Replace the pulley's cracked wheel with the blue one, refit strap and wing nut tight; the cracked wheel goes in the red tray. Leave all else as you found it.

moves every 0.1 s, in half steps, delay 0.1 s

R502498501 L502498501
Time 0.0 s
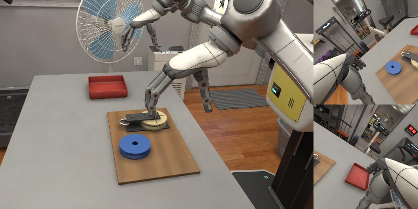C529 R485578497500600500401500490103t509490633i525612635m507613635r489613631e544553576 L512569373500600500599500511104t509510633i525388635m506387635r489387631e592565323

B500500506
B500500521
B500500538
B500500550
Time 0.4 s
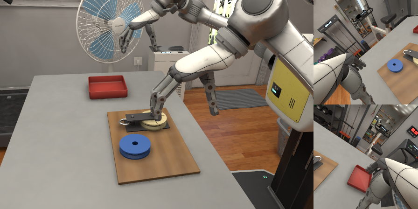C529 R484578490500600500401500485103t509490633i525612635m507613635r489613631e541553573 L516569368500600500599500515104t509510633i525388635m506387635r489387631e596565321

B500500554
B500500549
B500500536
B500500518
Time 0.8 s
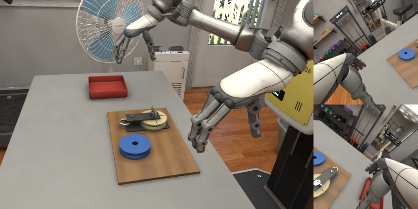C529 R483578464500600500404500471103t509490633i525612635m507613635r489613631e527553555 L533569348500600500596500529104t509510633i525388635m506387635r489387631e619565314

hold
hold
hold
hold
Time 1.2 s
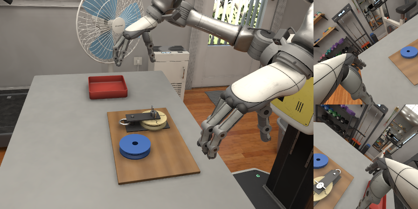C529 R483578461500600500405500469103t509490633i525612635m507613635r489613631e524553551 L535569347500600500595500531104t509510633i525388635m506387635r489387631e624565313

hold
Ri499500500m500495500r500499500
Ri496500500m499469495r499481501
Ri494500500m499443473r499449488
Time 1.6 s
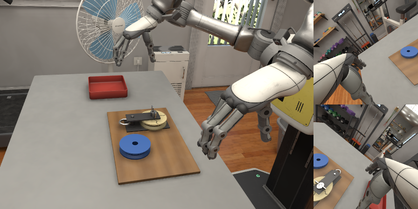C529 R483578461500600500405500469103t509490633i524612635m506608635r489612631e524553551 L535569346500600500595500531104t509510633i525388635m506387635r489387631e624565313

Ri493500499m500446455r500435456
Rm501471454r501456447
Rm501492478r502484461
Ri499504499m501498492r501498484
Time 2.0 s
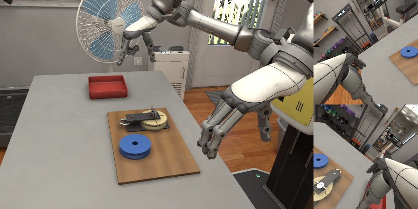C529 R483578461500600500405500469072t509490633i517608636m506548586r488543584e524553551 L535569347500600500595500531104t509510633i525388635m506387635r489387631e624565313

Rm500499496r501499493
Rt501503501i500501500r500501495 L501498504t500499500i500501500m500501500r500501500
R506500498t501507501i500494501 L494502514500506500500t501495501i500505501m500505500r500505500
R512504492t502510501i500491501 L483508526500514500500t501492500i500508500m500508500r500508500
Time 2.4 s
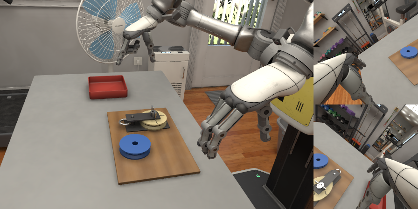C529 R483578461500600500405500469071t509491634i516611635m507547581r489543572e524553551 L535569347500600500595500531104t509509633i525389635m506388635r489388631e624565313

R518508489499502502500t502510500i500491500 L470514540501522502500t502491500i500509500m500510500r500510500
R521510486t502509499 L463518551502528501500t502490500i500509500m500510500r500510500
R524510483499500502500t502509500i500498498 L459520558502532499500t502490500i500509500m500511500r500510500
R527510479499500502500t502509500i500496499 L456520563502534501500t501494500i500510500m500510500r500505500
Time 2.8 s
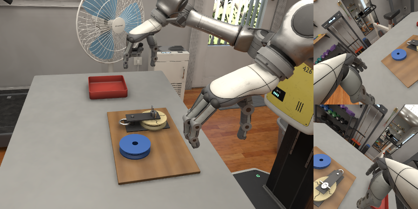C529 R487580458499600500405499470051t511505634i516598636m507547581r489543572e524553550 L528573356500600501599499513080t511497634i525401636m506401635r489400631e617568315

R527512479t502510500i500493499 L456520563502536501500t501495500i500504500m500505500r500505500
R527512479501502502500t502509500i500490500 L456522563502536501500t500499500i500499500m501500500r500505500
R526512482499502504500t501503500i500490500 L456522563502534501500t500492500i500503500m500501500
R526512482t500502500i500494500 L456522563502534501500t500499500i500501500r500501500
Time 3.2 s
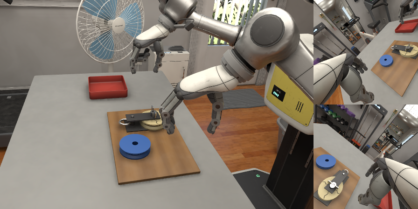C529 R492583454497600499404497471035t513516634i516589635m507547581r489543572e523553547 L518578370501600502599499486068t512491634i525406636m507407635r489408631e605573320

R526512482499502502500t500501500i500495500 L455522565502534501500t500498500r500501500
R525512480i500498500 L454522563502534501500t500501500i500501500m500501500
R527512478499500502500t500501500 L453522562502534501500
R527514478499500502500i500497500m500500499 L456522563502534499500i500501500
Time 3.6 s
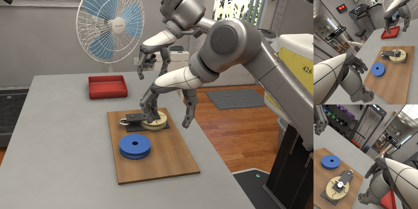C529 R497586449495600498404494472031t513517634i516583635m507547581r489543572e522554543 L507583383502600503592499461064t512489634i525409636m506409635r489409631e593577327

R523514481499502502500t500507499i500490499m500500497r500500498 L456520563502534499500
R523516479499502502500t500501500i500501500m500501500r500500499 L454522563502534501500
R520516477i500504500m500500501r500500501 L454522563502534501500
R520516477501500504500r500500501 L458522562502534499500
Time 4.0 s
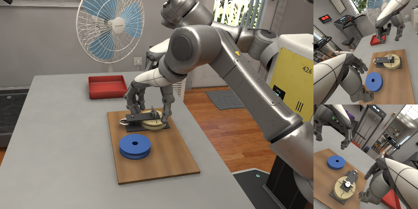C529 R502590444493600498404492473027t514521634i516580635m507547579r489543570e520554539 L497588397504600504578499438063t512489634i525409636m507409635r489409631e581580337

R519518478499502504500i500501500 L460522564502534499500
R517520478 L464524563502534499500
R512524478499502502500 L470528563502534499500
R508524479499502504500 L477530565502534501500
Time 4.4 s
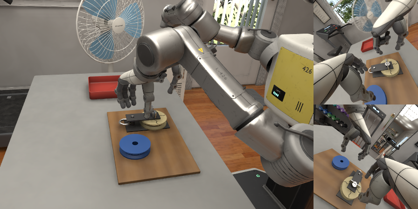C529 R505594439491600497404490474029t513519634i516583635m507547580r489543571e519556533 L488594411507600504559499419063t512489634i525409636m507409635r489409631e570580350

R504524478499500504500 L486534565502534501500
R500524479499500504500 L493534562500534500500
R497522484499502502500 L498532557500530500500
R497518488499502502500 L502530549502524499500
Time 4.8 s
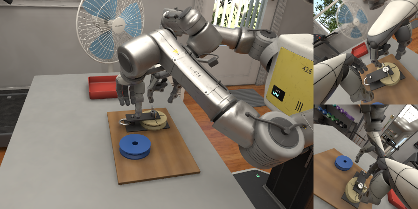C529 R505600434488599497404487475029t513519634i516583635m507547580r489543571e517558528 L485602425508600503536500407063t512489634i525409636m507409635r489409631e562582364

R497512490 L504522534502518499500
R498506494 L506512519500510500500
R499502498 L505504511500506500500
R502500499
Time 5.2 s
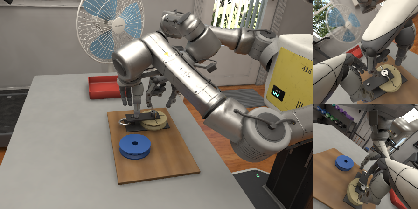C529 R504602433487599497404487476029t513519634i516583635m507547580r489543571e517560526 L485606432509600503525500403063t512489634i525409636m507409635r489409631e559583370

R502500499
hold
R502498499
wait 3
R504496499 L504498499
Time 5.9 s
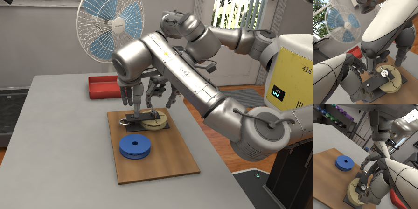C529 R504603433487599497404487476029t513519634i516583635m507547580r489543571e517560526 L485606432509600503524500403063t512489634i525409636m507409635r489409631e559583371

L506498498
hold
hold
hold
R504506499 L506512498t500497500i500503500m500503500r500503500
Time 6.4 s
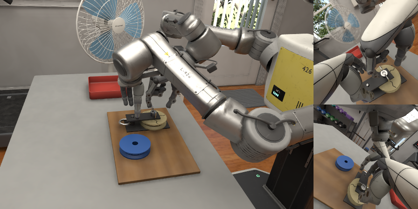C529 R504602433487599497404486476029t513519634i516583635m507547580r489543571e517560526 L486606432509600503524500403063t512489634i525409636m507409635r489409631e559584371

R503516497 L507524496t501495500i500505500m500505500r500505500
R501520498 L505528496m500505500r500505500
R501518498 L501522498t501496500i500505500m500505500r500505500
R502516499 L502514499t501496500i500505500m500505500r500505500
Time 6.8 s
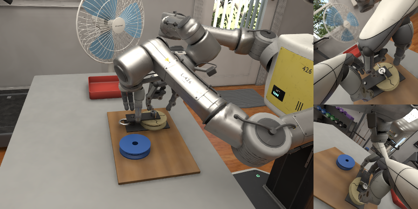C529 R504605432487599497404487476029t513519634i516583635m507547580r489543571e517562525 L486611431509600503524500403055t513485634i525414636m507413635r489414631e560587370

R504514501 L502508501i500505500m500505500r500505500
R504510501 Lt501496500i500505500m500505500r500505500
R502506499 Li500505500m500505500r500505500
Lt501496500i500505500m500505500r500505500
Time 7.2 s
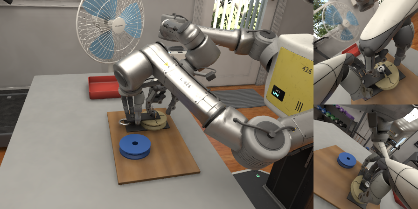C529 R504609432487599497404486476029t513519634i516583635m507547580r489543571e517563525 L486613431509600503524500403044t514480634i525420636m506420635r489420631e560588370

R502500499 Li500506500m500505500r500505500
Lt501496501i500501500m500500499r499500500
L503498497t500501500i500502499m500501499r500501500
Lt501486498i499509498m500505499r500503499
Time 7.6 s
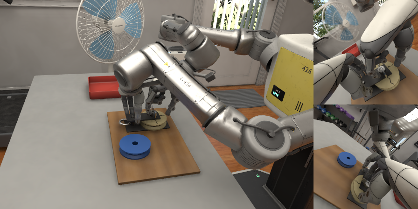C529 R504609432487599497404487476029t513519634i516583635m507547580r489543571e516564525 L486613432509600503524500403038t514478634i525424636m506423636r489424632e560588370

Lt502473492i499518495m500510497r500505499
R504498499 Lt504464487i498523493m500512496r500506498
R515498496 Lt503465487
R527498492 Lt504464487i497524493m499513496
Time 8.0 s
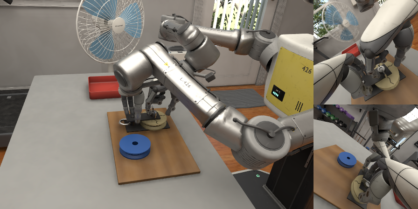C529 R504609432487599497404487476029t513519634i516583635m507547580r489543571e516564525 L486613431509600503524500403034t514475634i525425635m507424635r489424631e560588370

R533498499 Lt503465487
R536498508 Lt503465487
R531498520e500508508 Lt503464487r500505499
R524496531i500495500 Lt503464487
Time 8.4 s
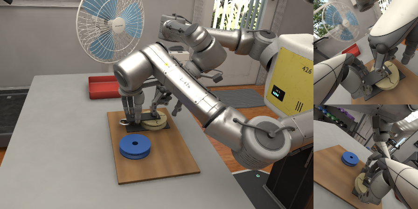C529 R509609432487599496404486476031t513519634i516587635m507547580r489543571e516563524 L486613431509600503524500403034t514475634i524425636m506424635r489424631e560588369

R511498536i500494500 Lt503464487
R498498536 Lt503464487
R482498532i499495500 Lt503464487
R471498523 Lt503464487
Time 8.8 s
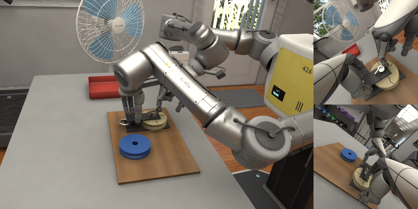C529 R513609439487599496404486475029t513519634i517581636m507547580r489543571e517564530 L486613431509600503524501403034t514475634i524425636m506424635r488424631e560588369

R465498510i499501500 Lt503464487
R464498498i499503500 Lt503464487
R468498484i499505500 Lt503464487
R474498474i498507500 Lt503464487
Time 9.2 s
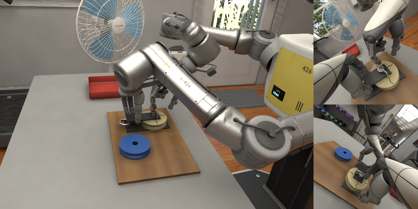C529 R506609442487599497404487475026t513519634i517577635m507547580r489543571e518564535 L486613431509600503524500403034t514475634i524425636m506425635r488424631e560588370

R486498467i499508500 Lt503464487
R499498463i499507500 Lt503464487
R517498464i500505500 Lt502464487
R527498471 Lt502464487
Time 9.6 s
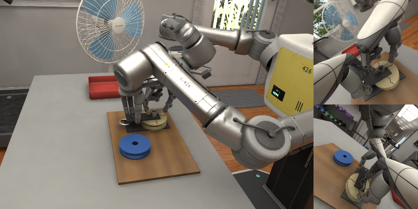C529 R502609435487599497404487476030t513519634i515584635m507547580r489543571e517564529 L486613431509600503524500403034t514475634i524425636m506425635r488424631e560588370

R534498482 Lt502464487
R538496493i502498501 Lt502464487
R538496508i502496501 Lt502464487
R533498520i502494500 Lt502464487
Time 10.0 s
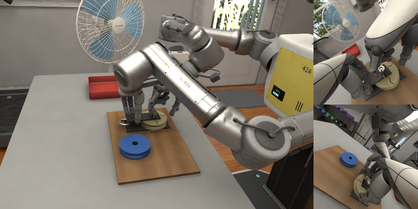C529 R508609431487599497404486476033t513519634i515589635m507547580r489543571e516563523 L486613431509600503524500403034t514475634i524425636m506425635r488424631e560588369

R524498531i501492500 Lt502464487
R513498536i501491499 Lt502464487
R498498536i500492499 Lt502464487
R485498534i499494499 Lt502464487i499523492
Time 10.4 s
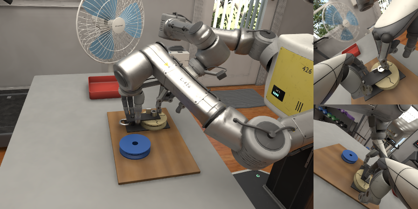C529 R513609437487599496404486475031t513519634i517585636m507547580r489543571e517563528 L486613431509600503524501403034t514475634i524425636m506425635r488424631e560588369

R472498525 Lt502464487m500513496
R466498512 Lt501464487
R464498498i498503501e500514506 Lt501464487
R467498487i498505501 Lt501464487
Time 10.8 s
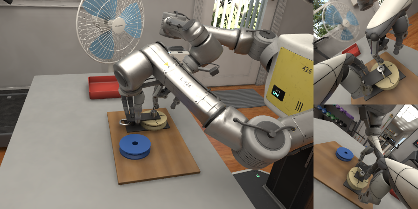C529 R508609442487599496404487475026t513519634i517576634m507547580r489543571e518563535 L486613431509600503525500403034t514475634i525425636m506425635r488424631e560588369

R476500474i498507501 Lt501464487
R485500465i499507501 Lt501463487
R499498463i500507500 Lt501463487
R515496464i500506500 Lt501463487i497522493
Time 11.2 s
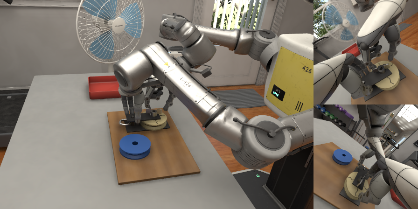C529 R502609438487599497404487476028t513519634i515580636m507547580r489543571e517564531 L486613431509600503525500403034t514475634i525426635m506425635r489425631e560588369

R527496471 Lt501463487
R534498480i501501500 Lt501463487
R538498495i502498500 Lt501463487
R540498507i502496500 Lt501463487
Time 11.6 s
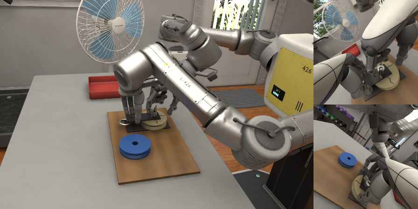C529 R506609432487599497404486476032t513519634i515588635m507547580r489543571e516564524 L486613431509600503524500403034t514475634i525425635m506425635r489425631e560588369

R533498520i502494500 Lt501463487
R523498529i501493500 Lt501463487
R511498536i500492500 Lt501463487
R499498538i499492499 Lt501463486r500504500
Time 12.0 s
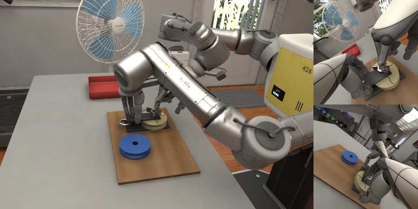C529 R513608435487599496404486476032t513519634i518588636m507547580r489543571e517563526 L486613431509600503524500403034t514475634i524425636m506425635r489425631e560588369

R485498534i499493499 Lt501464486
R474498524 Lt501464486
R466496512i498501500 Lt501464486r500506499
R463498501i498503500 Lt501464487
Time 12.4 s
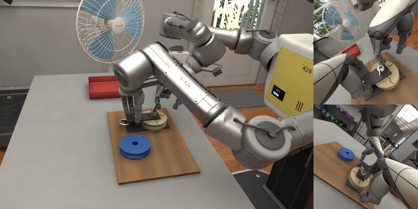C529 R510608442487599496404486475027t513519634i517577635m507547580r489543571e518563534 L486613431509600503525500403034t514475634i524425636m506425635r488424632e560588369

R466498485i498505501 Lt501464487
R474498474i499506501 Lt501464487
R486498467i499507501 Lt501463487
R499498463i500507500 Lt501463487
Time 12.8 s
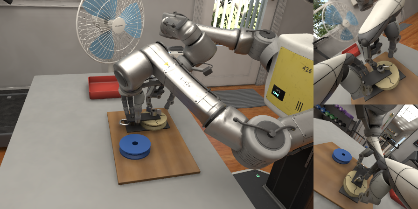C529 R503608439487599497404487476027t513519634i516579635m507547580r489543571e518563533 L486613431509600503524500403034t514475634i524426636m506425635r488425632e560588369

R515498464i500506500 Lt501463487
R525498470 Lt501463487
R534498482i501501500 Lt501463487
R540498493i501499500e497510484 Lt501463487
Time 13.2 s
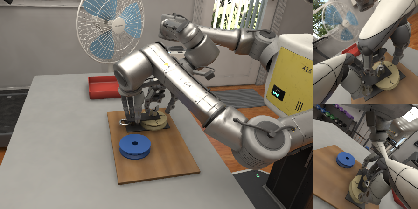C529 R504608432487599497404487476031t513519634i515587635m507547580r489543571e517563525 L486613431509600503524500403034t514475634i524426636m506425635r488425632e560588369

R538496508i502496500 Lt500463487
R533498520i502494500 Lt500463487
R523498529i501493500 Lt500464487m500513495
R513498536i500491500 Lt500464487
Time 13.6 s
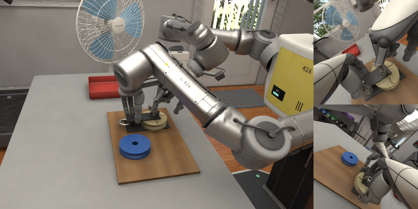C529 R512608433487599496404486476033t513519634i517589636m507547580r489543571e516563524 L486613431509600503524500403034t514475634i524425636m506425635r488425632e560588369

R498498536i499492500 Lt500464487
R485498534i499493499 Lt500464487
R474498524 Lt500464487
R467498514i499501500 Lt500464487
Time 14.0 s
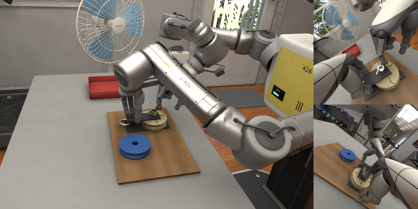C529 R512608440487599496404486475028t513519634i517579635m507547580r489543571e517563532 L486613431509600503524500403034t514475634i524425636m507425635r488425632e560588369

R465498500 Lt500463487
R467498487i498505501 Lt500464487
R474498474i498507501 Lt500463487
R484500467i498508501 Lt500463487
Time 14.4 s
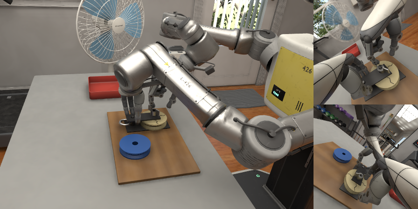C529 R504608441487599497404487475026t513519634i517576635m507547580r489543571e518563534 L486613431509600503524500403034t514475634i524426636m507425635r488425632e560588369

R499498463i499507500 Lt500463487
R512496463i500505500 Lt500463487
R525496470i501503500 Lt500463487
R534498480 Lt500463487
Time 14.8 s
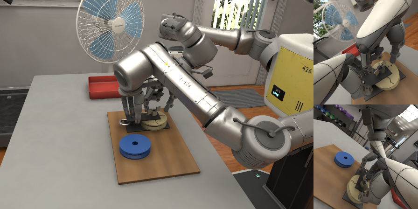C529 R503608434487599497404487476030t513519634i515585635m507547580r489543571e517563527 L486613431509600503524500403034t514475634i524426636m507425635r488425632e560588369

R535498492 Lt500463487
R532498501i501497500 Lt500463487
R509498502501504498500i502495500 Lt500463487
R483498499501508496500i501496500 Lt500463487
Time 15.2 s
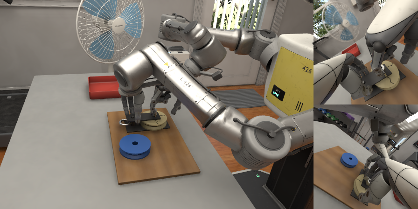C529 R509608432487599496404486476032t513519634i515587636m507547580r489543571e516563523 L486613431509600503524500403034t514475634i524426636m507425635r488425632e560588369

R471500500502510493500 Lt500463487
R469500507502512493500 Lt500464487
R470498513502512493500 Lt500463487
R473498516500512494500 Lt500464487
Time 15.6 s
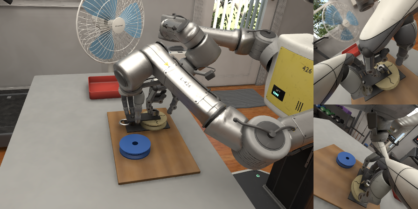C529 R504608432491600499402491483030t513519634i516583636m507547580r489543571e516563522 L486613431509600503524500403034t514475634i524426636m507425635r488425632e560588369

R483498513499508496500 Lt500464487r501506498
R492498507499504498500 Lt499464487
Lt499463487
Lt499463487r500505499
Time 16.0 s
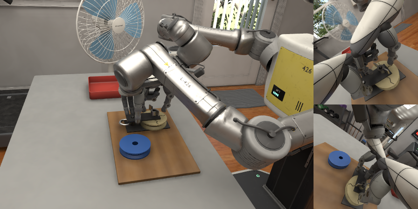C529 R500608435495600499401495489030t513519634i516583636m507547580r489543571e516563524 L486613431509600503524500403034t514476634i524426636m507425635r489425631e560588369

Lt499463487
Lt499464487
Ri500498500 Lt499464487
R504502499t501504500i500494500 Lt499464487
R504504499t501507500i500491500 Lt499464487
Rt502509500i500490500 Lt499464487
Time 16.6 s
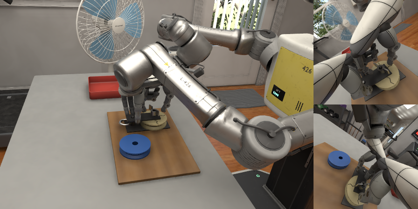C529 R500608435495600499401495489028t513519634i517581636m507547580r489543571e516563524 L486613431509600503524500403034t514476634i524426636m507425635r489425632e560588369

R502500501t502510501i500489500 Lt499464487
Rt502510500i500494499 Lt499464487
Rt501505500i500494500 Lt499464487
Rt501503500 Lt499464487
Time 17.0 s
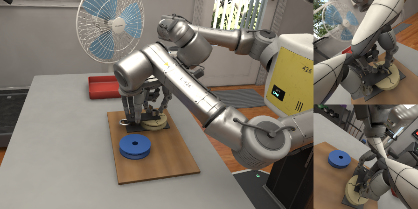C529 R500609435495600499401495489010t515531635i517569636m507547580r489543571e516564524 L486613431509600503524500403034t514476634i524426636m507425635r489425632e560588369

Rt500502499i500496499 Lt499464487
Rt500508498i501491497m500500497r500500497 Lt499464487
Rt501513496i502487495 Lt499464487
R504498499500498500500t501513496m500500496r500500497 Lt499464487
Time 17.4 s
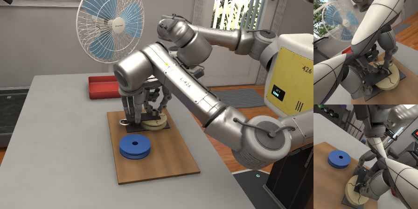C529 R500609435495600499401495489008t516533634i516567636m507547579r489543571e516564524 L486613431509600503524500403034t514476634i524426636m507425635r489425632e560588369

Rt501515496i502486496m500500497r500500497 Lt499464487
Rt501514496m500500497r500500497 Lt499464487i499522493
Rt501513496m500500497r500500497 Lt499464487
R502494499t501513496m500500497r500501497 Lt499464487
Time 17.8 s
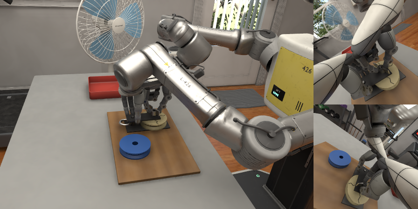C529 R500609435495600499401495488006t516534634i517567636m507547575r489543566e516564525 L486613431509600503524500403034t514476634i525426636m507425635r489425632e560588369

R502488499t501513496m500500497r500501497 Lt499464487i497521493
R504484499t501513496m500500497r500501497 Lt499464487
R504484499t501514496m500500497e500504492 Lt499464487
R502484499t500514496m500500497r500501498 Lt499464487
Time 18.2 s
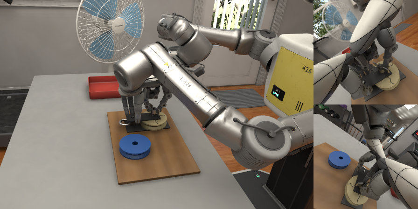C529 R500607435495600499401495488006t516534634i517566636m507547571r489544562e516563525 L486613431509600503525500403034t514476634i526426636m507425635r489425632e560588369

R502486501t500514496m500501498 Lt499464487
R509490510t500514496m500501498r500502499 Lt500464487
R517494522t500514496m500501499 Lt500464487
R522496539t500514496 Lt500464487m499513495
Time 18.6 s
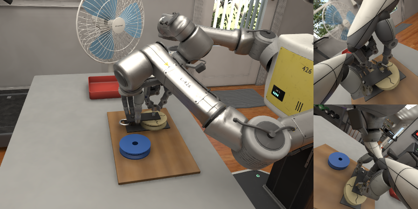C529 R501604436495600499401495488007t516534634i517566636m507548568r489546560e517562525 L486613431509600503525500403034t514475634i526426636m507425635r489425632e560588369

R521498556t500514496 Lt500464487
R508504571t500514496 Lt500464487
R497514576t500514496 Lt500464487
R493532556t500514496 Lt500464487
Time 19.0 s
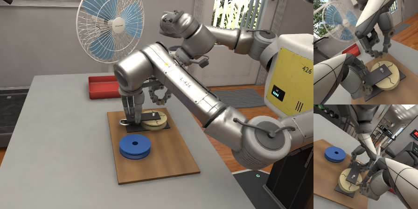C529 R504605447495600499401494488007t516534634i517566636m507548568r489547560e518562537 L486613431509600503525500403034t514475634i526426636m507425635r489425632e560588369

R496548530t500513496 Lt500464487
R501548512t500513496 Lt500464487
R503538503t500514496 Lt500464487
R502526499t500514496 Lt500464487
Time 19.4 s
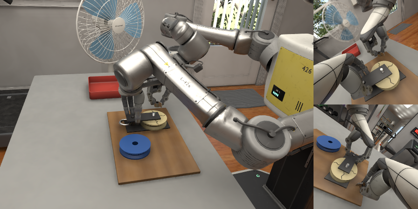C529 R503613456495600499401495488007t516534634i517566636m507548568r489547560e520567546 L486613431509600503525500403034t514476634i526426635m507425635r489425632e560588369

R501518498t500514496 Lt500464487
R501510498t500513496i503486495 Lt500464487
Rt500513496 Lt500464487
R504498499t500514496i502486495 Lt500464487
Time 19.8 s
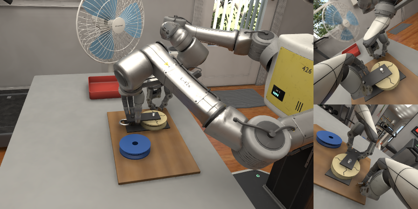C529 R503619456495600499401495488007t516534634i517566635m507548568r489547560e520569546 L486613431509600503525500403034t514476634i526426635m507425635r489425632e560588369

Rt500514496 Lt500464487
Rt500514496 Lt500464487
R502498499t500514496 Lt500464487
Rt500511497i502490497 Lt500464487
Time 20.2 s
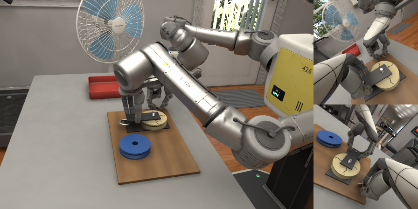C529 R503619456495600499401495488007t516533634i517566635m507548568r489547560e520569546 L486613431509600503525500403034t514476634i526426635m507425635r489425632e560588369

R502500499t500504499i501497499 L504494499t500464487
Rt500499500i500501500 L504488499t500464487
L503486497t504465487i497523493m500513497r500506498
Rt500499500 L501480498t502476490i497519493m500509498r500504499
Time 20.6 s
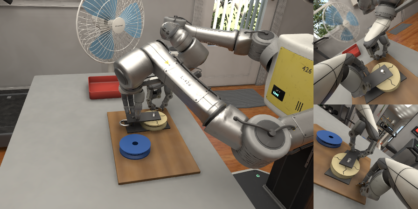C529 R503619456495600499401495488008t516533634i517567635m507548568r489547560e520569546 L486612431509600503524500403019t516465631i525430635m506429634r489428631e560588370

R504496499t500499500i500501500 L501470498t502476490
R504490499t500497500i500503500 L505466494t502473488i498520493m499510497
R502480499t499494500i499508500m500499503r500499503 L509462481t503472487i499518494m499510497r500502500
R501468498t498491500i499510500m500499505r500497506 L517464464t502473488i499517494e507476475
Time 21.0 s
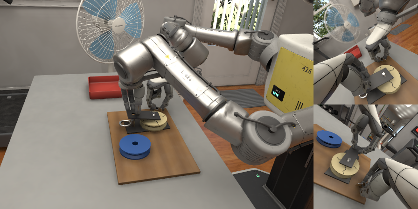C529 R503618456495600499401495488012t515531634i517569635m507548568r489547560e520569546 L486607431510600503525500403010t517461632i523436633m507432634r489432630e559585370

R501454498t498490500i499511500m500498508r500497507 L528478440t501483492i498514495m500507499r500502500e520492455
R503442497502498499500t498489500i500511500m500499508r500498507 L537492420t501484492i497516494r500502500e533510440
R502446493500494500500t498489500i500511500m500500506 L533500428t497514506i500496502m501494504r500500501
R500472494t498489500i500511500m500501504r500500503 L518500463t498510506i501499502m501497504r500502501
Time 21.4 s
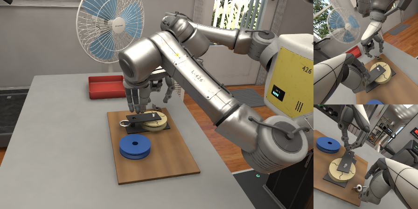C529 R503609456495600499401495487029t513519634i516582635m507546576r489543568e520564546 L491603419509600503525500403000t519449628i524441633m506444632r489435630e564583359

R500494500500498500500t498489500i500510500 Lt498507505i502500502m500500503r500502501
Rt498489500i500510500 Lt500500502i501503501m500504501r500504501
Rt498490500i500510500 Lt501496501i500506500m500505500r500504500
Rt498490499i500511500 Lt500496499i499504499m500501499r499505500
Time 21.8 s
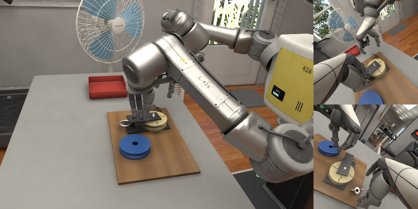C529 R503606455495600499401495485051t511505634i516596636m507547580r489543571e521562546 L493603415509600503524500403001t517458634i525440636m506442636r489437631e566584356

Rt499490499i501510499 Lt502482493i498511495m499506497r499506500
Rt499492499i501508499 Lt504469485i496517492m499510495
Lt503471486
Lt504482492i500513495m500504498
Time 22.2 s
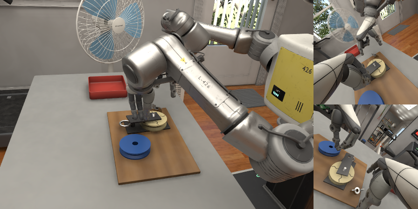C529 R503606455495600499401495485071t509491633i516610635m507547580r489543571e521562546 L493603415509600503524500403000t518452633i523443635m506447634r488444632e566584356

Lt502491496i505509497m500501500
Lt500500499i504503499m500498501
Lt500501500
hold
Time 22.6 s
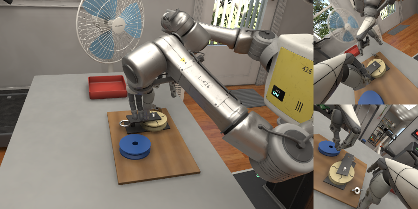C529 R503606455495600499401495485073t509490633i517612634m507547580r489543571e521562546 L493603415509600503524500403000t518453633i525443636m506447634r488445631e566584356

hold
Lt500499499
hold
hold
hold
Lt500498500
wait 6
Lt500498499
Li499503499
hold
hold
hold
hold
hold
Lt500497500
hold
hold
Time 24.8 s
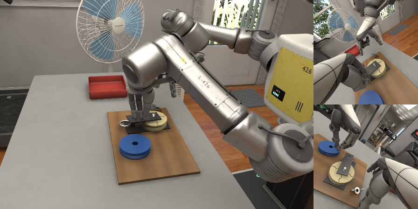C529 R503606455495600499401495485073t509490633i517612634m507547580r489543571e521562546 L493603415509600503524500403000t518455633i525444635m506447634r488445631e566584356

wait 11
L501498502
L500498506501498502500t499504500i500497501m501494502r500495501
L499498511499496502500t497520501i502481502m501481502r500479502
L497498511499494502500t495532501i503468501m501470502r500467500
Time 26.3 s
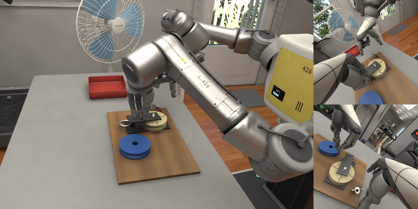C529 R503606455495600499401495485073t509490633i517612634m507547580r489543571e521562546 L493603415509600503525501403000t518455634i525443636m506445635r488444632e566584357

L498498513499494504500t495531499i499474499m500471499r501475499
L498498513499494504500i498482498
L496498514499494504500t499508499m500490499r500492499
L496500514499494504500m500495500
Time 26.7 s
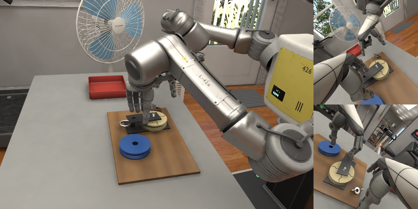C529 R503606455495600499401495485073t509490633i517612634m507547580r489543571e521562546 L492603418506600502529500404061t512489634i525411636m507412635r489413632e566585357

L496500514499494504500
L496500514499494502500
L497500511499494502500
L498502513499494504500
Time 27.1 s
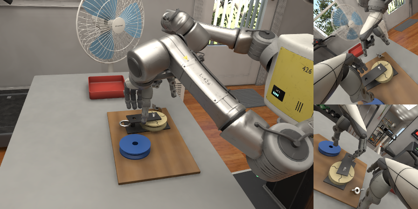C529 R503606455495600499401495485073t509490633i517612634m507547580r489543571e521562546 L490603421504600502534500406068t512491634i525407636m507407635r488407631e565585358

L496502514499496504500
L496502514499496502500
L496502514499494502500
L498502513499494504500
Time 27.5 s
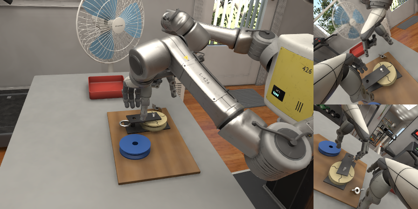C529 R503606455495600499401495485073t509490633i517612634m507547580r489543571e521562546 L489604424502600501537500407068t512491634i525407636m507407635r488407631e565586359

L497502511499494504500
L498502509
L500500506499498502500
hold
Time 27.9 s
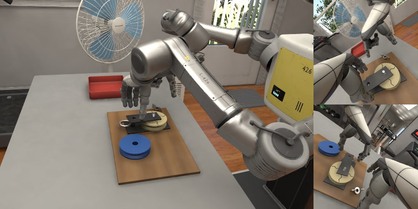C529 R503606455495600499401495485073t509490633i517612634m507547580r489543571e521562546 L487605427500600500541500409068t512491634i525407636m507407635r488407631e564586360

L500498500500498500500
hold
hold
hold
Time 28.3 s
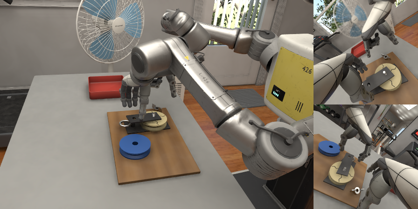C529 R503606455495600499401495485073t509490633i517612634m507547580r489543571e521562546 L487605427499600499542500409068t512491634i525407636m507407635r488407631e564586361

hold
L504512501t501495500i500503500m500504500r500504500
L505526503t501494500i500504500m500505500r500505500
L505528503t501494500i500504500m500505500r500505500
L504522501t501495500i500505500m500505500r500505500
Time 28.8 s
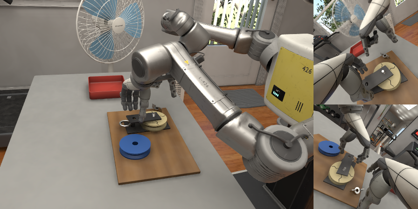C529 R503606455495600499401495485073t509490633i517612634m507547580r489543571e521562546 L487609427499600500542500409059t513486634i525410636m507411635r488411631e564588360

L502512499i500505500m500505500r500505500
L502506499t501496500i500505500m500505500r500505500
Li500505500m500505500r500505500
Lt501497500i500505500m500505500r500505500
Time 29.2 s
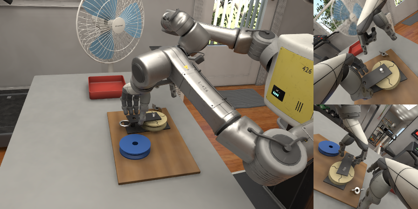C529 R503606455495600499401495485073t509490633i517612634m507547580r489543571e521562546 L487612428499600499542500409049t513482634i525416636m507417635r488417631e565591360

Lt500497500i500505500m500505500r500505500
Lt501497501i500505500m500505500r500505500
Lt501496500i500505500m500505500r500505500
Lt500502500i500506500m500505500r500505500
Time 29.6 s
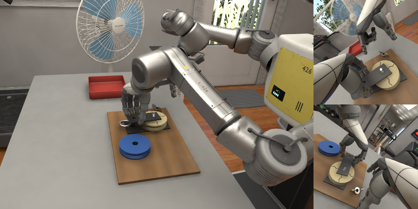C529 R503606455495600499401495485073t509490633i517612634m507547580r489543571e521562546 L487612428499600499542500409039t514479634i525423636m507424636r489424631e565591360

Li500506500m500501500r500505500
Lt501491499i500503499m500502499r500505500
Lt503474494i499509497m500506497
Lt504461488i498516494m500509496r500505499
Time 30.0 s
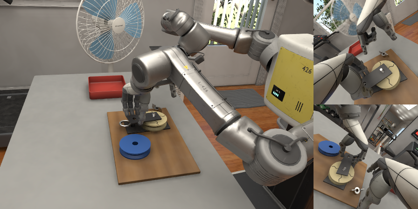C529 R503606455495600499401495485073t509490633i517612634m507547580r489543571e521562546 L487612428499600499542500409038t513480634i525427636m507426635r489429632e565591360

Lt504465488i498519494m499509497r500506498
Lt503465487i498520493m499510497r500506498
Lt504465486i499521493m499511497
Lt504463485i499522493m500512497r500504499
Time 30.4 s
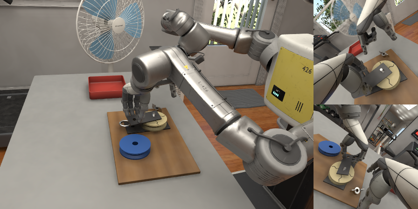C529 R503606455495600499401495485073t509490633i517612634m507547580r489543571e521562546 L487611428500600499542500409027t515472634i524429634m506430634r488431631e565591360

Lt504462485
Lt504462485
Lt504462484
Lt504462484
Lt504461484
Lt504462484
Lt504462484
Lt504462484
Lt504462484
Lt505462484
Lt505462484
Lt505462484
Lt505462484
Lt505462484
Lt505462484
Lt505461484
Lt505461484
Lt504463485i497520493
Lt502481495i498510497m500505498r500502500
Lt500501500i501500500m500501500r500499500
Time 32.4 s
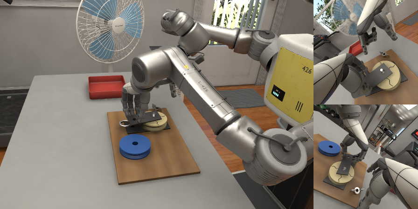C529 R503606455495600499401495485073t509490633i517612634m507547580r489543571e521562546 L487611428500600499543500409026t515472634i525430635m507430635r488432631e565591360

Li501499500m500499500
Lt500501500r500499500
Li500499500m500499500r500498500
Lt500502500i500499500m500498500r500498500
Lt499506500i500495500m500494500r500494500
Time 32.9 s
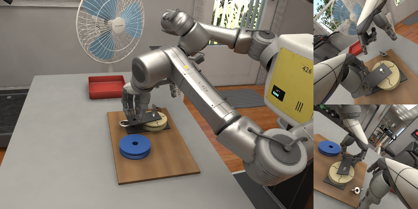C529 R503606455495600499401495485073t509490633i517612634m507547580r489543571e521562546 L487611428499600499542500409029t515474634i526427635m507429635r488430631e565591360

Lt499509500i499490500m500491500r500490500
Lt498511499i499489500m500490500r500488500
Lt498511499i499489500m500490500r500488500
Lt499508500i500490500m500490500r500489500
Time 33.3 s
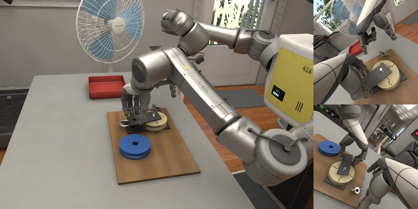C529 R503606455495600499401495485073t509490633i517612634m507547580r489543571e521562546 L487612427500600499542500409047t513482634i525418635m507420635r488420631e565591360

Lt499506500i500491500m500491500r500491500
Li500496500
Lt500501500
hold
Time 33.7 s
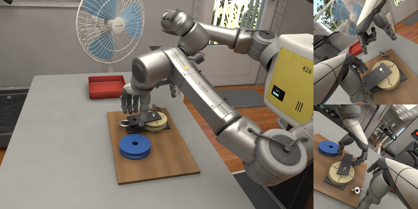C529 R503606455495600499401495485073t509490633i517612634m507547580r489543571e521562546 L487612428499600499542500409067t512491633i525407635m507408635r488408631e565591360

hold
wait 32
L503500495511496503500
L504500491524492505500
L507502488529492506500
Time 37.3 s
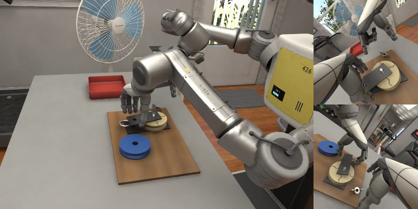C529 R503606455495600499401495485073t509490633i517612634m507547580r489543571e521562546 L487612427498600505544505410068t512491633i525407635m507408635r488407631e566592359

L507502490526492505500
L505502494518494503500
L501500498511496503500
hold
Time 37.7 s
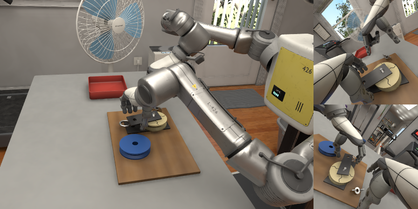C529 R503606455495600499401495485073t509490633i517612634m507547580r489543571e521562546 L488612426494598521548521415068t512491633i525407635m507408635r488407631e571601354

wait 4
L502498501
hold
hold
hold
Lt500498500
Lt501495500i500504500m500504500r500504500
L504498499t501494500i500505500m500505500r500505500
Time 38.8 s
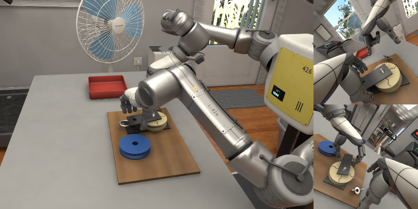C529 R503606455495600499401495485073t509490633i517612634m507547580r489543571e521562546 L488612427494597523548523415067t512491633i525407635m507408635r488407631e572602354

Lt501495500i500505500m500505500r500505500
Lt501495500i500505500m500505500r500505500
Li500505500m500505500r500505500
Lt501496501i500505500m500505500r500505500
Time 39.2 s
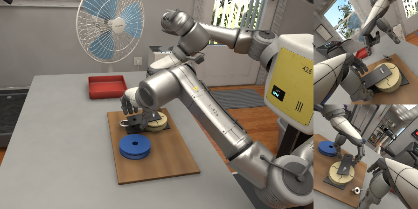C529 R503606455495600499401495485073t509490633i517612634m507547580r489543571e521562546 L488612426494597523548523415055t513484633i525413635m507414635r488413631e572602354

Li500505500m500505500r500505500
Lt501496500i500505500m500505500r500505500
Lt501496500i500505500m500505500r500505500
Lt501496500i500505500m500505500r500505500
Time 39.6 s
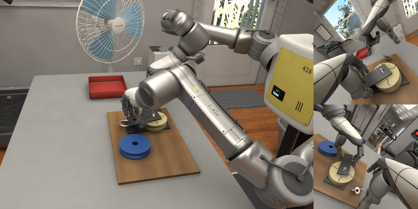C529 R503606455495600499401495485073t509490633i517612634m507547580r489543571e521562546 L488612426494597523548523415044t514480634i525420635m507420635r488420631e572602354

Lt500501500i500505500m500505500r500505500
Li500505500m500505500r500505500
Lt500498500i500501500m499500500r500505500
Lt502482497i499506499m500502499
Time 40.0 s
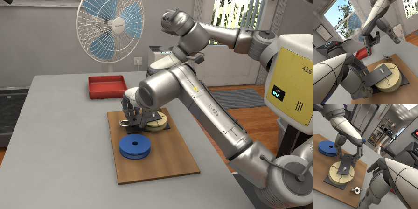C529 R503606455495600499401495485073t509490633i517612634m507547580r489543571e521562546 L488612426494597523548523415038t514480634i525425636m507425635r488426631e572602354

Lt503467491i498513496m500506497r500504499
Lt504460486i498519493m500510496r500506498
Lt504462487r500508498
Lt504462486i498521493m499511496
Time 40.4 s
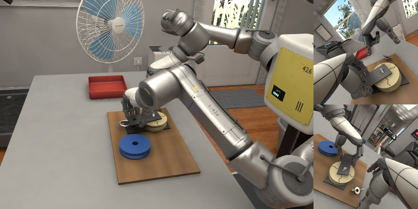C529 R503606455495600499401495485073t509490633i517612634m507547580r489543571e521562546 L488612426494597523548523415034t514476634i524426635m507426635r488426632e572602354

Lt504462486m499511497
Lt504461486i498520494
Lt504461486m500511497
Lt504461486
Lt504461486
Lt504461486
Lt504461486
Lt503461486
Lt503461486
Lt503461486
Lt503461486
Lt503461486r501508497
Lt503461486
Lt503461486
Lt503461486r500507498
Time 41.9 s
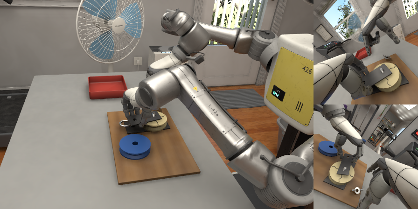C529 R503606455495600499401495485073t509490633i517612634m507547580r489543571e521562546 L488612426494597523548523415034t514476634i524426635m506426635r489426632e572602354

Lt503461486
Lt503461486
Lt503461486
Lt503461486
Lt503461486
Lt503461486
Lt503461486
Lt503461486
Lt503461486
Lt503461486
Lt502461486
Lt502462486
Lt502462486
Lt502461486
Lt502462486
Lt502462486
L502498499498498499500t502462486
L501496502491498492500t502462486
L499494502486498487500t502462486
L497492503481498485500t502462486
L497490505481500485500t502462486
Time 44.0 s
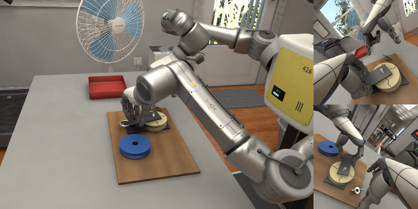C529 R503606455495600499401495485073t509490633i517612634m507547580r489543571e521562546 L488612426499599517549515414034t514476634i525426635m507426635r489426631e569598356

L497488505486504487500t502462486
L499486504491508492500t502462486
L500482506495514497500t502462486
L500482508498516501500t502462486
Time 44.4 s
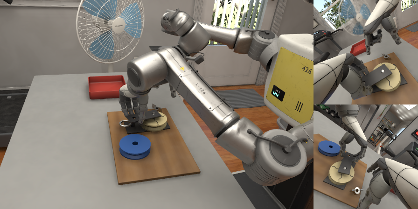C529 R503606455495600499401495485073t509490633i517612634m507547580r489543571e521562546 L487610427508600506547501412034t514476634i524426635m506426635r489426631e564590361

L500486508500514500500t502462486
L501490504500508500500t502462486
Lt502462486
Lt501462486
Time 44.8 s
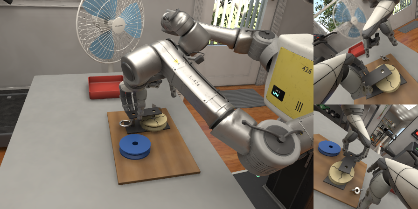C529 R503606455495600499401495485073t509490633i517612634m507547580r489543571e521562546 L487608428509600504538501408034t514476634i524426635m506426635r489426631e562587364

Lt501462486
Lt501462486
Lt501462486
Lt501462486
Lt501462486
Lt501462486
Lt501462486
Lt501462486
Lt501462486
Lt501462486
Lt501462486
Lt501462486
Lt501462486
Lt501462486
Lt501462486r499507498
Lt501462486
Lt500462486
Lt500462486
Lt500462486
Lt500462486
Lt500462486
Lt500462486
Lt500462486
R501492498500498500500 L503494497t500462486
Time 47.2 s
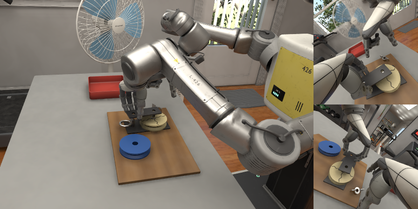C529 R503606455495600499401495485073t509490633i517612634m507547580r489543571e521562546 L487608428509600504538501408034t514476634i524426635m506426635r488426631e562587364

R503478495500494500500 L509488487500502500500t500462486
R501470489500490500500 L515482473t500462486
R499478482500482500500 L523482456500502500500t499462486
R499490475502474499500 L528484440500502500500t499462486
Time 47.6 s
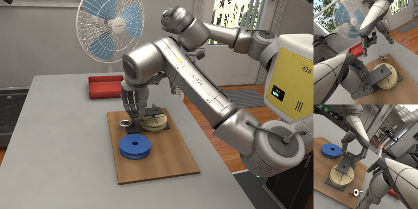C529 R502602453496600499402495479073t509490633i517612634m507547580r489543571e521561546 L489605424508600504537500407034t514476634i524426635m506426635r488426631e563587362

R498498473501470498500 L536492423501504498500t499462486e532498447
R498502471499468498500 L541496413501504498500t499462486
R498504471499468498500 L542498409500504500500t499462486
R498502471499468498500 L544498408499506498500t499462486
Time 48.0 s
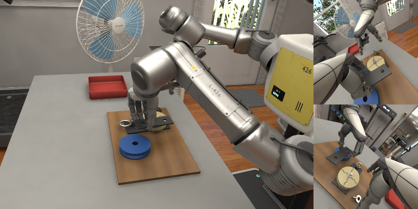C529 R502602447497600499410497457073t509490633i517612634m507547580r489543571e521562545 L496604407508600504535501406034t514476634i524426635m506426635r488426631e570587350

R498504471499468498500 L542498409499506498500t499462486
R498504473500468500500 L542500409499504498500t499462486
R498504473500468500500 L542500409499504498500t499462486r501506498
R498504471499468498500 L541498411499504498500t498462486
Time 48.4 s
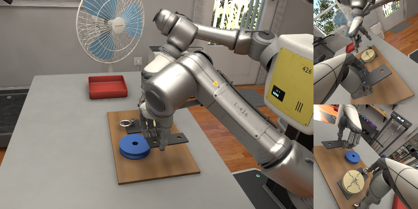C529 R501603441498600500423499437073t509490633i517612634m507547580r489543571e520565544 L505605387508600503532501405034t514476634i524426635m506426635r488426631e581588339

R496504472499470498500 L538498422499504498500t498462486
R497502474500472500500 L531498437499504498500t498462486
R500502479500476500500 L524500453t498462486
R500502487500484500500 L516498468t498462486
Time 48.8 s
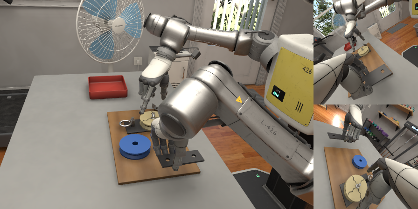C529 R500604435499600500439500421073t509490633i517612634m507547580r489543571e519568541 L512605371509600503529500404034t514476634i524426635m506426635r488426631e589588331

R500500494500490500500 L510496483t498462486
R501498498499494498500 L504496493t498462486
R502498499 L502498499500502500500t498462486
Lt498462486
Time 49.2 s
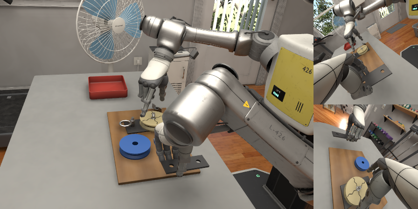C529 R500604433500600500445501417073t509490633i517612634m507547580r489543571e518570539 L513605368509600503529500404034t514476634i524426635m506426635r488426631e592588329

Lt498462486
Lt498462486
Lt498462486
Lt498462486
R501500504 Lt497462486
L501496504t497462486
Lt497462486
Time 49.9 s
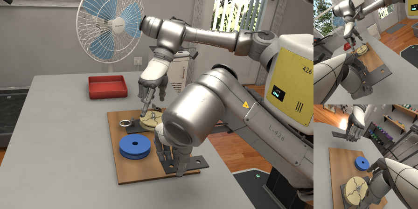C529 R500605433500600500444500417073t509490633i517612634m507547580r489543571e518570539 L513605368509600503528500404034t514476634i524426635m506426635r488426631e592588329

Lt497462487i499520494
Lt497462487
Lt497462486
Rm500500501 Lt497462486
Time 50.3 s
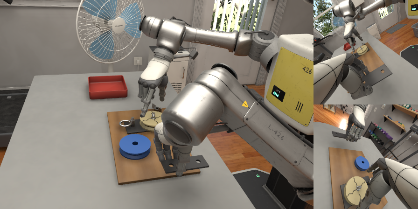C529 R500605433500600500444500417073t509490633i517612634m507547580r489543571e518570539 L513605368509600503528500404034t514476634i526426635m506426635r489426631e591588329

Ri503500500m499501514 Lt497462486i498519494
Ri506500501m498512536 Lt497462486
Ri507501500m499544549 Lt497462486
Ri506500501m501556537 Lt497462486
Ri503500500m502549516 Lt497462486
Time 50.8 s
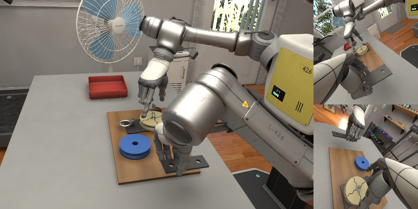C529 R500605433500600500444500417080t509490633i522612635m505562620r489543571e518570539 L513605368509600503528500404034t514476634i526426635m506426635r489426631e591588329

Rm501526502 Lt497462486m500511496
Lt497462486
Rt500502501m500501500 Lt497462486
R502516501t501505500i500500499m500495500 Lt497462486
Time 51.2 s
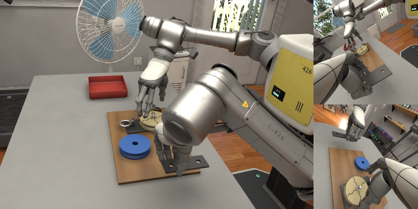C529 R500604433500600500444500417103t509490633i525608636m507612635r489543571e518570539 L513605368509600503528500404034t514476634i526426635m507426635r489426631e591588329

R502542501i500499499 Lt497462486
R501552502t500503500i501500499m500495500 Lt497462486
R501542504i501503498m500495500 Lt497462486
R503528503m500495500 Lt497462486
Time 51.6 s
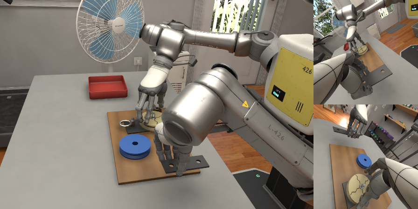C529 R500612433500600500444501417093t509495634i525603637m507606635r489543571e518574540 L513605368509600503528500404034t514476634i526426635m507426635r489426631e591588329

R502514501t500501499i500505498m500495500 Lt497462486
R502506501t501504500i500509498m500495500 Lt497462486
Rt501505500m500495500 Lt497462486
Rt501505500m501500500 Lt497462486
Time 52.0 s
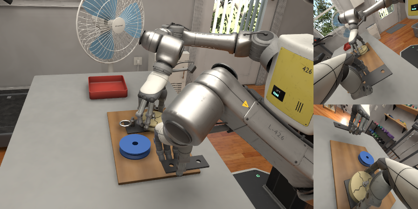C529 R500616433500600500444500417089t510497634i525605637m507600635r489543571e519576541 L513605368509600503528500404034t514476634i526426635m507426635r489426631e591588329

Rt500505501i500502500m500498500 Lt497462486
Rt500512502i500496501m500493500r500500498 Lt497462486
Rt500519501i500492502m500488499r500500497 Lt497462486
Rt500520500i500492502m500488499r500500497 Lt497462486
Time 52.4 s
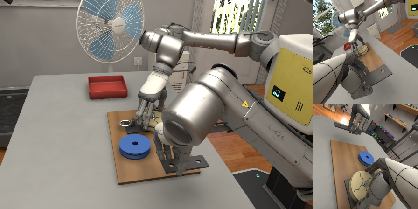C529 R500616434500600500444500417086t510501634i525607636m507600635r489543570e519576541 L513605368509600503528500404034t514476634i526426635m507426635r489426631e591588329

Rt500519500m500487499r500500497 Lt497462486
R502492499t500518500i500496501m500486499r500500497 Lt497462486
R502484499t500518500r500500497 Lt497462486r500506499
R502470499t500518500r500501497 Lt497462486
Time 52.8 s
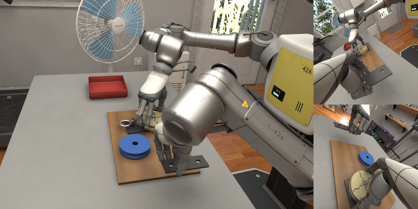C529 R500616434501600500444501417083t511502634i526604637m507600635r489543566e519576541 L513605368509600503528500404034t514476634i526426635m507426635r489426631e591588329

R502460501t500519500r500501497 Lt497462486
R501448502t500519500r500501497 Lt497463487i497520494r500507498
R499436504t500519500 Lt497463487
R489442518500512500500t499518500r500501498 Lt497463486
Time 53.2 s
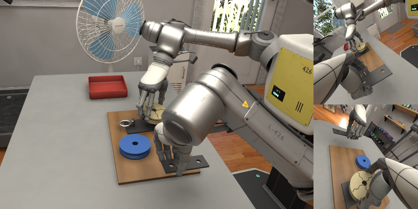C529 R500607434500600500444500417082t511503634i526604637m507598635r489545562e518572540 L513605368509600503528500404034t514476634i525426635m507426635r489426631e591588329

R473460537500526500500t499518500m500489499 Lt497462486
R465480550500534500500t499518500r500502499 Lt497462486
R461496553501536502500t499518500 Lt497462486i498520493
R462502555501536502500t499518500 Lt497463486
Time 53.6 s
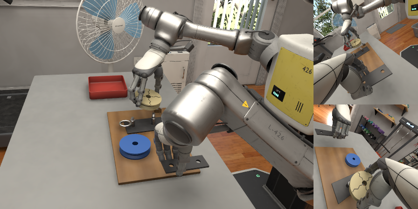C529 R493600442501600500429500429082t511503634i526604637m507598635r489546560e520566544 L513605368509600503528500404034t514476634i525426636m507426635r489426631e591588329

R462502555500536500500t499518500 Lt497463486
R461502553500538500500t499518500 Lt497462486
R461502553501538502500t499518500 Lt497462487
R461502553502536501500t499518500 Lt497462487
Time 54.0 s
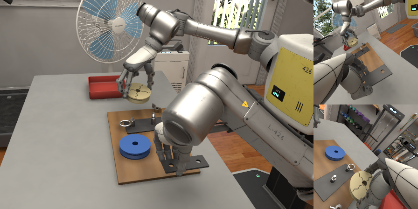C529 R485601453500600499412500452082t511503634i526604637m507598635r489547560e522564550 L513605368509600503528500404034t514476634i525426635m507426635r489426631e591588329

R461502553502536499500t499518500 Lt497462486
R461502553500536500500t499518500i499495501 Lt497462486
R461502553501536502500t499518500 Lt497462486
R461502553501536502500t499518500 Lt497462487
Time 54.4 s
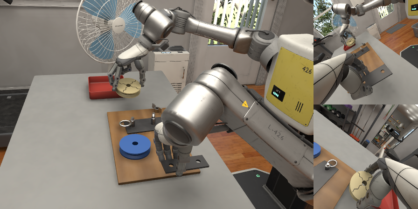C529 R476602465501600500403500478082t511503634i526604637m507598635r489547560e524562554 L513605368509600503528500404034t514476634i525426635m507426635r489426631e591588329

R461502553502536501500t499518500 Lt497462487
R461504553502536501500t499518500 Lt497462486
R461502553500536500500t499518500 Lt497462486
R461502553500538500500t499518500 Lt497462486
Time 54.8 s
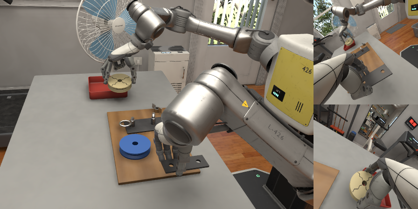C529 R467603477500600500400500505082t511503634i526604637m507598635r489547560e525561556 L513605368509600503528500404034t514476634i525426635m507426635r489426631e591588329

R463502552501538502500t499518500 Lt497462487
R463502552502536501500t499518500 Lt497462487
R463502552502536501500t499518500 Lt497462486
R465504546501532502500t499518500 Lt497462486
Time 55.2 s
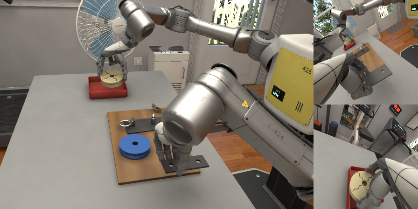C529 R458604488500600500406501533082t511503634i526604637m507598635r489547560e525561557 L513605368509600503528500404034t514476634i525426635m507426635r489426631e591588329

R470508540501528502500t498518500 Lt497462486
R479512529502520499500t498518500 Lt497462487
R489516518502512499500t498518500 Lt497462487
R496514507501506502500t498518500i498496501 Lt497462486
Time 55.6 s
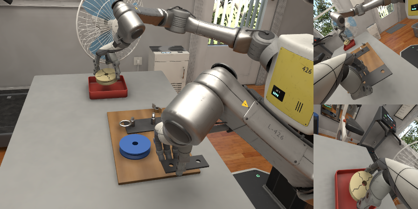C529 R452607496501600500413501550082t511503634i526604637m507598635r489547560e524562555 L513605368509600503528500404034t514476634i525426635m507426635r489426631e591588329

R501506502t498518500 Lt497462486
Rt498518500 Lt497462486
Rt498518500i499495501 Lt497462487
Rt498518500m501489499 Lt497462487
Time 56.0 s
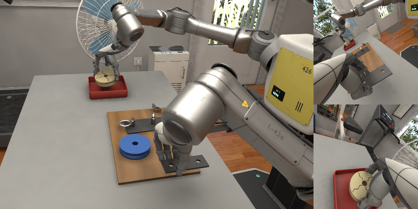C529 R451609497500600500414500551082t511503634i525604637m506598635r489547560e524563555 L513605368509600503528500404034t514476634i525426635m507426635r489426631e591588329

Rt498518500 Lt497462486
Rt498518500 Lt497462486
Rt498518500 Lt496462486
R504498499t497518500 Lt496462486
R504496499t497518500 Lt496462486
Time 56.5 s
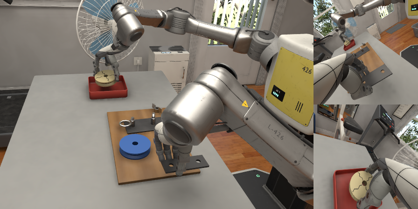C529 R451609497500600500414500551082t511503634i525604637m507598635r489547560e524563555 L513605368509600503528500404034t514476634i525426635m507426635r489426631e591588329

R504496499t497518500 Lt496462486
Rt497518500 Lt496462486
Rt497518500 Lt496462486
Rt497518500 Lt496462486
R502502499t497518500i500496501 Lt496462486
R504516499t497518500 Lt496462486
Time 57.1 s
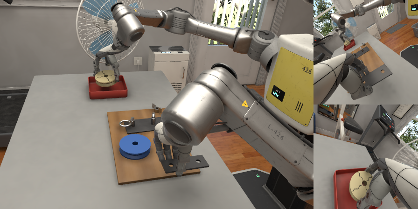C529 R451609496500600500414500551082t511503634i525604637m507598635r489547560e524563555 L513605368509600503528500404034t514476634i525426635m507426635r489426631e591588329

R504532499t497518500 Lt496462486
R504536499t497518500i499495501 Lt496462486
R504532499t497518500 Lt496462486
R504524499t497518500 Lt496462486
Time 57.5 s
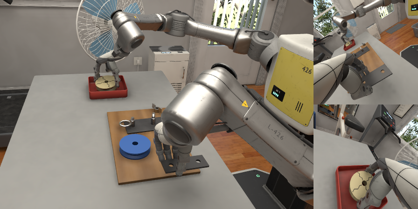C529 R452616496500600500414500551082t511503634i526604637m507598635r489547560e524565555 L513605368509600503528500404034t514476634i525426635m507426635r489426631e591588329

R504514499t497518500 Lt496462486
R504508499t497518500 Lt496462486
R502506501t497518500 Lt496462486
Rt497518500 L502498499t496462486
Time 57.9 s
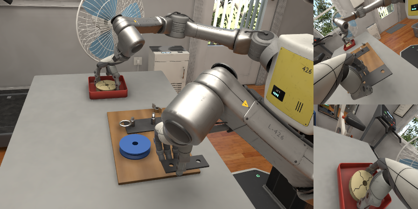C529 R452619496500600500414500551082t511503634i526604637m507598635r489547560e524567555 L513605368509600503528500404034t514476634i525426635m507426635r489426631e591588329

Rt497518500 Lt496462486
Rt497518500 Lt496462486
Rt497518500 Lt496462486
R502502499t497512500i499497500m500492499 Lt496462486
Rt499504500i500499500m500498500 Lt496462486
R502504501t500499500i500501500m500501500 Lt496462486
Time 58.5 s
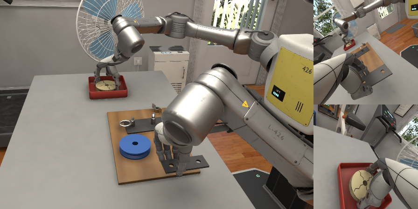C529 R452619496500600500414500551082t511502634i525604637m507599635r489547560e524567555 L513605368509600503528500404034t514476634i525426635m507426635r489426631e591588329

R502502501 Lt496462486
Rt500499500 Lt496462486
R502494501m500501500 Lt496462486
R502490501t499497500m500504500 Lt496462486
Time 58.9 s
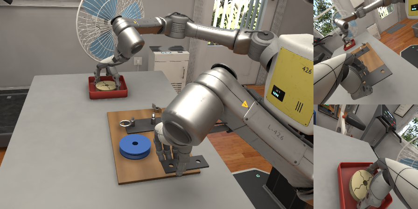C529 R452620496500600500414500551086t510500634i526606637m507600635r489547560e524568555 L513605368509600503528500404034t514476634i525426635m507426635r489426631e591588329

R502478499t499491500i500501500m500511500r500498504 Lt496462486
R504462499t498490499i500504499m500513500r500499505 Lt496462487
R505444494500498500500i500506498m500508500r500499506 Lt496462487
R508434485500494500500r500499506e496482487 Lt496462486
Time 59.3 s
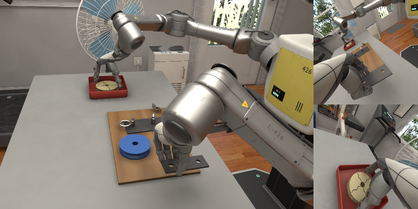C529 R452614496500600500414500551103t509491633i526607636m507612636r489546564e524566555 L513605368509600503528500404034t514476634i525426635m507426635r489426631e591588329

R517440460500482500500i500504499m499500500r500499505 Lt496462486
R526454432500472500500r500498504 Lt496462486
R532474418500466500500r500499502 Lt496462486
R534490415500464500500 Lt496462487
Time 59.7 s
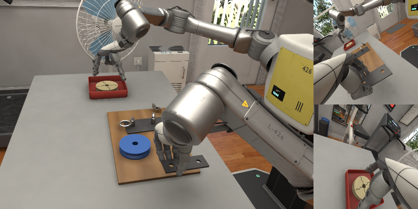C529 R456603485500600500407500537103t509489633i526611635m507613636r489544571e523561552 L513605368509600503528500404034t514476634i525426635m507426635r489426631e591588329

R534498417500464500500 Lt496462487
R534498417498464501500 Lt496462486r500506499
R535498415498464501500 Lt496462486
R534498415499464498500 Lt496462486
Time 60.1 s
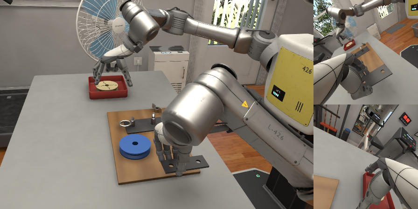C529 R463603466500600500401500510103t509489633i526611635m506613636r489543571e521561546 L513605368509600503528500404034t514476634i525426635m507426635r489426631e591588329

R534498415499462498500 Lt496462487r500507498
R534498415498464501500 Lt496462487
R534500417498464501500 Lt496462486
R534500417498464501500 Lt496462486r500506498
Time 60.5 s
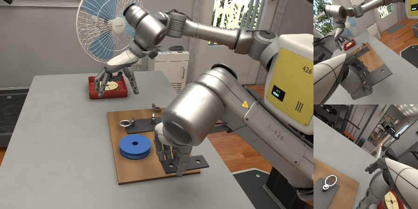C529 R470603447500600501402500483103t509489633i526611635m506613636r489543571e518562537 L513605368509600503528500404034t514476634i525427635m507426635r489426631e591588329

R534498417498464501500 Lt496462486
R534496417498464501500e492518444 Lt496462486
R532498418498464501500 Lt496462486e498494501
R532500418498464499500 Lt496462486
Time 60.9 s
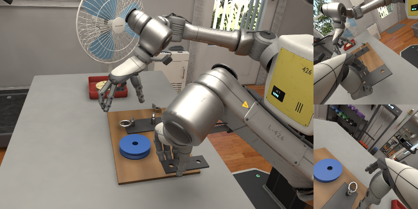C529 R477603428500600501410500456103t509489633i526611635m506613636r489543571e517564526 L513605368509600503528500404034t514476634i525426635m507426635r489426631e591588329

R534498417498464501500 Lt496462486
R533502420498464501500 Lt496462486
R529508427498464501500 Lt496462486
R526516438498466501500 Lt496462486
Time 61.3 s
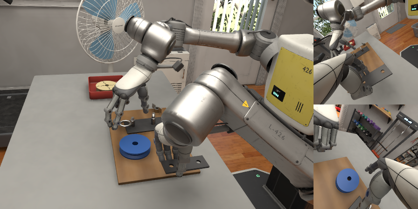C529 R483603412500600501423500436103t509489633i526611635m506613636r489543571e516566513 L513605368509600503528500404034t514476634i525427635m507426635r489426631e592587329

R521524456498470501500 Lt496462486
R513528473498476501500 Lt496462486
R507524488498482499500 Lt496462486
R503518497498488499500 Lt496462486
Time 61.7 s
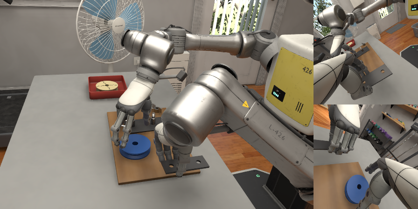C529 R487609401500600501441500419103t509489633i526611635m506613636r489543571e516571506 L513605368509600503528500404034t514476634i525427635m507426635r489426631e592587329

R502510501 Lt496462486
Lt495462486
Lt495462486
Lt495462486
Lt495462486
Lt495462486
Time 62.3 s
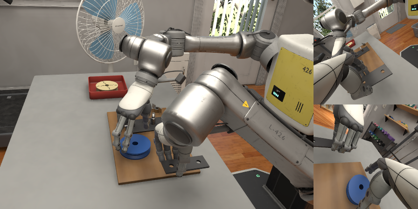C529 R487611400500600500444500417103t509489633i526611635m506613636r489543571e516573506 L513605368509600503528500404034t514476634i525427635m507426635r489426631e592587329

Lt495462486
Lt495462486
R501498504 Lt495462486
R500500506 Lt495462486
Lt495462486
Lt495462486
R502496501 Lt495462486
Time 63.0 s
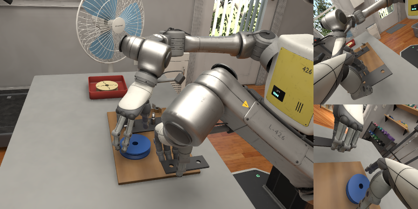C529 R487611401500600500444500417103t509489633i526611635m506613636r489543571e516574506 L513605368509600503528500404034t514476634i525427635m507426635r489426631e592587329

Rt500503501m500499500 Lt495462486
R502508501t501506501i500498500m500496500 Lt495462486
R501524502t501507501i500497500m500495500 Lt495462486
R501528502i500498500m500496500e501530498 Lt495462486
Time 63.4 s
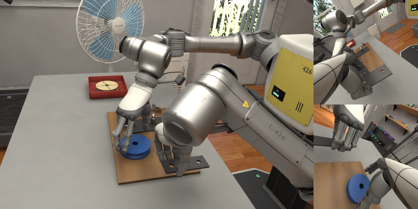C529 R487613401500600500444500417099t509494634i525608636m506611636r489543571e516574506 L513605368509600503528500404034t514476634i525427635m507426635r489426631e592587329

R501522504t501503500i500502499m500495500e501524496 Lt495462486
R501516504t501503500m500495500 Lt495462486
R501508504t501503500i500508498m500495500 Lt495462486
R502504501t501503500i500508498m500495500 Lt495462486
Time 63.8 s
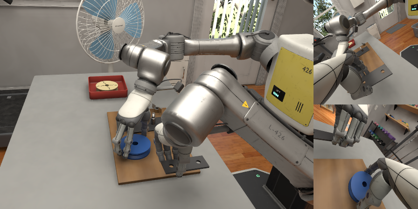C529 R487617401500600500444500417089t510499634i525604637m506604635r489543571e516578507 L513605368509600503528500404034t514476634i525427635m507426635r489426631e592587329

Rt500498500m500495500 Lt495462486
Rm500495500 Lt495462486
R501498504t500505500i500499500m500499500 Lt495462486
Rt501514501i500495502m500496500r500500498 Lt495462486
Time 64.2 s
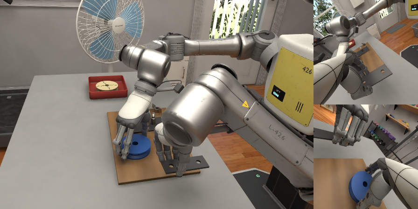C529 R487618400500600500444500417092t510497634i525611635m506600635r489543571e516578506 L513605368509600503528500404034t514476634i525427635m507426635r489426631e592587329

Rt501521500i500492502m500492499r500500497 Lt495462486
Rt500519500i500494501m500488499r500500497 Lt495462486
Rt500518500i500493502m500485499r500500497 Lt495462486
R502488501t500518500i499492502m500485499r500500497 Lt495462486
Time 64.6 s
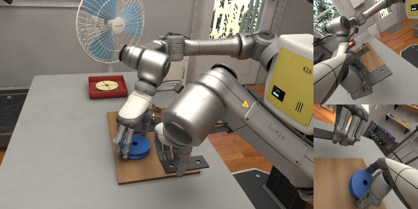C529 R487618401500600500444500417082t511504634i525605637m506600635r489544568e516578507 L513605368509600503528500404034t514476634i525427635m507426635r489426631e592587329

R502474501t500518500r500500497 Lt495462486
R501458504t500519500r500501497 Lt495462486
R504444507t500520499i499493501m501488499r500501497 Lt495462486
R512436526t500520499r500501497 Lt495462486
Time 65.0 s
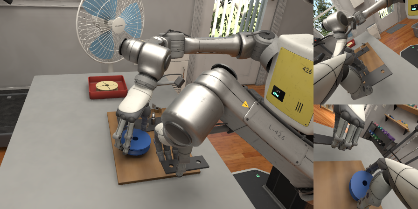C529 R487612401500600500444500417082t511503634i526605637m506599635r489544564e516576506 L513605368509600503528500404034t514476634i525427635m507426635r489426631e592587329

R521436550t500521500i499494501 Lt495462486
R525454572t500522500i499495501m500490499r500501498 Lt495462486
R532478587t500523500 Lt495462486
R535494592t500523500r499502499 Lt495462486r500505499
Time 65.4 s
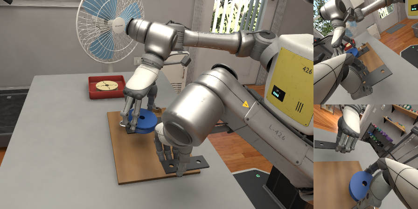C529 R492601412499600499444499417082t511502634i526604637m506597635r489545561e516569516 L513605368509600503528501404034t514476634i525427635m507426635r489426631e592587329

R535498592t500523500 Lt495462486
R532504580t500522500 Lt495463486
R524510562t500522500 Lt495463487r500506499
R515516537t500522500 Lt495463487
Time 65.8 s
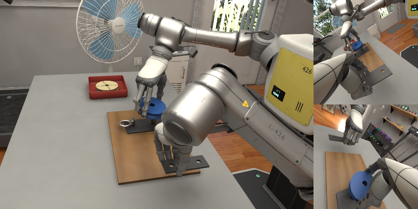C529 R498602430499600499444499417082t511502634i526604637m506597635r488547560e517570535 L513605368509600503528500404034t514476634i525427635m507426635r489426631e592587329

R508516519t500523499i499496500 Lt495463487
R504512507t500523499 Lt495463487r500507498
Rt500522500 Lt495463487
R502500501t499522500 Lt495462487
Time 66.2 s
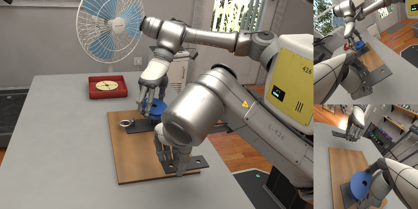C529 R500605434500600500444500417082t511502634i526604637m506597635r488547560e518571540 L513605368509600503528500404034t514476634i525427635m507426635r489426631e592587329

Rt499522500 Lt495462487r500506498
Rt499522500 Lt495462486
Rt499522500 Lt495462486
Rt499522500 Lt495462486
Rt499522500 Lt495462486
Rt499522500 Lt495462486
R502496499t499522500 Lt495462486
Rt499523500 Lt495462486
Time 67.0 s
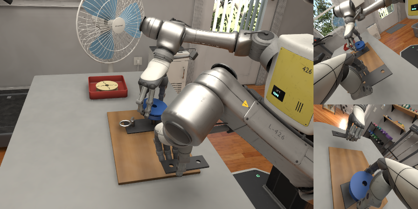C529 R500605434500600500444500417082t511502634i526604637m506597635r488547560e518572540 L513605368509600503528500404034t514477634i525427635m507426635r488426631e592587329

Rt499523499 Lt495462486
R502498501t499522499m501490499 Lt495462486
Rt499522499 Lt494462486
R502498501499500498500t499522500 Lt494462486
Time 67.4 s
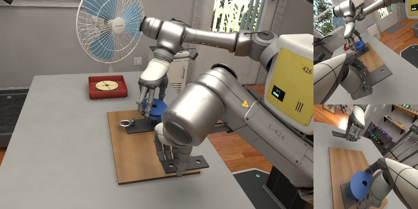C529 R500605433500600500444500417082t511502634i526604637m507597635r488547560e518571540 L513605368509600503528500404034t514477634i525427635m507426635r488426631e592587329

R501500504495500491500t499522500 Lt494462486
R497502505489500484500t499522500 Lt494462486
R495502506486500481500t499523500 Lt494462486
R497504505488500481500t499523500 Lt494462486
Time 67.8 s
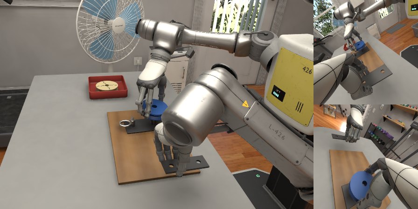C529 R500606434508600495444500417082t511502634i526604637m507597635r488547560e519574541 L513605368509600503528500404034t514477634i525427635m507426635r488426631e592587329

R501508504492500488500t499523500 Lt494462486
R502512501t499522499 Lt494462486
R502516501t499522499 Lt494462486
R502516501t499522499 Lt494462486
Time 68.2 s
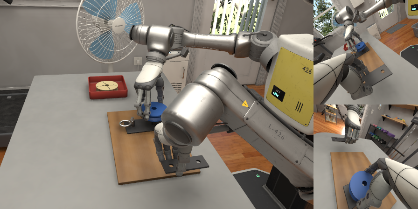C529 R500608434516598490444501417082t511502634i526604637m507597635r488547560e519579543 L513605368509600503528500404034t514477634i525427635m507426635r488426631e592587329

R502516501t499522500 Lt494462486
R502514501t499522500 Lt494462486
R502518501t499522500 Lt494462486
R502520501t499523500 Lt494462486
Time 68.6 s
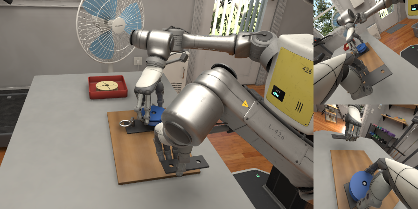C529 R500612434516598490444501417082t511502634i526604637m507597635r488547560e519581543 L513605368509600503528500404034t514477634i525427635m507426635r488426631e592587329

R502518501t499522500 Lt494462486
R502514501t499522500 Lt494462486
R502510501t499522499i498496500 Lt494462486
R501506502t499523499 Lt494462486
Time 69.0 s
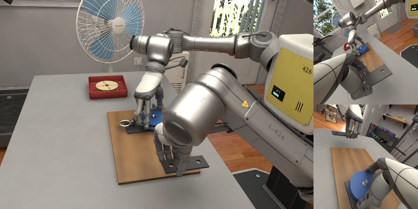C529 R500616434516598490444501417082t511502634i526604637m507597635r488547560e520583544 L513605368509600503528500404034t514477634i525427635m507426635r488426631e592587329

Rt499523500 Lt494462486
Rt499522500 Lt494462486
Rt499522500 Lt494462486
Rt499523499 Lt494462486
R502500501t499516500i499498500m501493499 Lt494462486
Rt500505500i500499500m500498500 L500496506t494463486
Rt500499500i500501500m500501500 L497496511t494463486
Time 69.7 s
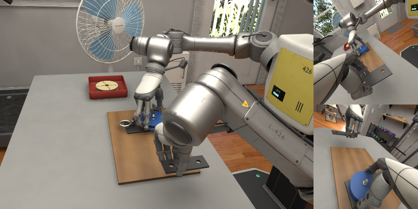C529 R500617434516598490444500417082t511502634i526604637m507597635r488547560e520584544 L513605368509600503528500404034t514477634i525427635m507426635r488426631e592587329

Ri499500500 L495496518t494462486
Rm500501500 L492496523t494462487r500505499
R502496501t500500501m500501500 L489496528t494463487
R502490501t500497500i501500500m500504500 L489496532t494463487
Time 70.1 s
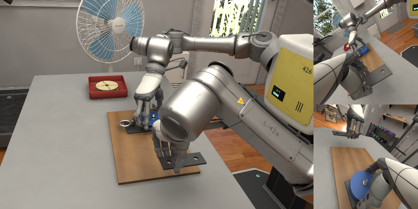C529 R500617434516598490444501417085t510500633i525604637m507599635r488547560e520584544 L512605371509600503528500404034t514477634i525427635m507426635r488426631e590587330

R502478499t499491499i501503499m500510500r500498504 L486498537499500498500t494463487
R502462501t499490499i500505499m500516500r500499505 L483496542t494463487
R501442502i500506498r501499506 L481496549t494463487r500506499
R501432504501502502500t500498500i500504499m500504500r501499506 L480496554t494463487
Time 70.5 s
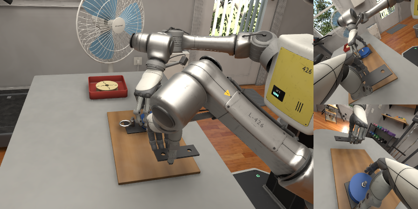C529 R500613434516598490444501417101t509491633i526607636m507610636r488545564e520581543 L508605379510599503528500404034t514477634i525427635m507426635r488426631e585587334

R507444517501514504500i500503499m500498500 L478496559500500500500t494463487
R511464530502526506500r500498504 L475494564t494463487r500507498
R511482538502530506500r500499502 L471494573500500500500t494463487
R512498540504532505500e509484522 L468496576499500498500t494463487
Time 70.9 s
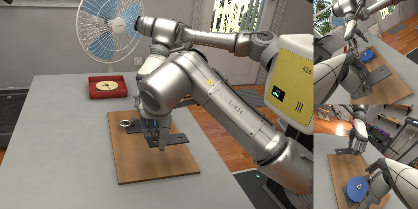C529 R500602436513599490438500421103t509489633i526611635m507613636r489544569e520573546 L504605390511599503528500404034t514477634i525427635m507426635r488426632e578587341

R509506539506534507500e506488521 L465496581t494462487r500506498
R509506539506534507500 L464496583t494462487
R513506538506534507500 L464494590500500500500t494462487
R513508538506534507500 L462498592t494462487
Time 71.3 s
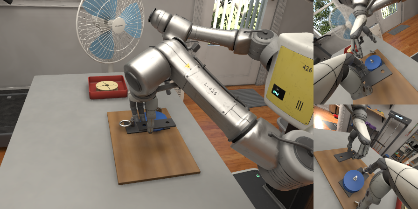C529 R502602446505599490419498442103t509489633i525609636m507613636r489543571e522569552 L495604409512599502528499404034t514477634i525427635m507426635r488426631e568584353

R511504536506534507500 L466500583500502500500t494462487
R511504536508534506500 L474506566t494462487
R513506536509532504500 L483514542t494462487
R512506534507530504500 L492516521t494462487
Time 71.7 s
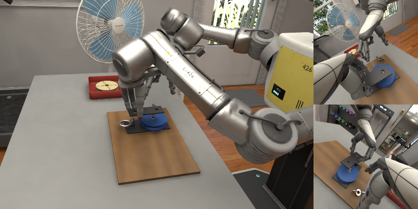C529 R503604455498600493406496465103t509489633i525609636m507613636r489543571e523565554 L487605427514599502527498404034t514477634i525427635m507426635r488427631e560582368

R510502526507526504500 L498512507t494462487
R509500518507518502500 L502506501t494462487
R507500510504510501500 Lt494462487
R504500505502506501500 Lt494462487
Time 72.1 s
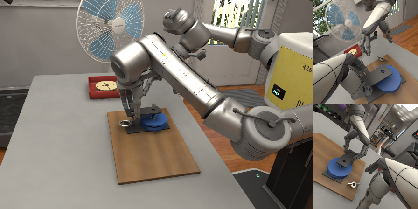C529 R505605461495600498402495483103t509489633i525609636m507613636r489543571e523563553 L486608430513599502527498404034t514477634i525427635m507426635r488427631e559583371

Lt494462487
R504498499502500499500 Lt494462487
Lt494462487
Lt494462487
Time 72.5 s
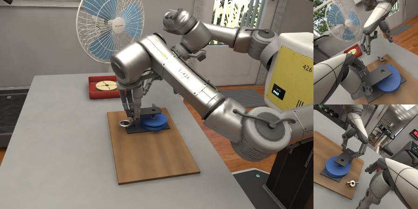C529 R505606462495600499401494486103t509489633i525609636m507613636r489543571e523563552 L486608430513599502527499404034t514477634i525427635m507426635r488427631e559583371

R502498499 Lt494462487
Lt493462487
R501498498 Lt493462487
L505496496t493462487
Lt493462487
L504498499t493462487
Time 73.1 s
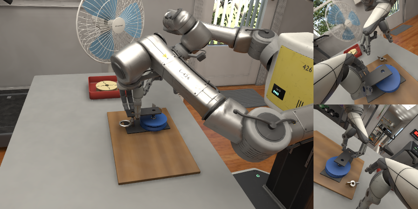C529 R505606462495600499401495486103t509489633i525609636m507613636r489543571e523563552 L486608430513599502527499404034t514477634i525427635m507426635r488427631e559583370

Lt493462487
Lt493462487
Ri500504499m500498500 Lt493462487
Ri497504499m499480498 Lt493462487
Ri494503499m498449481 Lt493462487
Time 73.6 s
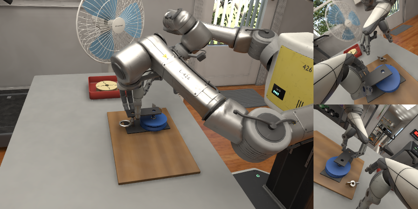C529 R505606462495600499401495486103t509490633i525611635m507611636r489543571e523563552 L486608430513599502527499404034t514477634i525427635m507426635r488427631e559584370

Ri492500499m500442456 Lt493462487
Rm502462451 Lt493462487
Rm502487468 Lt493462487
Lt493462487
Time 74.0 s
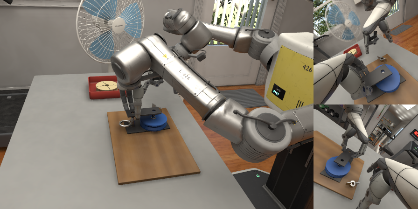C529 R505606462495600499401495486074t509490633i517612634m507548587r489543571e523563552 L486608430513599502527499404034t514477634i525427635m507426635r488427631e559584370

Rm500499496 Lt493462487
Lt493462487
R503500497t501505501i500492501 Lt493462487
R503500495t501509501i499489501 L503500497502498499500t493462487
R500502494t502511501i500488501 L503502497t493462487
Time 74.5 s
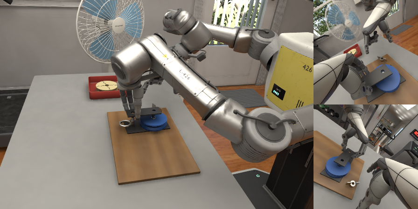C529 R505606462495600499401495486071t509491633i517609635m507547580r489543571e523563552 L486608430513599502527499404034t514477634i525427635m507426635r488427631e559584370

R500502494t502510500i500489500 L502504499502500499500t493462487
R502504491t502510500i500489500 L502506499t493462487
R502504491t502510500i500489500 L504506499t493462487
R500504492t502510500i500494500 L504506499t493462487
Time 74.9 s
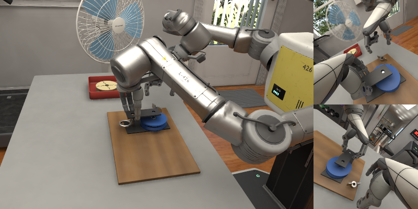C529 R505607460495600499401495486049t511505634i516593635m507547580r489543571e522564551 L486610430513599503527500404034t514477634i525427635m507426635r488427631e559585370

R500502492t502509500i500495500 L504506499t493462487
R500502494t500505500i501492500m500500499 L502506499t493462487
R501500496t500498500i500499500m500500499 L502504499t493462487
Rt500499500i499500500m500500501 L504502499t493462487
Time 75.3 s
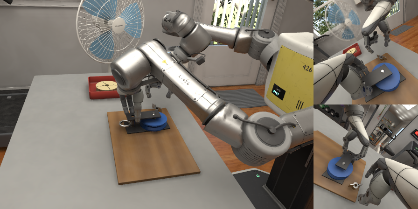C529 R504608459495600499401495486033t513516634i517584635m507547580r489543571e522564549 L486612430513599503527500404034t514477634i525427635m507426635r488427631e560586370

R503498497t500501500i499502500m500500501 Lt493462487
Rt501503500 Lt493462487
R502498499t500509499i501490499m500500499r500500499 Lt493462487
Rt500501500i501500500r500500501 Lt493462487
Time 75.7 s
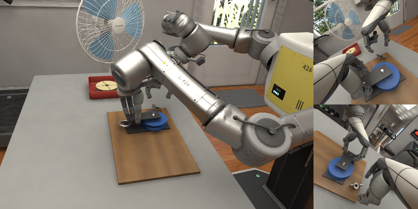C529 R504608458495600499401495486033t513516634i516584635m507547581r489543571e521564549 L486612430513599503527500404034t514477634i525427635m507426635r488427631e560587370

Rt500499500i500502500r500500501 Lt493462487
Lt493462487
R501502498m500500501 L502498499t493462487
R500508494i500501500 L502500501t493462487
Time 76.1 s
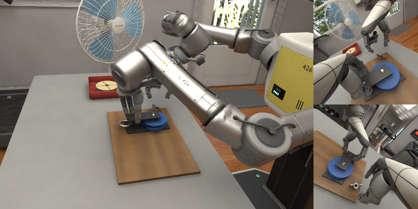C529 R504608459495600499401495486031t513518634i516583635m507547580r489543572e521564549 L486612430513599503527500404034t514477634i525427635m507426635r488427631e560587370

R499512490 L502502501t493462487
R499516488 L502504499t493462487
R500516487 L502504499t493462487
R501510489 L502504499t493462487
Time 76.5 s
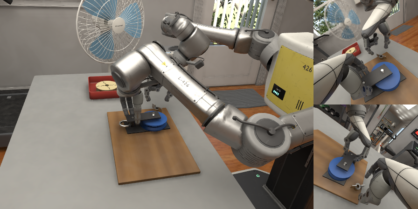C529 R503611457495600500401495486032t513517634i516584635m507547581r489543572e521566547 L486613430513599503527500404034t514477634i525427635m507426635r488427631e560587370

R500504494 Lt493462487
R501502498 Lt493462487
Lt493462487
Lt493462487
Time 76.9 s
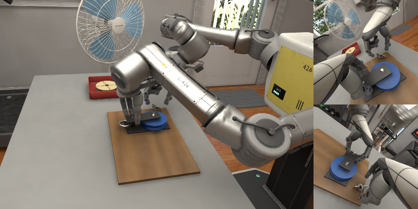C529 R503613456495600500401495486032t513517634i516584635m507547581r489543572e520567546 L486614430513599503527500404034t514477634i525427635m507426635r488427631e560587370

Lt493462487
Lt493462487
Lt493462487
L504500499499502504500t493462487
L502500499496502509500t493462487
L503500497496502509500t493462487
Lt493462487
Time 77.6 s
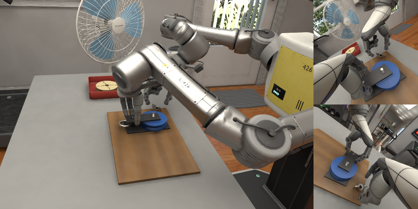C529 R503613456495600499401495486032t513517634i516584635m507547581r489543572e520567546 L486614430510599502526499404034t514477634i525427635m507427635r488427631e560588369

L505500496501500502500t493462487
L506500498t493462487
L506500500t493462487
L505502503t493462487
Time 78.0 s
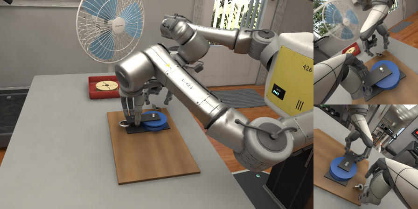C529 R503613456495600499401495486032t513517634i516584635m507547581r489543572e520567546 L486614430508600502526499403034t514477634i525427635m507426635r488427631e561588368

R502500499 L503502503t493462487
L501502502t493462487r501505499
L498504501t493462487
L499504498t493462487
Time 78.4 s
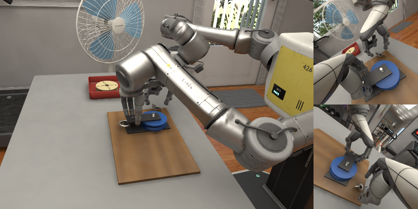C529 R503613455495600499401495486032t513517634i516584635m507547581r489543572e520567546 L486614430508600502526499403034t514477634i525427635m507427635r489427631e561588368

Lt493462487i498519494r500506498
L501504498t493462487
L504504499t493462487
Lt493462487
Lt493462487r500505499
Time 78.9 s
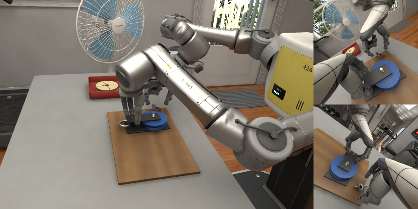C529 R503613456495600499401495486032t513517634i516584635m507547581r489543572e520567546 L486614430508600502526499403034t514477634i526427635m507427635r489427631e561589368

Lt493462487
Lt493462487
R502504499t501503500i500497500 Lt493462487r500506498
R502518499t501506500i500494500 Lt493462487
R502526499t502509500i500491500 Lt493462487
R502522499t502510500i500490500 Lt493462487
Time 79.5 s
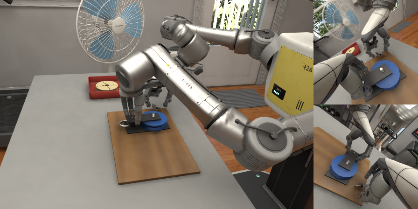C529 R503616456495600500401495486026t514521634i516580635m507547581r489543572e520568546 L486614430508600502526499403034t514477634i526427635m507427635r489427631e561589368

R504514499t501510500i500489500 Lt493462487r500505499
R504508499t501509500i500490500 Lt493462487
Rt500503500i500495500 Lt493462487
Rt500499500i500500499 Lt493462487
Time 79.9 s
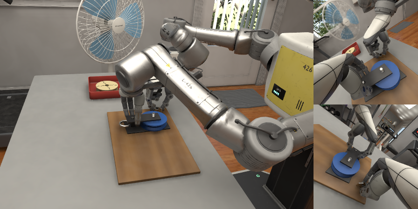C529 R503619456495600499401495486009t516533634i516568636m507547581r489543572e520570546 L486614430508600502526499403034t514477634i526427635m507427635r489426631e561589368

Rt500503499i501495498m500500499r500500499 Lt493462487r500506498
Rt501509497i502489497m500500497r500500497 Lt493462487
Rt501513496i502486496m500500496 Lt493462487
Rt501513496r500500497 Lt493462487
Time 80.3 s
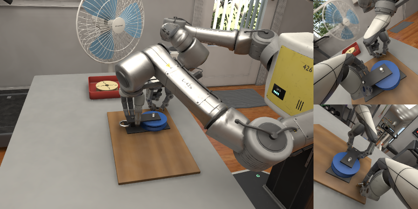C529 R503619456495600499401495486007t516533634i517566635m507547579r489544570e520570546 L486614430508600502526499403034t514477634i526427635m507427635r489427631e561589368

Rt501513496m500500497r500500497 Lt493462487r500505499
Rt501512497m500500497r500500497 Lt493462487
R501494498t501512497m500500497r500500497 Lt493462487
R501484498t501512497m500500497r500501497 Lt493462487
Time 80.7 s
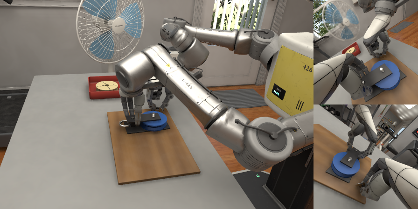C529 R503619456495600499401495486007t516533634i517566635m507547575r489544566e520570546 L486614430508600502526499403034t514477634i526427635m507427635r489426631e561589368

R502470499t501513496m500500497r500501497 Lt493462487r500506498
R502456499t501513496m500500497r500501497 Lt493462487
R503448489t501513496m500500497 Lt494462487
R503444468t501512497m500500497r500501498 Lt494462487
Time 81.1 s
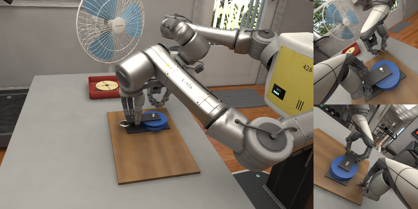C529 R503612455495600499401494486007t516533634i517566635m507548571r489545562e520567546 L486614430508600502526499403034t514477634i526427635m507427635r489427631e561589368

R505452446t501512497m500501497 Lt494462487
R508472429t501512497r500502499 Lt494462487r500505499
R503490424t501512496 Lt494462487
R490498436t501512496 Lt494462487
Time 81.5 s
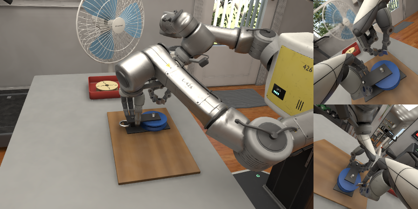C529 R504604443495600500401495486008t516533634i517566635m507549568r489547560e518562534 L486614430508600502526499403034t514477634i526427635m507427635r489426631e561589368

R485500454t501512496 Lt494462487
R483504472t501512497 Lt494462487
R487508485t501512497 Lt494462487
R494510493t501512497 Lt494462487r500506498
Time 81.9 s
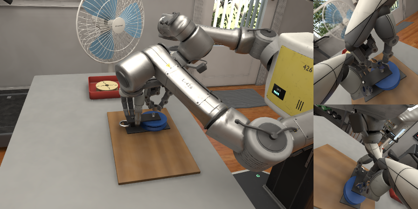C529 R500605434495600500401495486008t516533633i517566635m507549568r489547560e516562524 L486614430508600502526499403034t514477634i526427635m507426635r489426631e561589368

R499506498t501512497 Lt494462487
R502502499t501512497 Lt494462487
Rt501512497 Lt494462487
R502500499t501512496 Lt494462487
Rt501512496 Lt494462487
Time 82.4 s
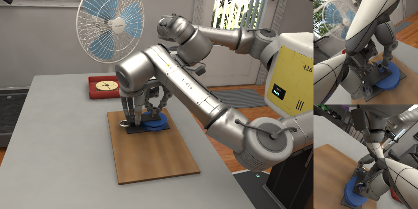C529 R500606433495600500401495486008t516533634i517565635m507549568r489547560e516563523 L486614430508600502526499403034t514477634i526427635m507427635r489426631e561589368

Rt501512496 Lt494462487
Rt501512497 Lt494462487
R501500502t501512497 Lt494462487
Rt501512497 Lt494462487
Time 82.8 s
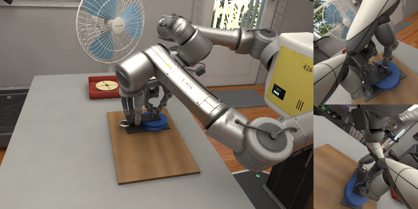C529 R500606433495600499401495486008t516533633i517566635m507549568r489547560e516563523 L486614430508600502526499403034t514477634i526427635m507427635r489426631e561589368

R501504502499500498500t501512497 Lt494462487
R501506502t501512497 Lt494462487
R501506502t501512497 Lt494462487
R502504499t501512497 Lt494462487
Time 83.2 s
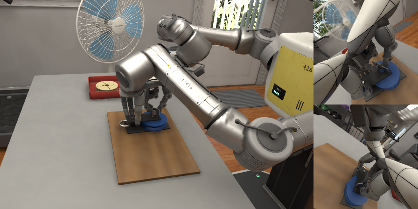C529 R500607434496600499401496486008t516533634i517565635m507549568r489547560e516564524 L486614430508600502526500403034t514477634i526427635m507427635r489426631e561589368

R502504499t501512496 Lt494462487
R502504499t501512496 Lt494462487
Rt501512496 Lt494462487
R502500499t501512497 Lt494462487
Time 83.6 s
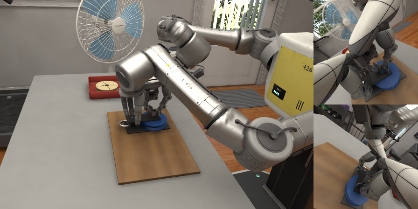C529 R500609434496600499401496486008t516533633i517566635m507549568r489547560e516565524 L486614430508600502526499403034t514477634i526427635m507427635r489426631e561589368

Rt501512497 Lt494462487
Rt501512497 Lt494462487
Rt501512497 Lt494462487
R502498499t501512497 Lt494462487
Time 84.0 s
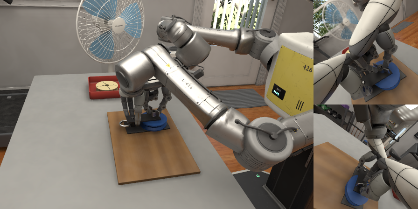C529 R500609434496600499401496486008t516533634i517566635m507549568r489547560e516565524 L486614430508600502526499403034t514477634i526427635m507427635r489426631e561589368

Rt501512497 Lt494462487
Rt500507498i501493498 Lt494462487
R502496499t500501500i500499500 Lt495462487
R502496499499496502500t500499500i500501500 Lt495462487
R504498499498490507500 Lt495462487
R506498498499486511500t500499500i500501500e500512515 Lt495462487r499505499
R506498498500482513500 Lt495462487
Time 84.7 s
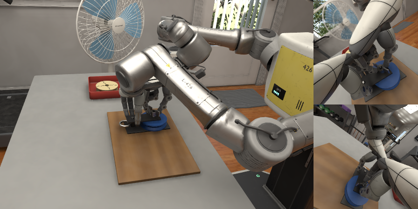C529 R500609434493600498402493482011t515531634i517567635m507549568r489547560e516565525 L486614430508600502526500403034t514477634i526427635m507427635r489426631e561589368

R504498501499484511500t499496500i500504500 Lt495462487
R504498505497492505500t499492500i500510500m500499505r500498505 Lt495462487
R503496510t499492500i500511500r500497507 Lt495462487
R503496512m500499509r500497507 Lt495462487
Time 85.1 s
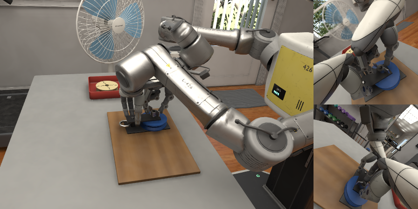C529 R500608434487599496405486472020t514525634i517575635m507548570r489546563e517566529 L486614430508600502526500403034t514477634i526427635m507426635r488426631e561589368

R505498511r500499505 Lt495462487
R508498512t500499500m499500506r500500504 Lt495462487
R513498515t500499500 Lt495462487
R518498520m500500502 Lt495462487
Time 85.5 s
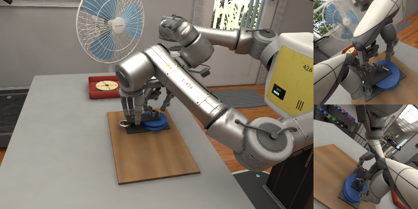C529 R501608437487599496405486473025t514522634i517580635m507547579r489544570e517566532 L486614430508600502526500403034t514477634i526427635m507426635r488426631e561589368

R525498522 Lt495462487
R530500518 Lt495462487r501506498
R536500508i499497500 Lt495462487
R538498495i499496500 Lt495462487
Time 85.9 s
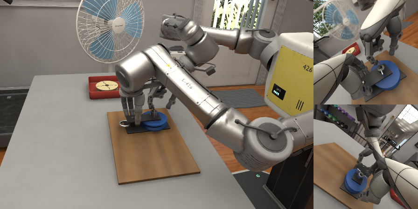C529 R506608441487599496405486473027t514522634i516584635m507547580r489544571e518565535 L486614430508600502526500403034t514477634i526427635m507427635r489426631e561589368

R535498484i500494500 Lt495462487r500505499
R528500473 Lt495462487
R517500464i501493499 Lt495462487
R503498460 Lt495462487
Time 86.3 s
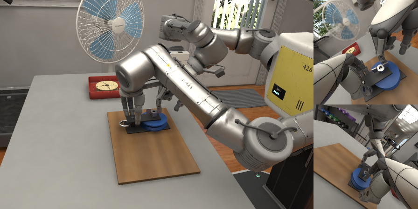C529 R513608437487599496405486473026t514521634i515581636m507547580r489544571e517565530 L486614430508600502526499403034t514477634i526427635m507427635r489426631e561589368

R489498464 Lt495462487
R475500472i501499500 Lt495462487r500506498
R468500484i501501501 L502504499t495462487
R466500497i501503501 Lt495462487
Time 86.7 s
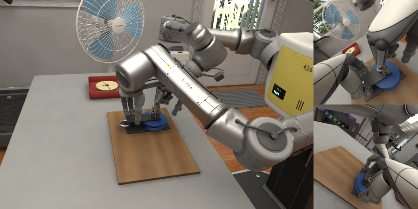C529 R509608431487599496405486473023t514521634i517574634m507547580r489544571e516565523 L486614430508600502526499403034t514477634i526427635m507426635r489426631e561589368

R465500510i500505501 Lt495462487
R471500523i499507501 Lt495462487
R482500532i499508501 Lt495462487
R497500538i499507500 Lt495462487
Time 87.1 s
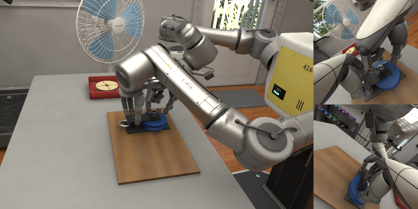C529 R503608433487599496405486472024t514522634i517577635m507547580r489544571e516565527 L486614430508600502526500403034t514477634i526427635m507426635r489426631e561589368

R509498537i499505500 Lt495462487
R520498532i499502500 Lt495462487
R531500522i499499500e502506514 Lt495462487
R538500510i499496499e499510496 Lt495462487
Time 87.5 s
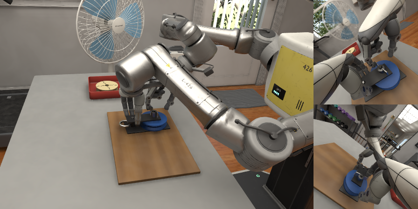C529 R505608440487599496405486472029t514521634i516586636m507547580r489544571e518565534 L486614430508600502526500403034t514477634i526427635m507426635r489426631e561589368

R538500495i499494499e497502482 Lt495462487
R534498480i500493499e495498468 Lt495462487r500505499
R525498470i501493500e494502464 Lt495462487
R515498464i501492500e495502460 Lt495462487
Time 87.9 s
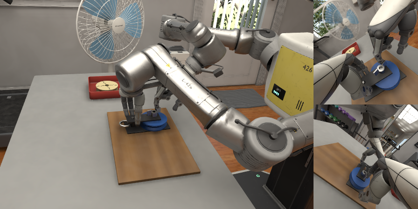C529 R512609439487599496405486473028t514521634i515584635m507547580r489544571e517565532 L486614430508600502526499403034t514477634i526427635m507427635r489426631e561589368

R501498462i502493500e496502464 Lt495462487
R487500464e497508468 Lt495462487
R475500472 Lt495462487
R466500485i500502500 Lt495462487
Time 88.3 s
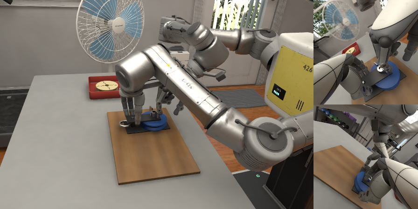C529 R511609431487599496405486473023t514521634i517575635m507547580r489544571e516565524 L486614430508600502526499403034t514477634i526427635m507426635r489426631e561589368

R466500499 Lt495462487
R468500513i500505501 Lt495462487r500506498
R474500524i500507501 Lt495462487
R482500532i499508501 Lt495462487
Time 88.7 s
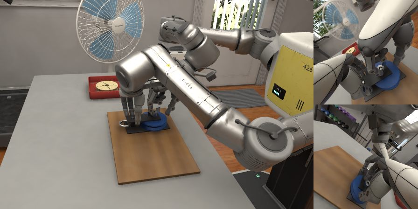C529 R504609432487599496405486472023t514522634i517575635m507547580r489544571e516566525 L486614430508600502526500403034t514477634i526427635m507426635r489426631e561588368

R496500537i499507501 Lt495462487
R509500539i498505500 Lt495462487
R522498531 Lt495462487
R533498520i499499500 Lt495462487
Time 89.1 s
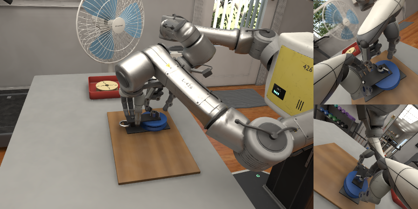C529 R503609439487599496405486472028t514522634i516585636m507547580r489544571e517566533 L486614430508600502526500403034t514477634i526427635m507426635r489426631e561588368

R538498508i499496500 Lt495462487
R538498493i500494500 Lt495462487
R534500480i500492499 Lt496462487
R525500470i501491499 Lt496462487r499505499
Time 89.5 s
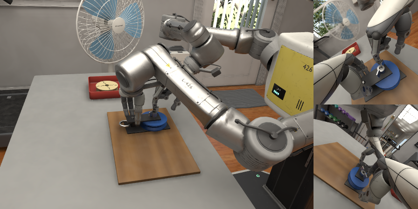C529 R511609440487599496405486473029t514521634i515586636m507547580r489544571e517565533 L486614430508600502526499403034t514477634i526427635m507427635r489426631e561588368

R515498464i502491499 Lt496462487
R499498463 Lt496462487
R485500465 Lt496462487
R473500472 Lt496462487
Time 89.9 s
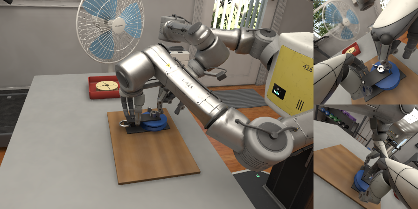C529 R512609433487599496405486473024t514521634i516576635m507547580r489544571e516565525 L486614430508600502526499403034t514477634i526427635m507426635r488426631e561588368

R467500487i501502501 Lt496462487
R466500499i500504501 Lt496462487
R468500513i500505501 Lt496462487
R474500526i499506501 Lt496462487
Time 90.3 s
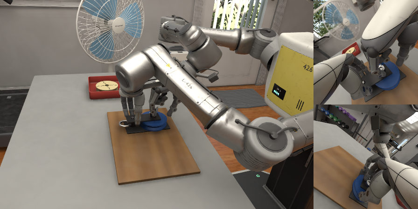C529 R505609431487599496405486472023t514521634i517574635m507547580r489544571e516565524 L486614430508600502526500403034t514477634i526427635m507426635r488426631e561588368

R485500534i499507501e504512541 Lt495462487
R497500538i499506500 Lt495463487
R511500536i499504500 Lt495463487
R524498531i499501500 Lt495462487
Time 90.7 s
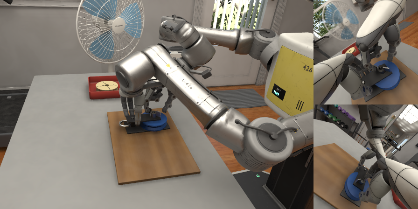C529 R502609437487599496405486472026t514522634i517582636m507547580r489544571e517566532 L486614430508600502526500403034t514477634i526427635m507426635r488426631e561589368

R533498520 Lt495462487
R537498506i499496499 Lt495462487
R537500491i499494499 Lt495462487
R533500478i500493499 Lt495462487
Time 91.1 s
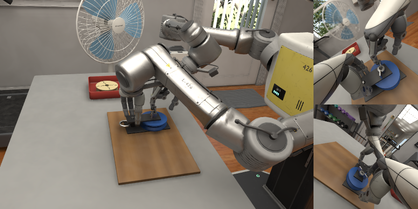C529 R509609441487599496405486473029t514521634i515586636m507547580r489544571e518565535 L486614430508600502526499403034t514477634i526427635m507426635r488426631e561589368

R525498470i501493500 Lt495462487
R512498463i502492500 Lt495462487r501506498
R497498461 Lt495462487
R484500465i501496500 Lt495462487
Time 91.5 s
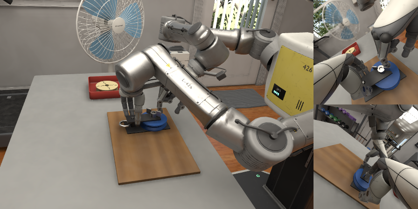C529 R513609435487599496405486473025t514521634i516578635m507547580r489544571e516565527 L486614430508600502526499403034t514477634i526427635m507426635r489426631e561589368

R474500474i501500500 Lt495462487r500505499
R468500489 Lt495462487
R467500501i500504500 Lt495462487
R469500515i500506501 Lt495462487
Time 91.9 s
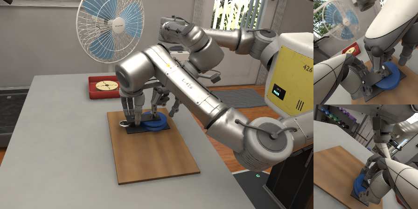C529 R507610430487599496405486473022t514521634i517574635m507547580r489544571e516565523 L486614430508600502526500403034t514477634i526427635m507426635r489426631e561589368

R473500522i499507501 Lt496463487r500506498
R485500525i499507501 Lt496463487
R494500521i499506500 Lt496463487
R499498511i499505500 Lt496462487
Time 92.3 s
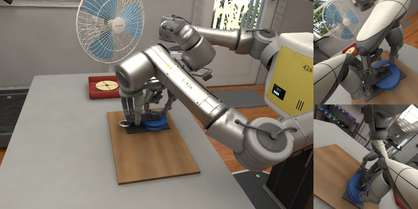C529 R502610435487599496405486472025t514522634i517580636m507547580r489544571e517566529 L486614430508600502526500403034t514477634i526427635m507426635r489426631e561589368

Ri498503500 Lt496462487r500505499
Ri498501500 Lt496462487
Ri499500500 Lt496463487i497520493
Ri499499500 Lt496463487
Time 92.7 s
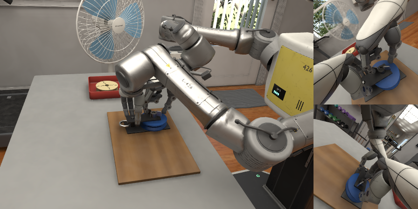C529 R502610435487599496405486472027t514521634i516583636m507547580r489544571e517566530 L486614430508600502526500403034t514477634i526427635m507426635r489426631e561589368

R502498508i500498500 Lt496463487i498520493
R505496517 L502508499t496462487
R509496524i500498500 Lt496463487
R516498525i500497499 Lt496462487
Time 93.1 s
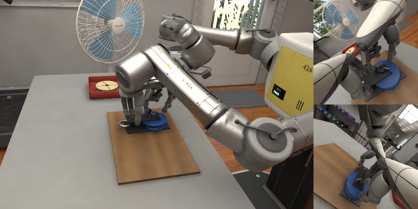C529 R502609438487599496405486472027t514521634i516583636m507547580r489544571e517565532 L486614430508600502526500403034t514477634i526427635m507427635r489426631e561589368

R518500520 Lt496462487m499510497r500506499
R520500513i499495499e500510508 Lt496462487
R519498509i499492499 Lt496462487
R516498506i500490499 Lt496462488m500510497
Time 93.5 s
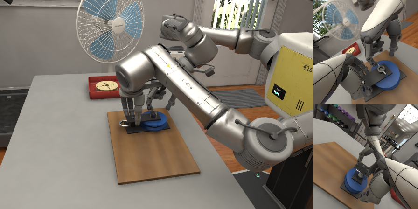C529 R506609441487599496405486472029t514521634i516587635m507547580r489544571e518566535 L486614430508600502526500403034t514477634i526427635m507426635r489426631e561589368

R513498502i500487499 Lt496462488
R511498501i500485499 L501508498t496462487
Ri500482499 Lt496462487
Ri501480498 Lt496462487
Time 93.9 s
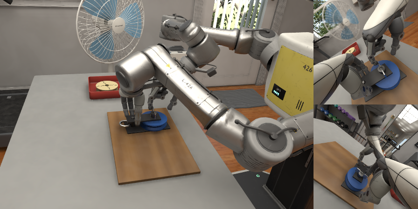C529 R507609441487599496405486473031t514521634i515590636m507547580r489544571e518566535 L486614430508600502526500403034t514477634i526427635m507426635r489426631e561589368

Ri502479498 Lt496462487r500507498
Ri502478497 Lt496462487
Ri502476497 Lt496462487
Ri502475496 Lt496462487r500506498
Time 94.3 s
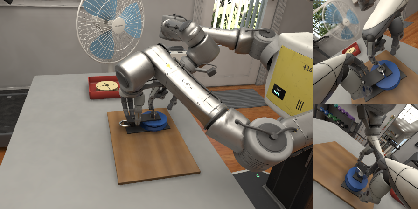C529 R507609441487599496405486473030t514521634i516588636m507547580r489544571e518566535 L486614430508600502526500403034t514477634i526427635m507426635r489427631e561589368

Ri502475496 Lt496462487
Ri502474495 Lt496462487
Ri503474495 Lt496462487
Ri503473495 Lt497462487
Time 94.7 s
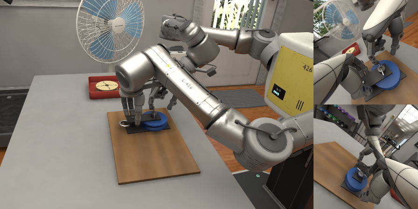C529 R507609441487599496405486473028t514521634i515585636m507547580r489544571e518566535 L486614430508600502526500403034t514477634i526427635m507426635r489426631e561589368

Ri503473494 Lt497462487
Ri503473494 Lt497462487
Ri503472494 Lt497462487
Lt497462487
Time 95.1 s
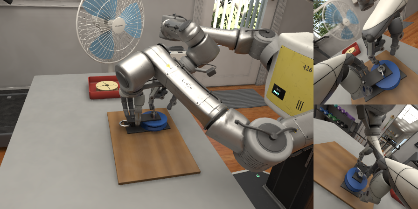C529 R506609441487599496405486473027t514521634i516583636m507547580r489544571e518566535 L486614430508600502526500403034t514477634i526427635m507426635r489426631e561589368

R508500500t500496500i503476494 Lt497473493i498514496m499507498r500504499
R497498497t499493500i503480495 Lt499492498i499504499m500502499r500501500
R488492493t498490500i502485497 Lt500501500i500499500m500499500r500499500
R494480495t498489500i501493499
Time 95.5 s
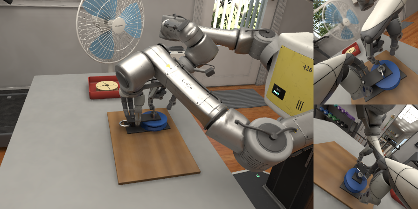C529 R505609441487599496405486473029t513517634i517578635m507547580r489544571e518566535 L486614430508600502526500403036t514478634i526426635m507426635r489426631e561589368

R506466500t498489500i500504501 Li500499500m500499500r500499500
R513452509t498489500i499513502 Lt500501500r500499500
R513442521i499520502 L504494501t500503500i500497500m500496500r500497500
R508436541i499519500 L504484499t499505500i500493500m500493500r500493500
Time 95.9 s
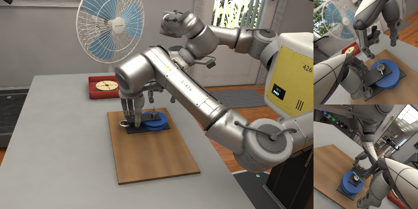C529 R506601442487599496405486473047t511503634i517584636m507547580r489544571e518562536 L486615430508600502526499403038t514479634i526425635m507425635r489424631e561589368

R503434560i500513499 L503470497t499506500i499490500m500490500r500490500
R500436571i500507499 L504456493t499508500i499489500m499489500r500488500
R498442571 L506444486t499509500i499489500m499489500r500489500
R498454557 L511432472t498510500i499489500m499489500r500489500
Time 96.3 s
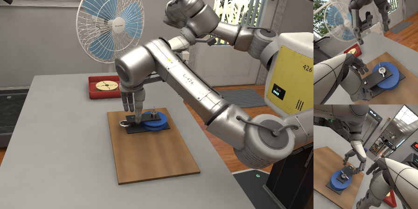C529 R506588456486599496405486473057t510500634i516601635m507547580r489544571e523554548 L486608429508600502526499403058t512487634i525413635m507412635r489412631e561586368

R499468540 L515426458t498510500i500489500m500489500r500489500
R500480523 L518426447t499508500i500491500m500491500r500491500
R501488512 L517432445
R501494504 L516446456
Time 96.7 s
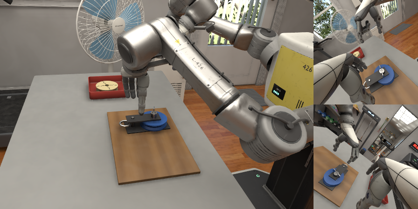C529 R505582464487599496405486472058t510500634i516602635m507547580r489544571e527551558 L489593419508600502526500403083t510499634i525399635m506399635r489399631e562578363

L512462469
L507478481
L505488488
L505494494
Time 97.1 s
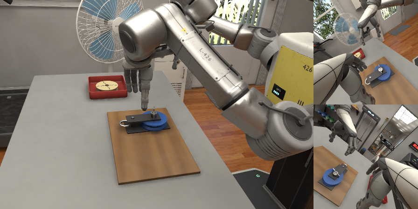C529 R505581464487599496405486473058t510500634i516602635m507547580r489544571e528551558 L491586413508600502526500403085t510500634i525398635m506398635r489398631e563573360

hold
hold
hold
hold
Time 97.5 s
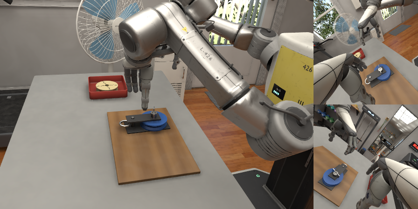C529 R505581464487599496405486473058t510500634i516602635m507547580r489544571e528551558 L491586413508600502526500403085t510500634i525398635m506398635r489398631e563573360

hold
hold
hold
hold
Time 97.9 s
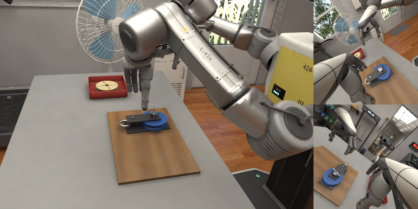C529 R505581464487599496405486473058t510500634i516602635m507547580r489544571e528551558 L491586413508600502526499403085t510500634i525398635m506398635r489398631e563573360

hold
hold
hold
hold
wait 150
done
